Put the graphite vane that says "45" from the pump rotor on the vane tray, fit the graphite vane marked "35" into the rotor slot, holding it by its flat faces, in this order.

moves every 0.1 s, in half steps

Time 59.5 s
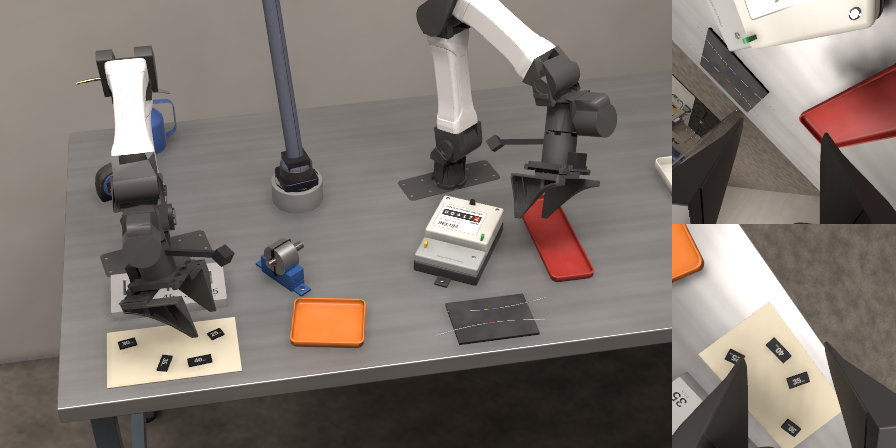C539 R438805579525590466476472407075 L580807642491583444579539546075

R500500500500500500491
R506498508493492505500
R511494521482478514500
R525490542472458525500
R540490566460434537500
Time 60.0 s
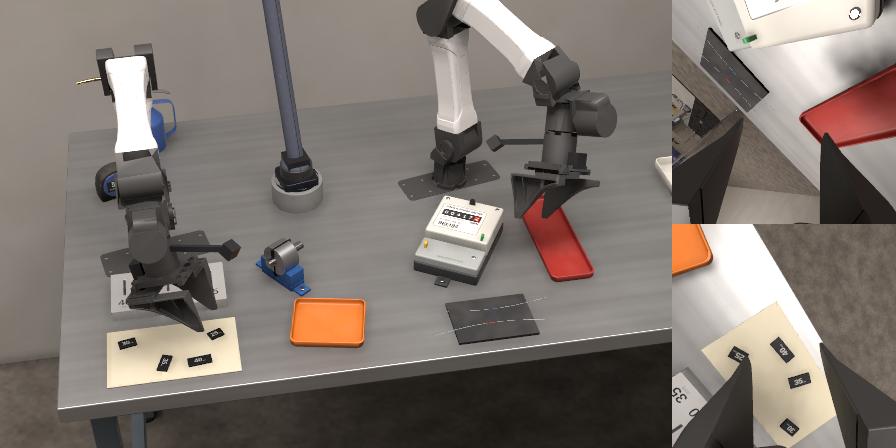C539 R441804583525590464486466407066 L580807642491583444579539546075

R547490582451418548500
R547494588444406553500
R535502596447402558500
R522508600450404561500
R511510596452408560500
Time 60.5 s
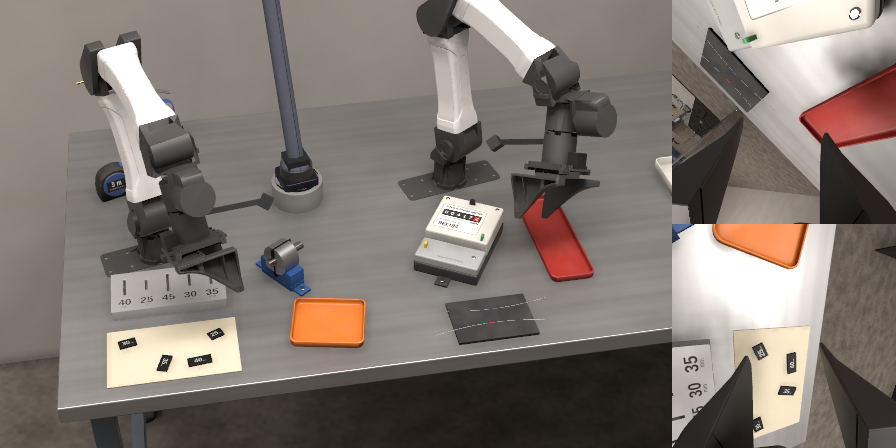C539 R452801601525584453545446429066 L580807642491583444579539546075

R505508592451410558500
R499508583450414556500
R496508576450418555500
R499498572446418552500
R502480569443418549500
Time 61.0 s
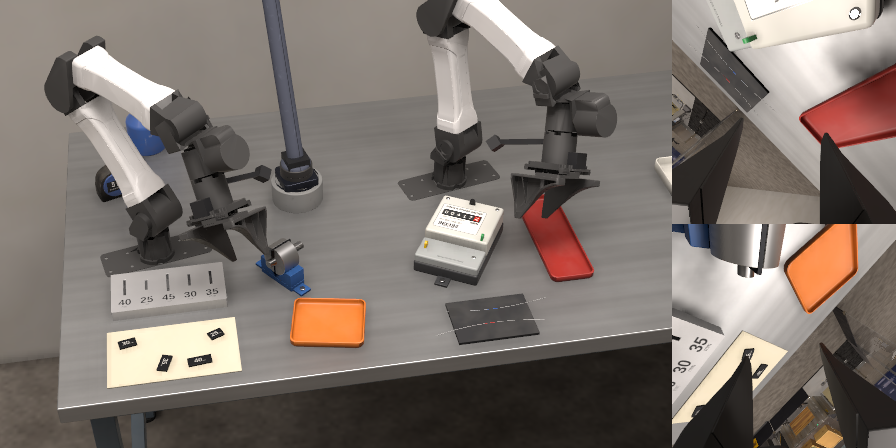C539 R459799618534575444584449482066 L580807642491583444579539546075

R504476570439414551500
R504484570436412554500
R506498565433412556500
R513506555429416548500
R516518537434426540500
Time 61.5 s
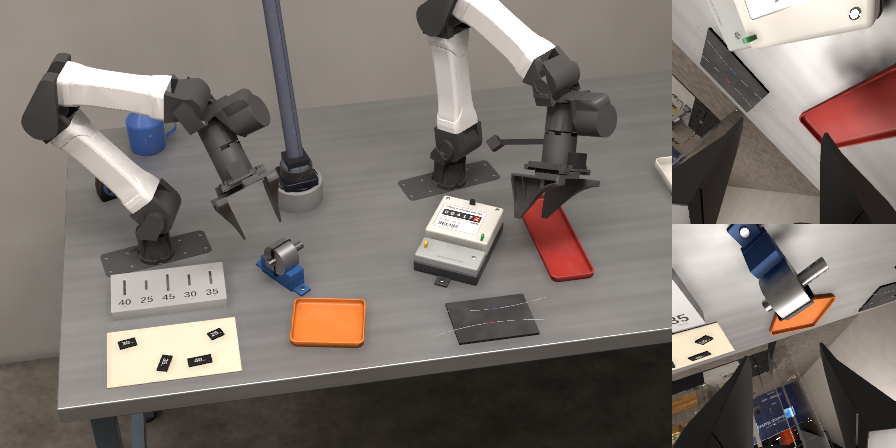C539 R464797635549567444585475546066 L580807642491583444579539546075

R516530517442442532500
R516532502453458523500
R520520496464470513500
R523510497474478505500
R522506499480482504500
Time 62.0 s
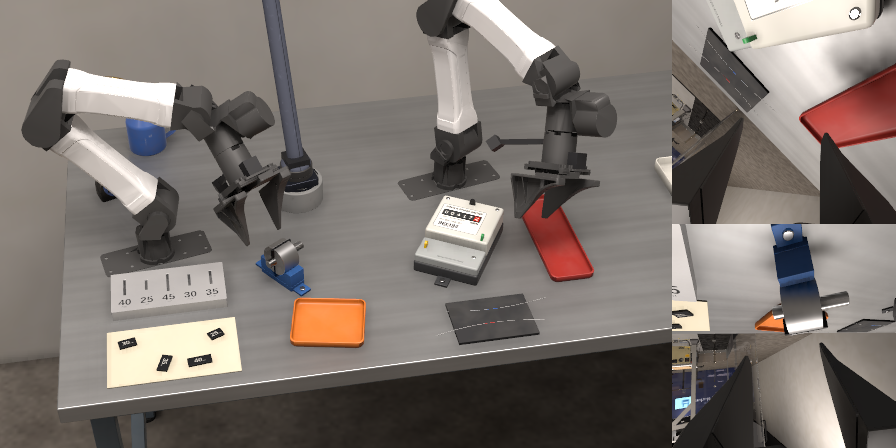C539 R465802637555561443574497567066 L580807642491583444579539546075

R516506502484486503500
R512508502
R509508500490492502500
hold
hold
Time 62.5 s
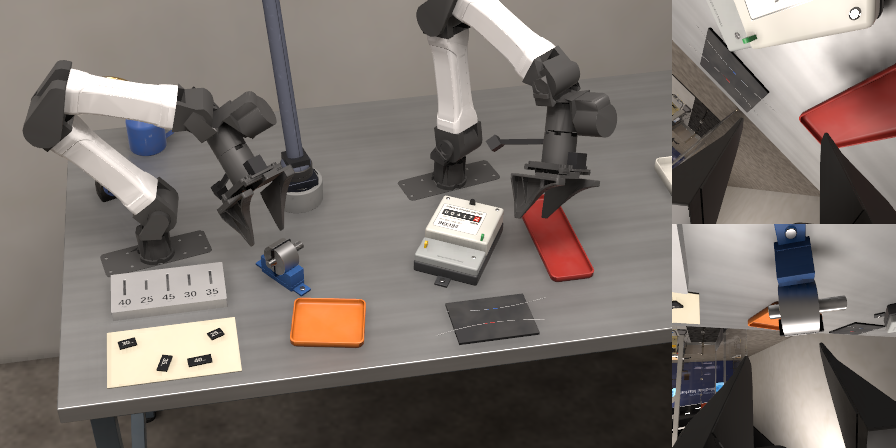C539 R467802638557559443571501571066 L580807642491583444579539546075

R509508500496498500500
R518522512504500494500
R531536521512500488500
R532546514510500489500
R532548503509500492500
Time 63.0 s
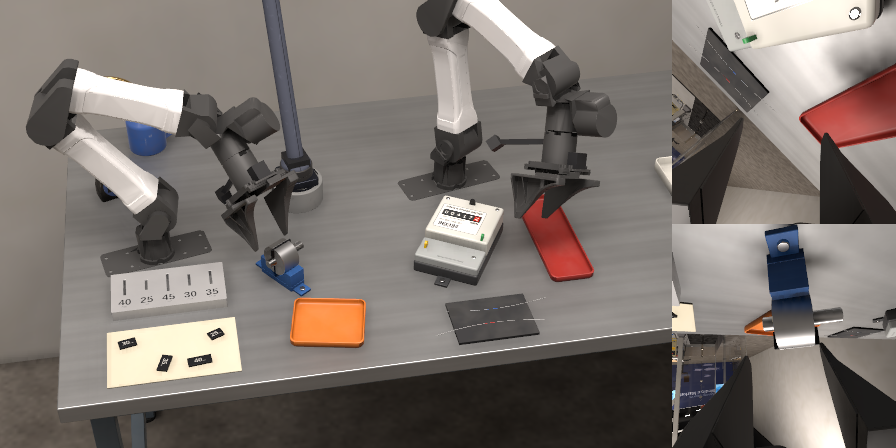C539 R468806638557559443571499571066 L580807642491583444579539546075

R531538497
R529526496506498493500
R525518498
R520514500502496495500
R514512503
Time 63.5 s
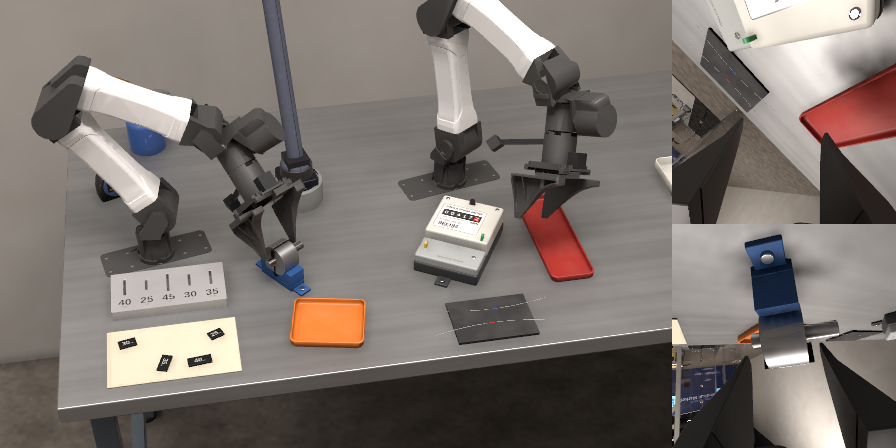C539 R472810637559559444571495570066 L580807642491583444579539546075

hold
hold
hold
R503512501501498502473
hold
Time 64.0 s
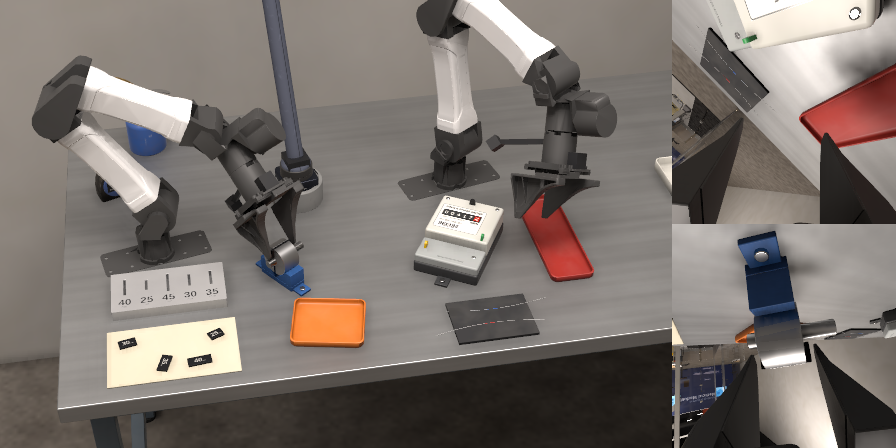C539 R472810638560558445571494570046 L580807642491583444579539546075

hold
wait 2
R503512501501498502492
hold
hold
R498480501500498500500
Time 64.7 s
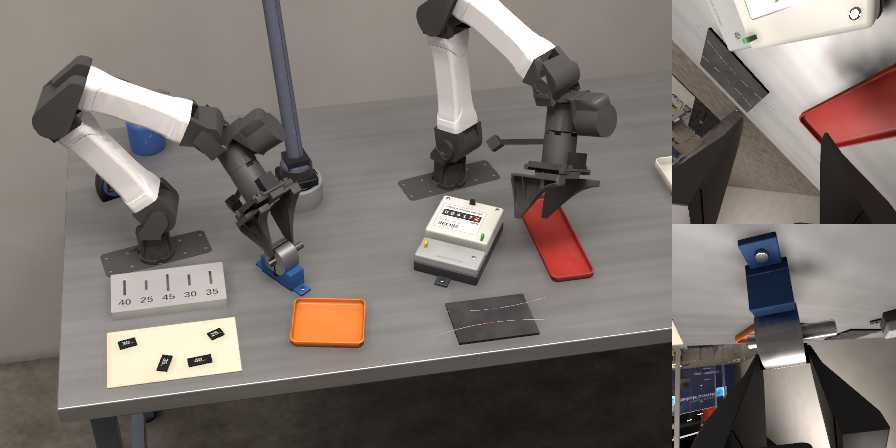C539 R472810638560558445571495570044 L580807642491583444579539546075

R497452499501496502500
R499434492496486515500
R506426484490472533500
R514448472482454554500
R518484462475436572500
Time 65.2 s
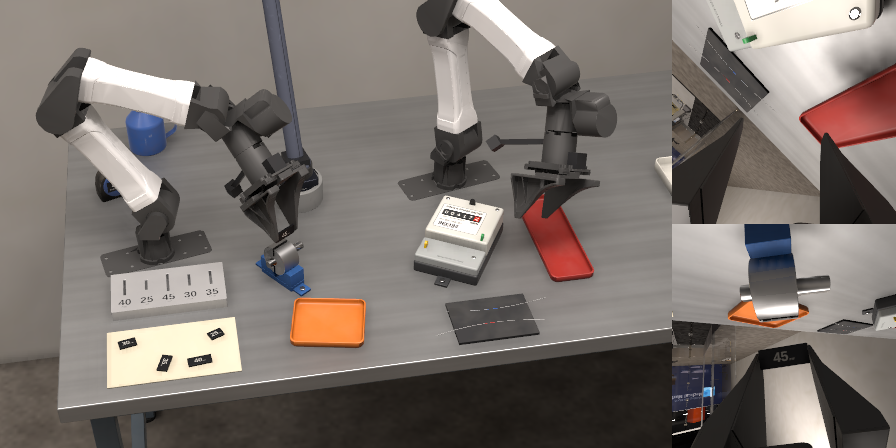C539 R476799634559561447565503576044 L580807642491583444579539546075

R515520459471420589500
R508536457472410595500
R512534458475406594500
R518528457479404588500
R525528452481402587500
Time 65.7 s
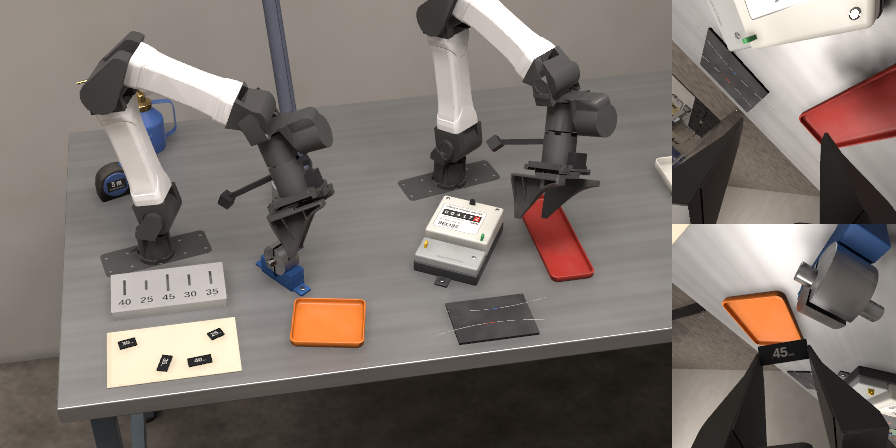C539 R481804625545580459516537591044 L580807642491583444579539546075

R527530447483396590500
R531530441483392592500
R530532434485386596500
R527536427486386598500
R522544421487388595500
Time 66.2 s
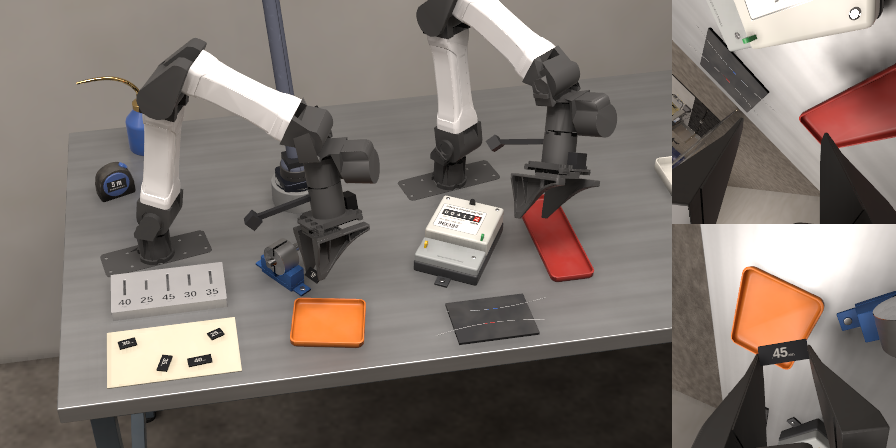C539 R489810613521593469448538576044 L580807642491583444579539546075

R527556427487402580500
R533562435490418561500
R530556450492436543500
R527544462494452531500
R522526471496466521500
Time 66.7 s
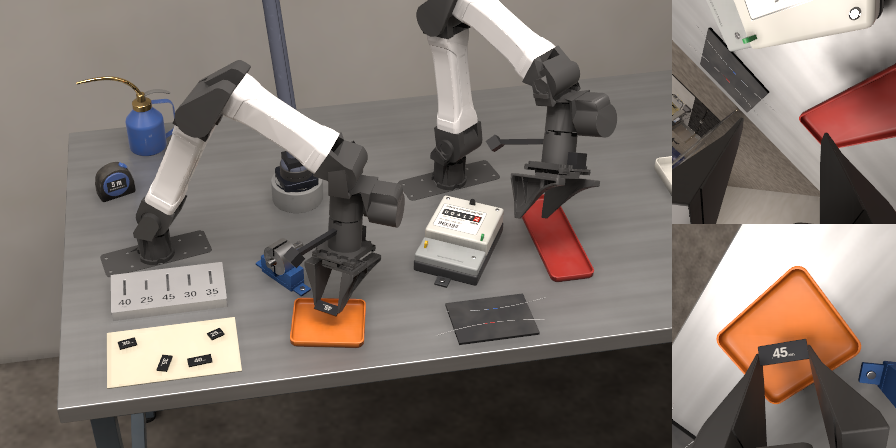C539 R494821605503596471413517546044 L580807642491583444579539546075

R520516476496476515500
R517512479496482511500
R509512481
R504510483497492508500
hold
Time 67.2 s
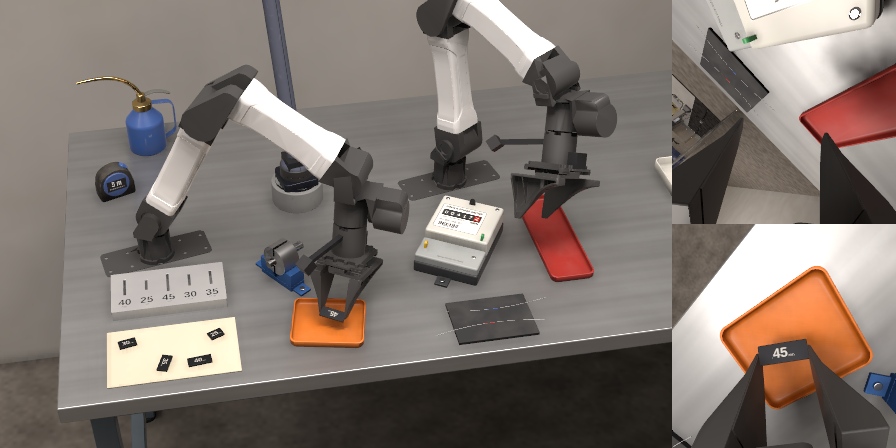C539 R496822604502596471409514539044 L580807642491583444579539546075

R503506486
hold
R503508488
R501524487
R499540487
R497550488
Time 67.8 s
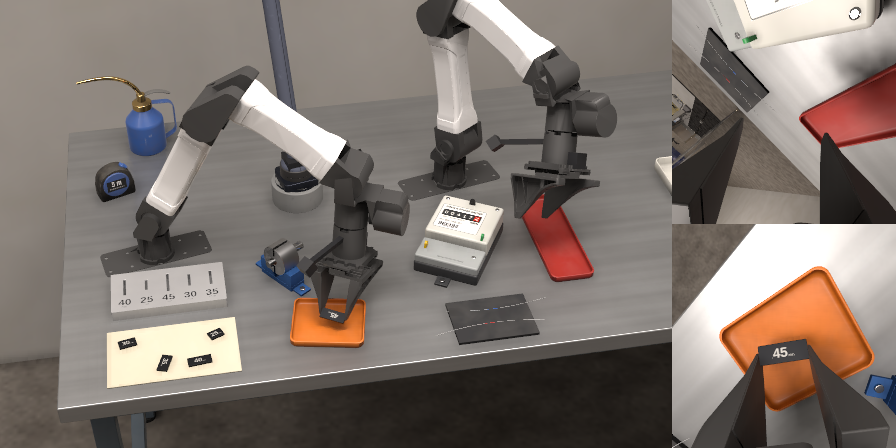C539 R496823604502596471408513538044 L580807642491583444579539546075

R495554489
R493550490
R498540490
R502530488
hold
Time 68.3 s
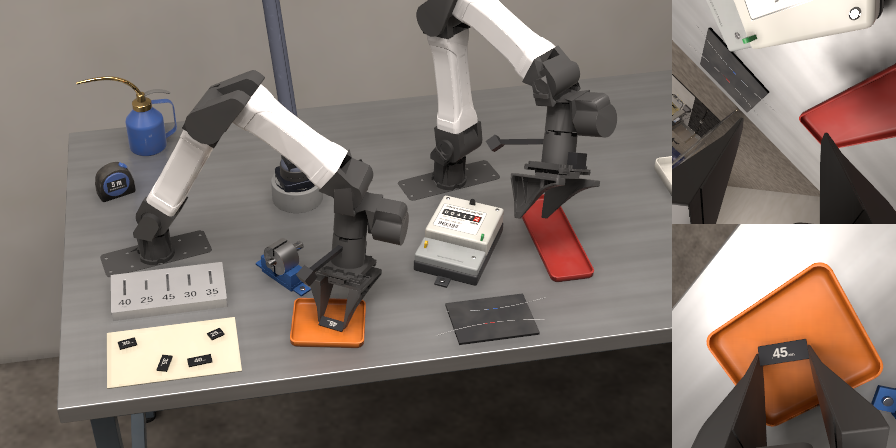C539 R496828604502596471408513538044 L580807642491583444579539546075

hold
R498526490
hold
hold
R496526491500498504510
R497526493500498504509
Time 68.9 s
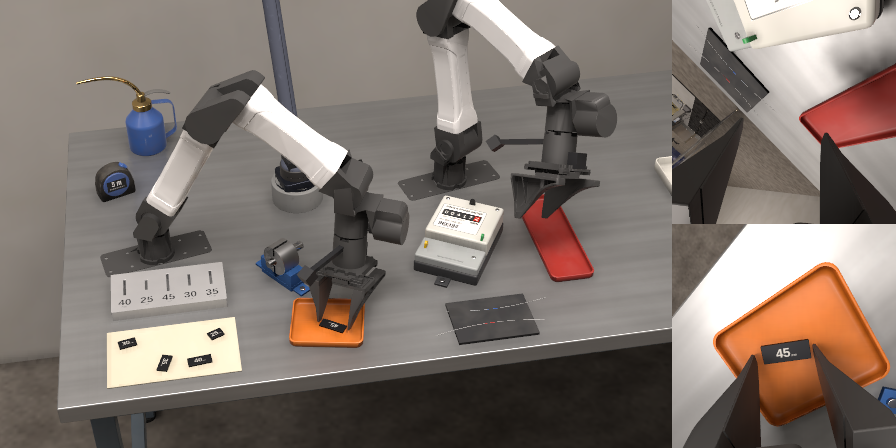C539 R496828603502595470408514537054 L580807642491583444579539546075

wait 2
R495526493500500504500
hold
R494500492499498503500
R495452489496498500500
R477422486500506496500
R444410483511520491500
R418410468519536479500
R404428450523548464500
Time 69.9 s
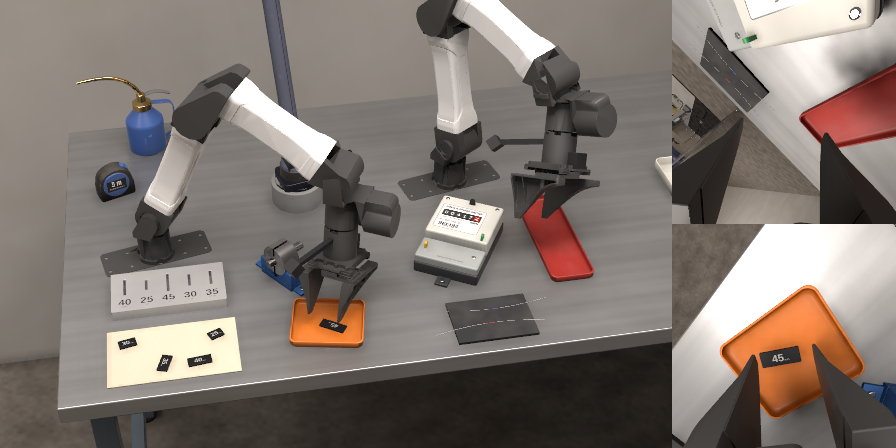C539 R490818599505596472412517545053 L580807642491583444579539546075

R389458446528556459500
R376494456533556461500
R383506462533552461500
R394500463531546456500
R394492468528546455500
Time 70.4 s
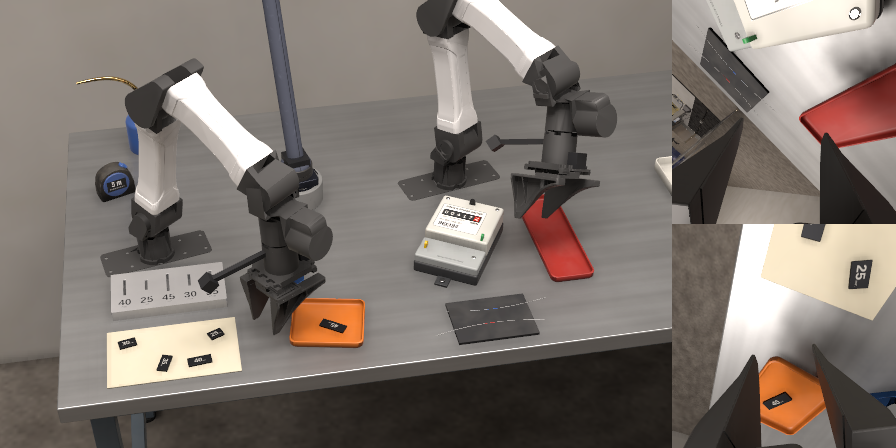C539 R464816588514598485437521575053 L580807642491583444579539546075

R384492479533550455500
R372494486534554453500
R365498491535558450500
R365504496535562445500
R376516500537560445500
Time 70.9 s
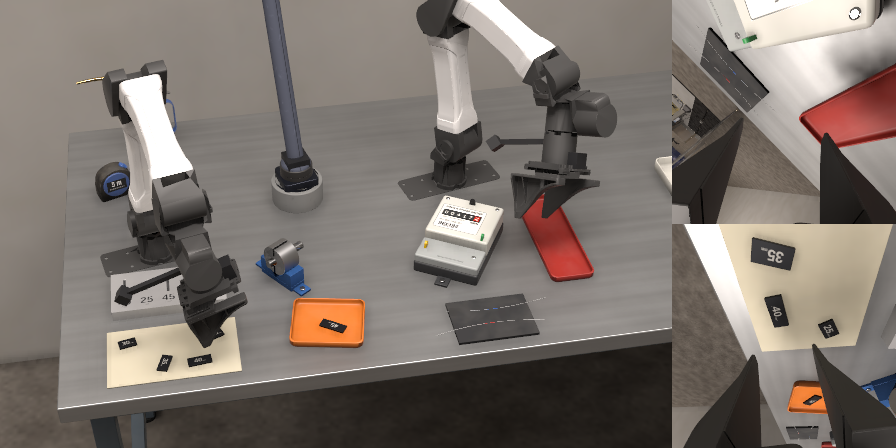C539 R436816581534594490479518596053 L580807642491583444579539546075

R402524499529552446500
R433530492515540450500
R463536490506528458500
R484536487502518469500
R495530483499512477500
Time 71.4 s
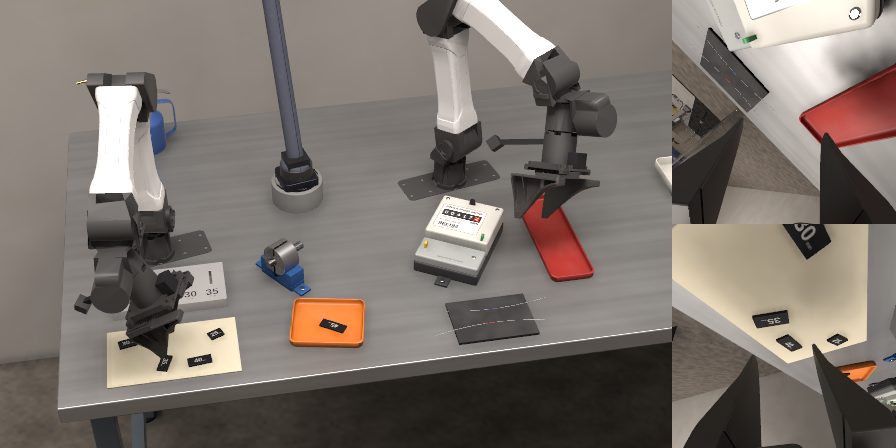C539 R421820579551585487508511599053 L580807642491583444579539546075

R499520483496506482500
R499516487496506486500
R499514492
R498514496499504492500
hold
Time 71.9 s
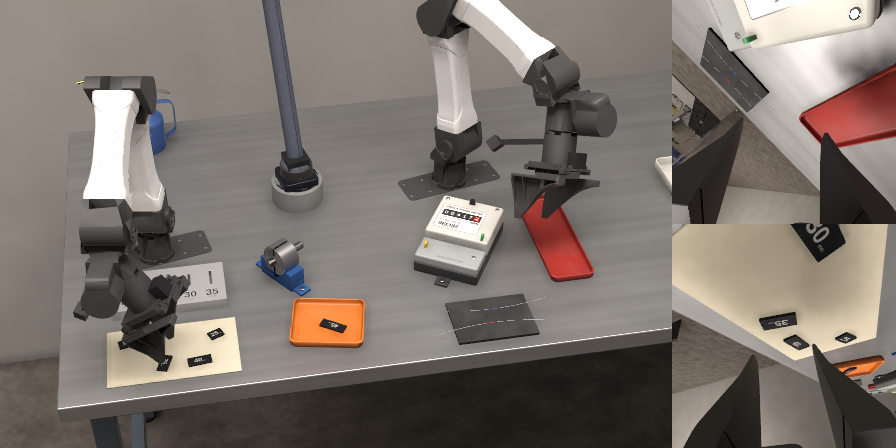C539 R420821578555582484512512599053 L580807642491583444579539546075

hold
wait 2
R490530498501502502500
R480548500501502506500
R478558499
R476560500
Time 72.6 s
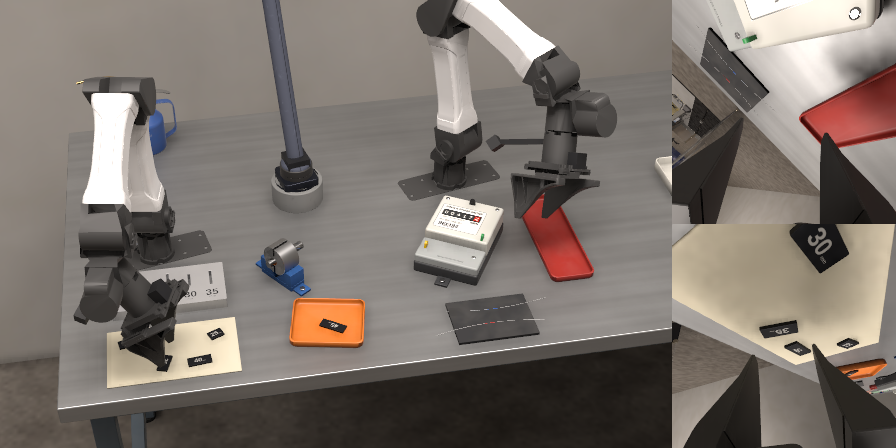C539 R419824578555582484513511599053 L580807642491583444579539546075

R480548494499500507500
R483536490
R486528489
R490524491
R491524493
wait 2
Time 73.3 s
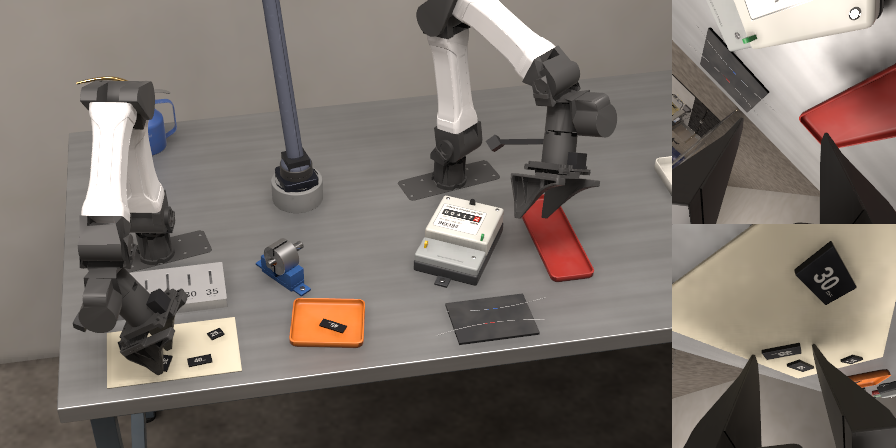C539 R418829578554582484513511599053 L580807642491583444579539546075

R489524494496500506476
hold
R491524500500500504500
hold
hold
R490524502500500504493
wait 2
R503476501496496500500 L484480479491502500461
R518430501493494494500 L465460454483506501500
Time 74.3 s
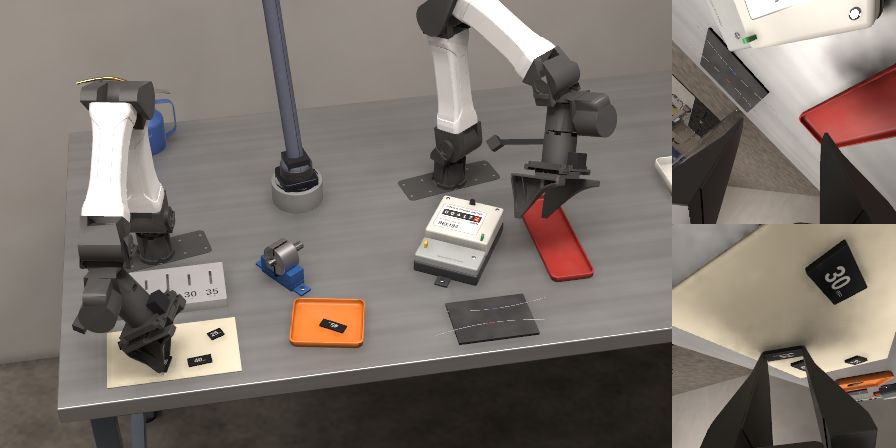C539 R418828577554582482513513598034 L580807642491583444579540546071

R548396514495492483500 L431444432479510507500
R577370526495490469500 L398434416475514513500
R598370534494490461500 L372436407478514520500
R608392549501488456500 L356442404482512528500
R612406562508486453500 L347444405486512532500
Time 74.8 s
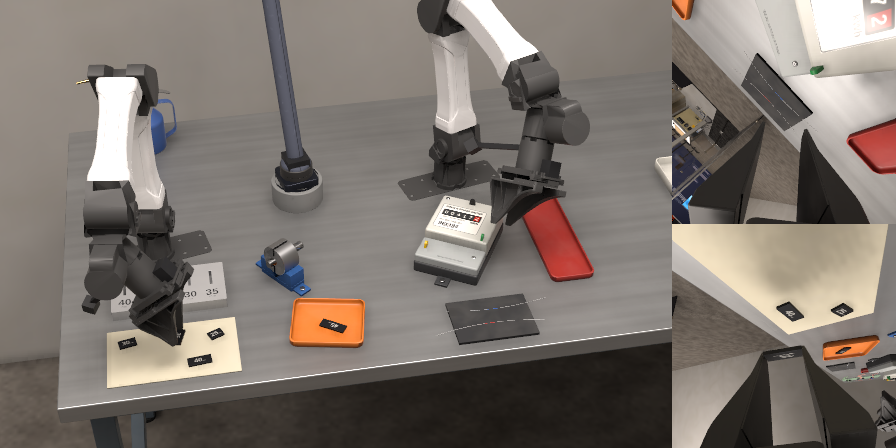C539 R428812579564574481508517598034 L562803631479579442581548535036

R615406568509484450500 L347442410484510533500
R624400568507480447500 L349440413486508532500
R626396569503478446500 L354442420486508532500
R618400571504478448500 L364446424489504529500
R601410567505480452500 L378448425487502525500
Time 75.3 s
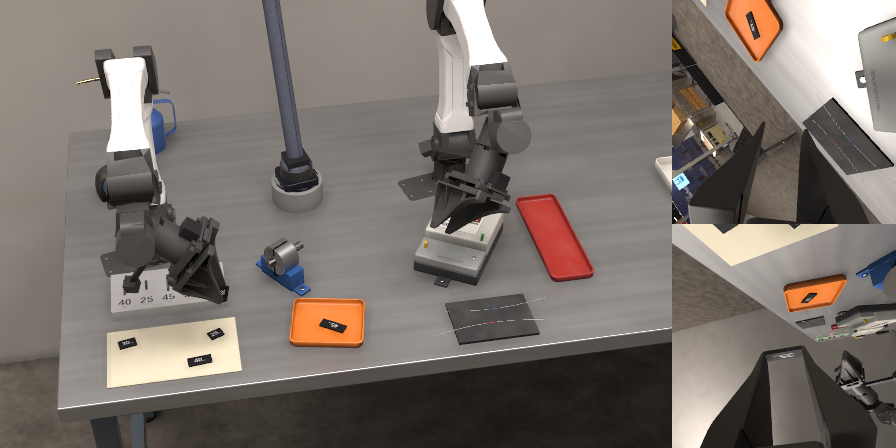C539 R448797590583556492500515599034 L534796620461571442575561524036

R579428555507484460500 L382450425489502524500
R559446546506488469500 L381452427489502524500
R544460535505490476500 L372450431489504524500
R532470528503492481500 L363448440488506527500
R524476520503494486500 L350446445489508529500
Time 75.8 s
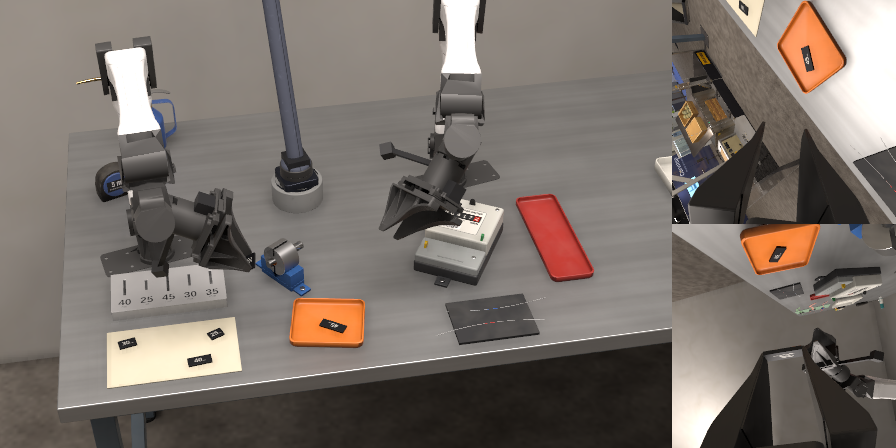C539 R458787597591541500494512599034 L511790612447563443568572517036

R518482516502496488500 L342444449489510531500
R515486513500496491500 L338454448489508531500
L340464448490508528500
L358476449491504524500
L379484448494500520500
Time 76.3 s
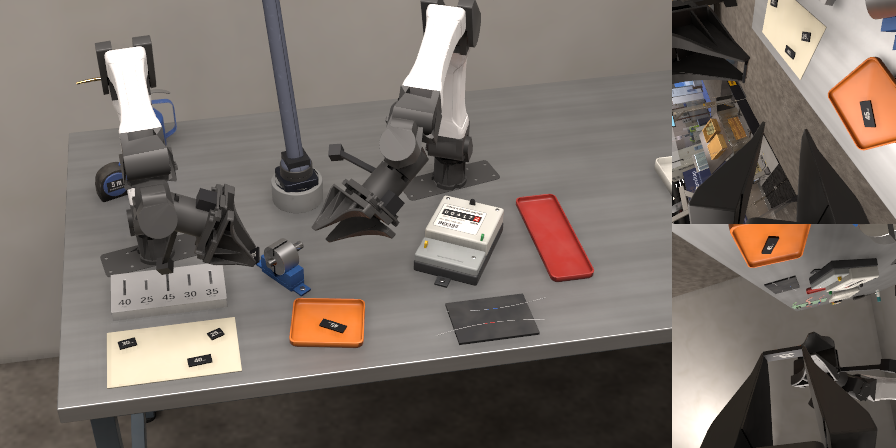C539 R460786598592539502494511599034 L482785607433553448558581509036

L409486450492498517500
L434486454
L455484461
L466484467492496508500
L472486471
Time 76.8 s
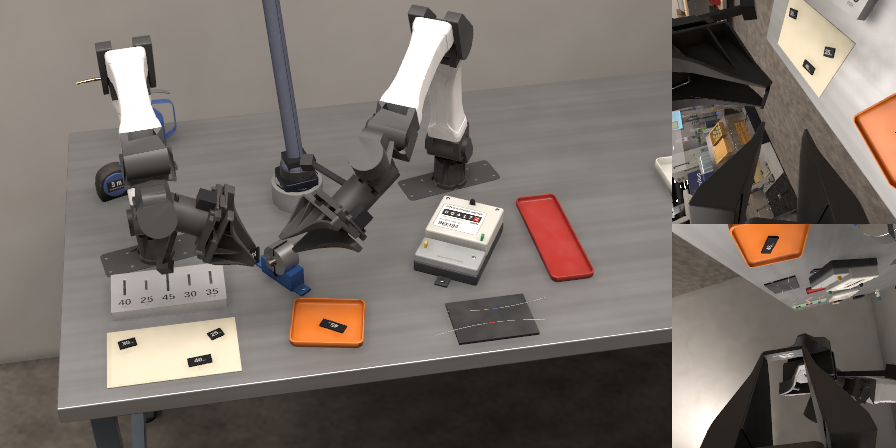C539 R460786598592539502494510599034 L471785603429548448553585507036

L474488476
L478492479
hold
hold
hold
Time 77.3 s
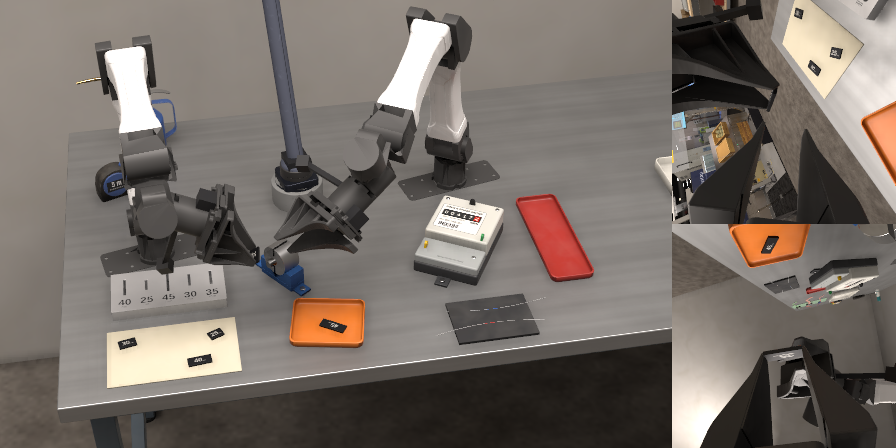C539 R460786598592539502494510599034 L469785602429547448552585507036

L478500485493502494500
L470506487490506487500
L465506485488508483500
L464510487488510481500
L474514490492506482500
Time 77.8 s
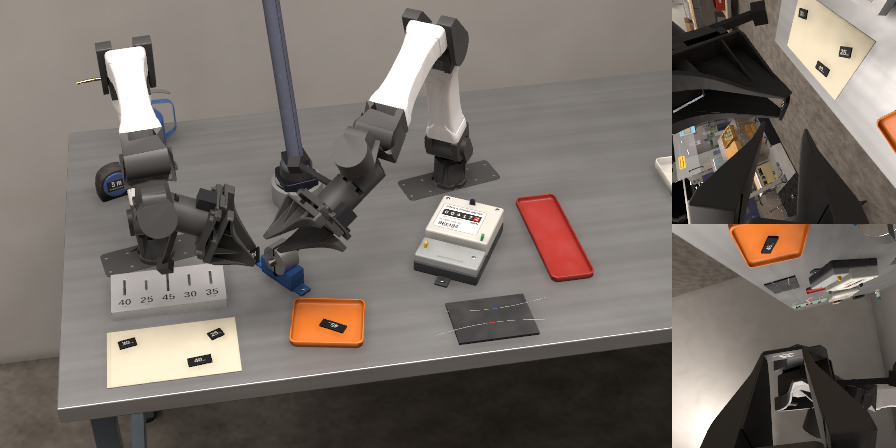C539 R460786599592539502494510599034 L465783600428546448555584499036

L481518491495504483500
L488520492496502486500
L491518493
hold
hold
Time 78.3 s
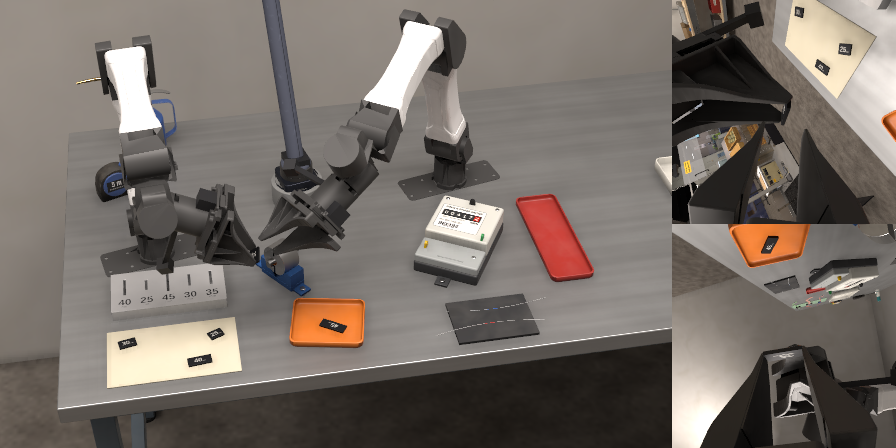C539 R460786599592539502494510599034 L463783600430548448558581496036

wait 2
L481526497504502500500
L471538499508504508500
L463544496507504512500
L463542494506504515500
L466536497
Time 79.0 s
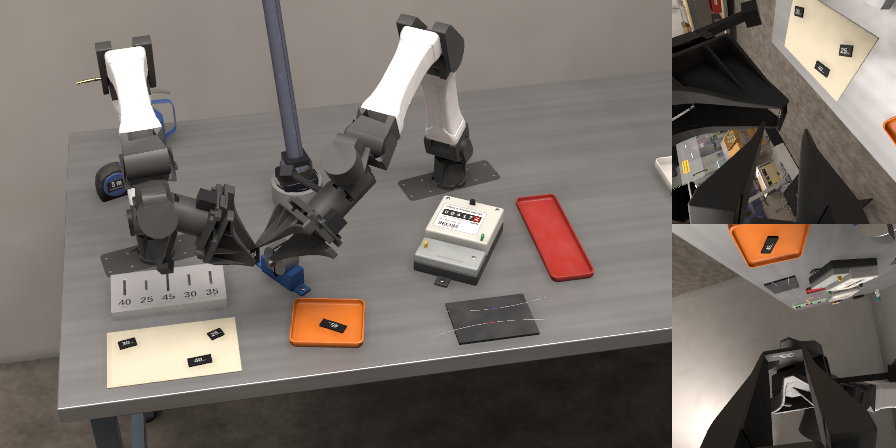C539 R460786599592539502494510599034 L461786599429547448556583497036

L470532500505504511500
hold
L477524503
hold
hold
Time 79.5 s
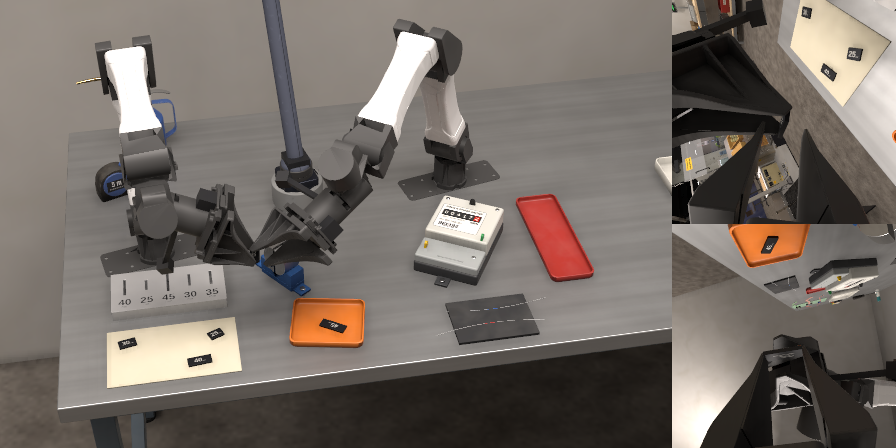C539 R460786599592539502494510599034 L459786597427543447553585497036

hold
hold
L484528509508504503464
hold
hold
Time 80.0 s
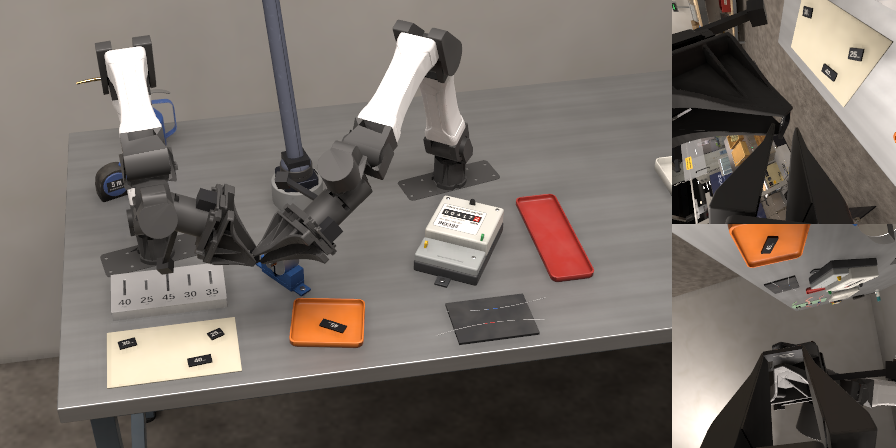C539 R460786599592539502494510599034 L459787597427543447552585497008

L487530510507506501500
hold
hold
R508492508498498494522
hold
hold
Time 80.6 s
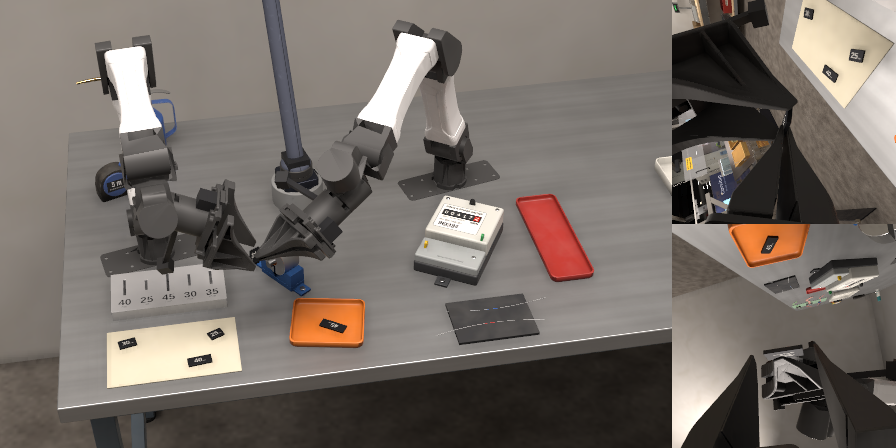C539 R460786599592539502494510599056 L459787597426543448552585497003

hold
R503492507
R485478506493504494500
R461464506490512498500
R420454498486530504500
R387454495486544513500 L490524511504504498500
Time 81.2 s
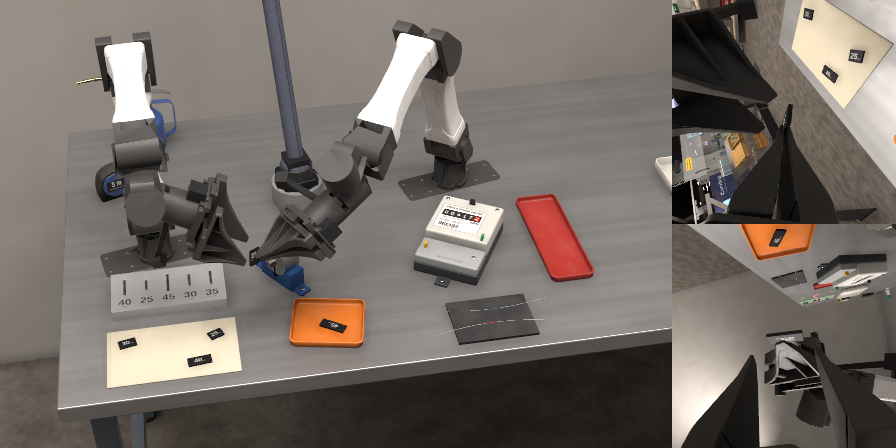C539 R454782597592538492503515599056 L459787597426543448552585497003

R365452491485554520500 L495494519491508489500
R361452491484556524500 L502468534476514475500
R382458495486550523500 L505470561465528454500
R410466504487540521500 L508476584455538437500
R448482512 L509472590451544432500
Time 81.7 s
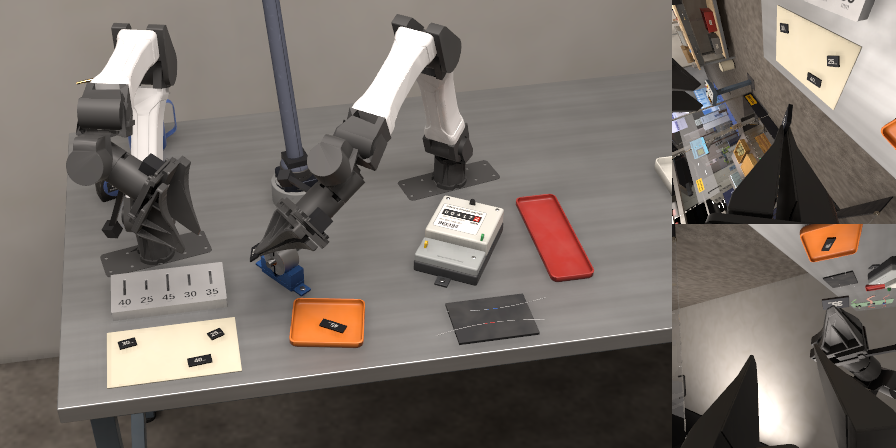C539 R432774593581543461531525592056 L458789603428550451563577486003

R472488512 L512474588451546432500
R485492506499508507500 L520490587453546427500
L530506589455548421500
L538516592454552415500
L543524595456556414500
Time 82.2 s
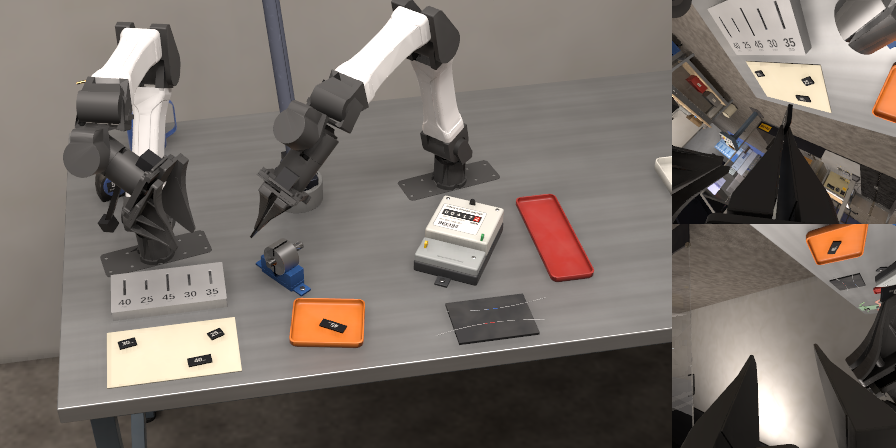C539 R430774594578545457533528590056 L458791621438567458576537447003

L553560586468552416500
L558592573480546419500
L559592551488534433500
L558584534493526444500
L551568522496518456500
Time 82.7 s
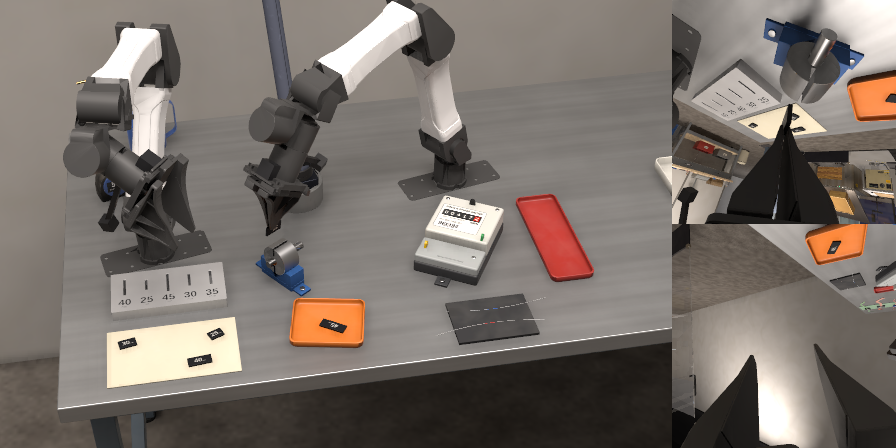C539 R430774594578545457534527590056 L462800632454580462569506427003

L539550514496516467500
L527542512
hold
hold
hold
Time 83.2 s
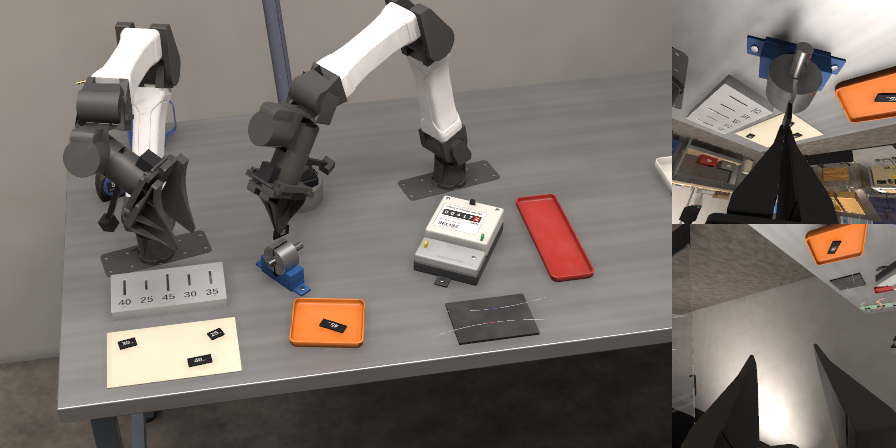C539 R430774594578545457534528590056 L465803633459583462565497424003

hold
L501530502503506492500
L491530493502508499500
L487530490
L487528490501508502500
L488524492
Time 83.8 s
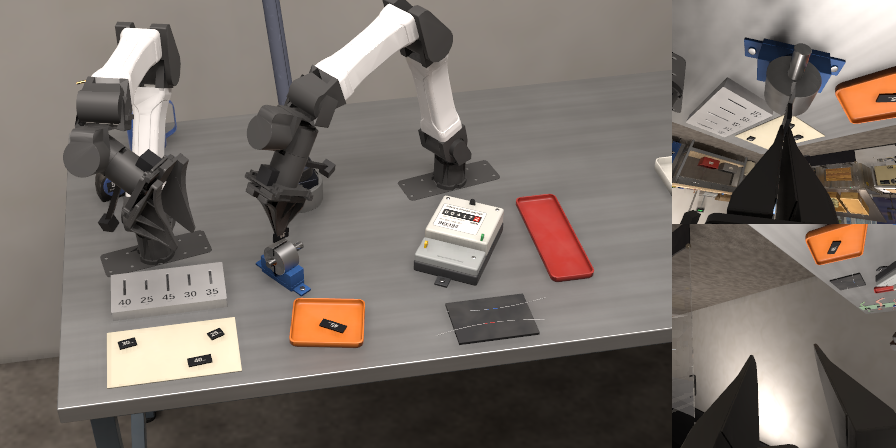C539 R430774594578545457534528590056 L465804632459583463563497423003

hold
hold
hold
L500532500506504498500
L504540500
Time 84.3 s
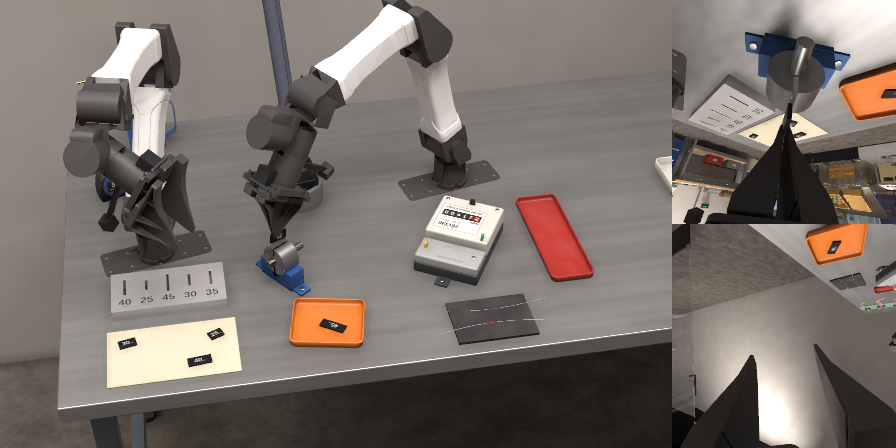C539 R430774594578545457534528590056 L464804631457582462562497422003

L506540499508504494500
L506536499511504491500
L503532497512502488500
L503528497512502488500
L503528497512502488500
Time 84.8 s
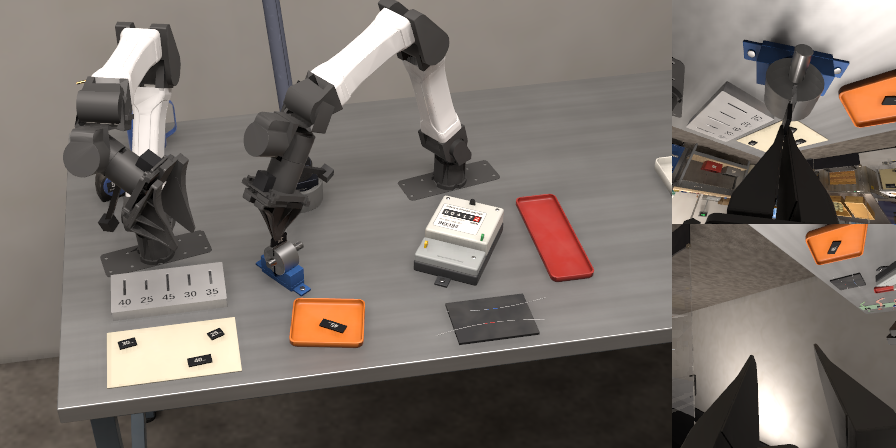C539 R430774594578545457534528590056 L464806631459584465562497422003

hold
hold
L508496492498496501500
L509470490489490509500
L510464489488488512500
L511464491487488515500
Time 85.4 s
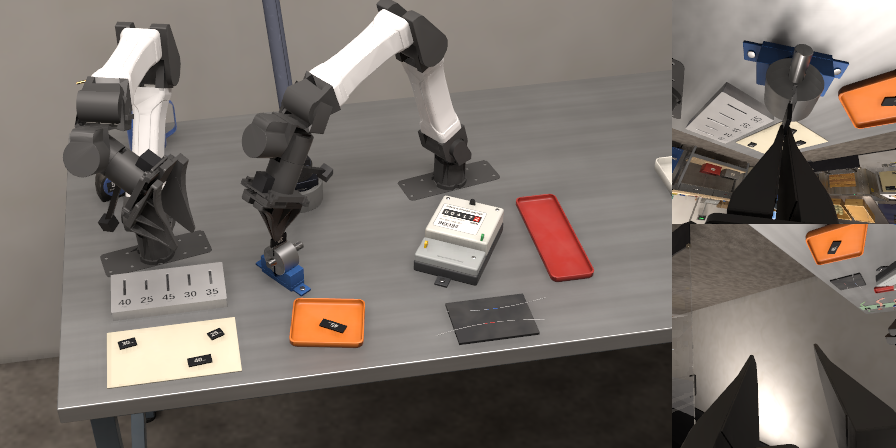C539 R430774594578545457534528590056 L464806631460584464563497422003

hold
L506472489488490512500
hold
hold
L506484489
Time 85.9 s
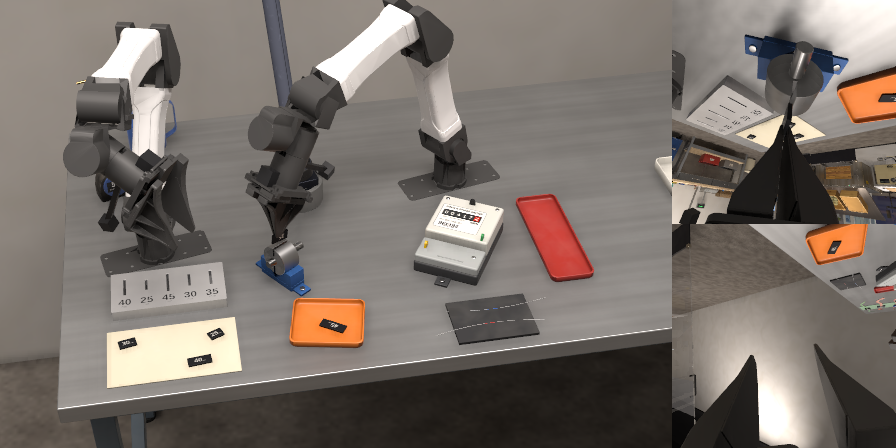C539 R430774594578545457534528590056 L465804631458582461565497424003

hold
L507486491493494505500
L505514496500500500500
L502540499507506495500
L503540501509506492500
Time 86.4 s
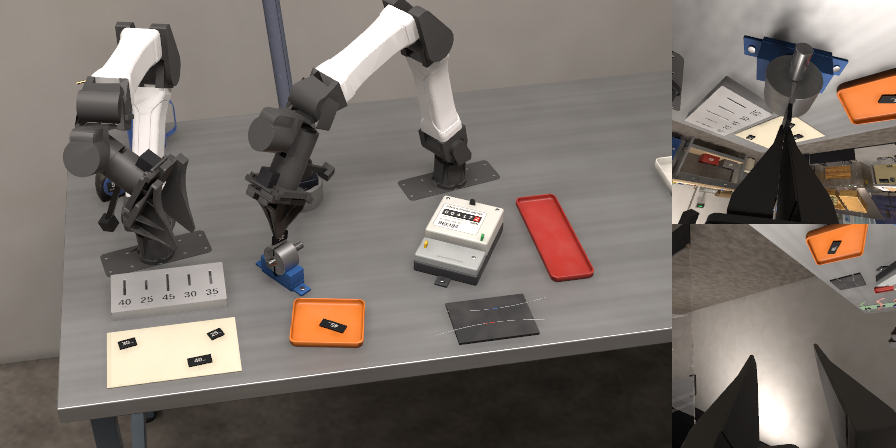C539 R430774594578545457534528590056 L465805631458582461564497424003

L502534499511506491500
L501532497512504488500
L501526497513504490500
L499518498511504491500
L501510497510504493500
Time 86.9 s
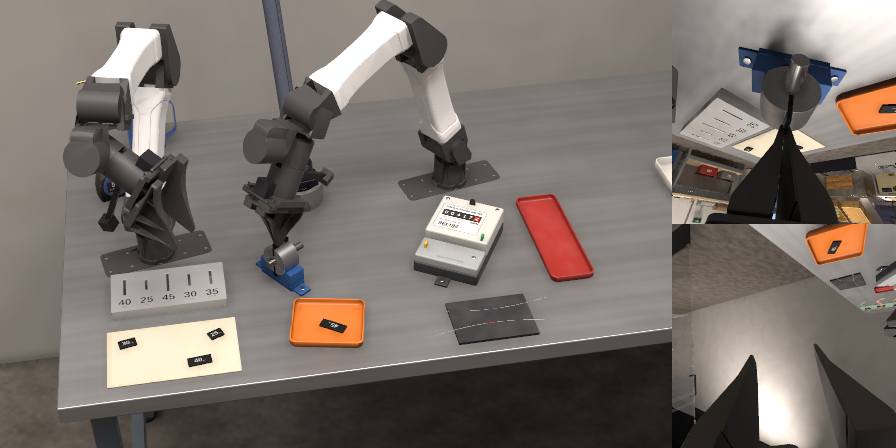C539 R430774594578545457534528590056 L465809631461585465563497423003

L501508497
hold
hold
L502508499506502498527
hold
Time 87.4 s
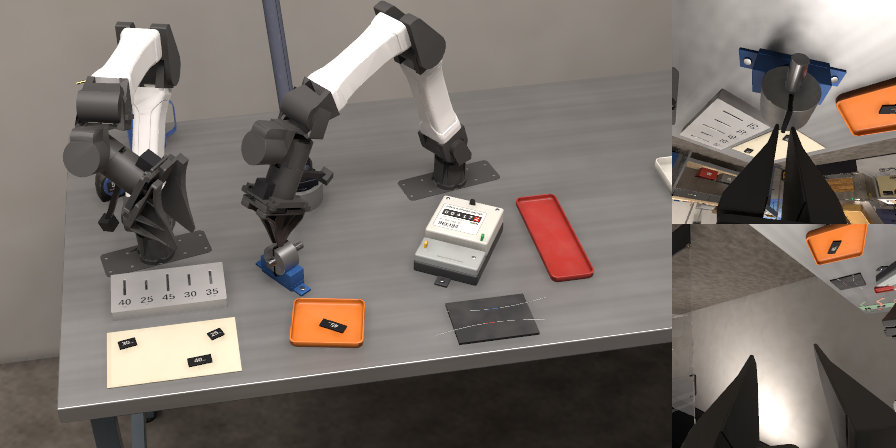C539 R430774594578545457534528590056 L465809631462586467563498422022

hold
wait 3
L501500497
L502464499500502504500
L505424507495502509500
L518410531497504508500
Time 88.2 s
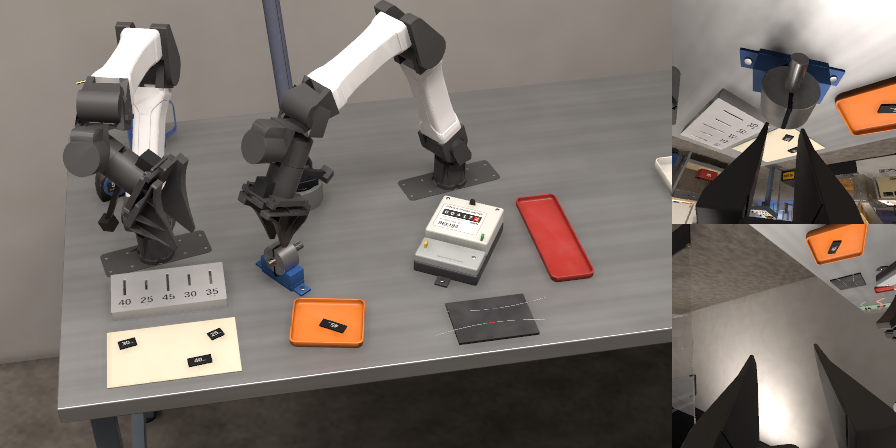C539 R430774594578545457534528590056 L465808631462586467563498422030

L534406557498506505500
L542406562495502504500
L547424552496496502500
L540458542
L532492529503494492500
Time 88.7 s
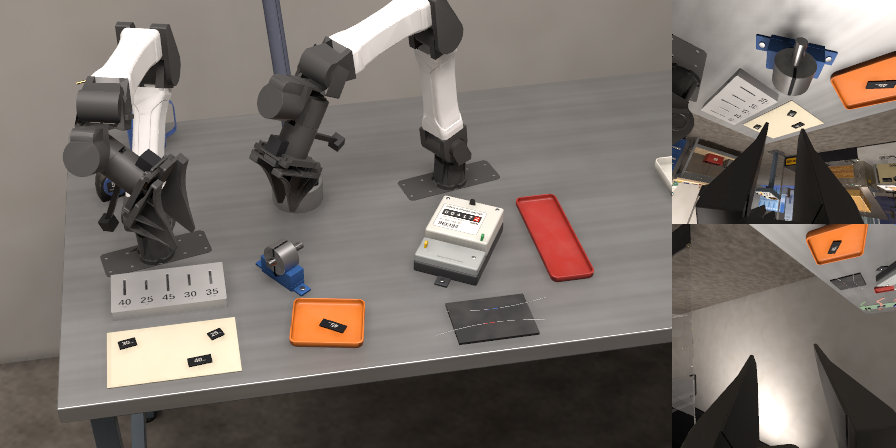C539 R430774594578545457534528590056 L469792637457583463563498422030

L527510521
hold
hold
hold
hold
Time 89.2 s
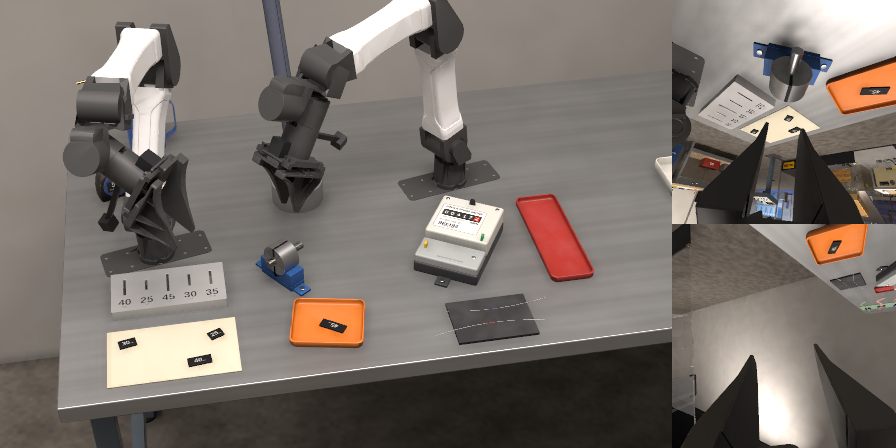C539 R430774594578545457534528590056 L471793638460584464563497423030

hold
hold
hold
hold
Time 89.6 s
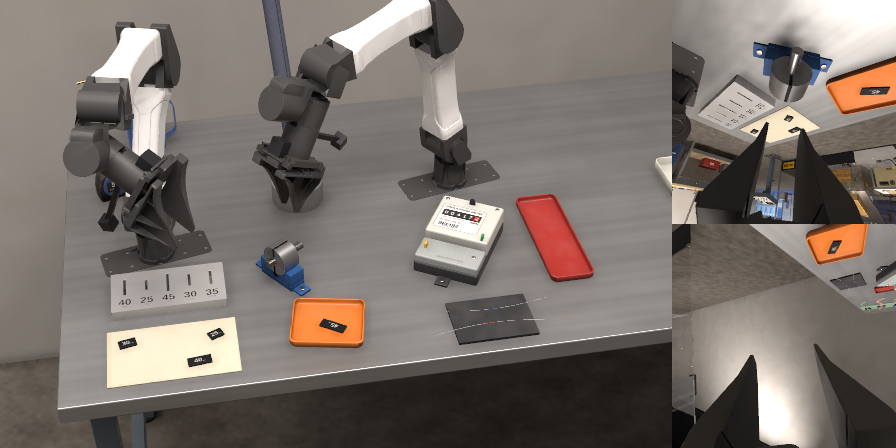C539 R430774594578545457534528590056 L471793638460584464563497423030

hold
hold
hold
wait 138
R495496504
done
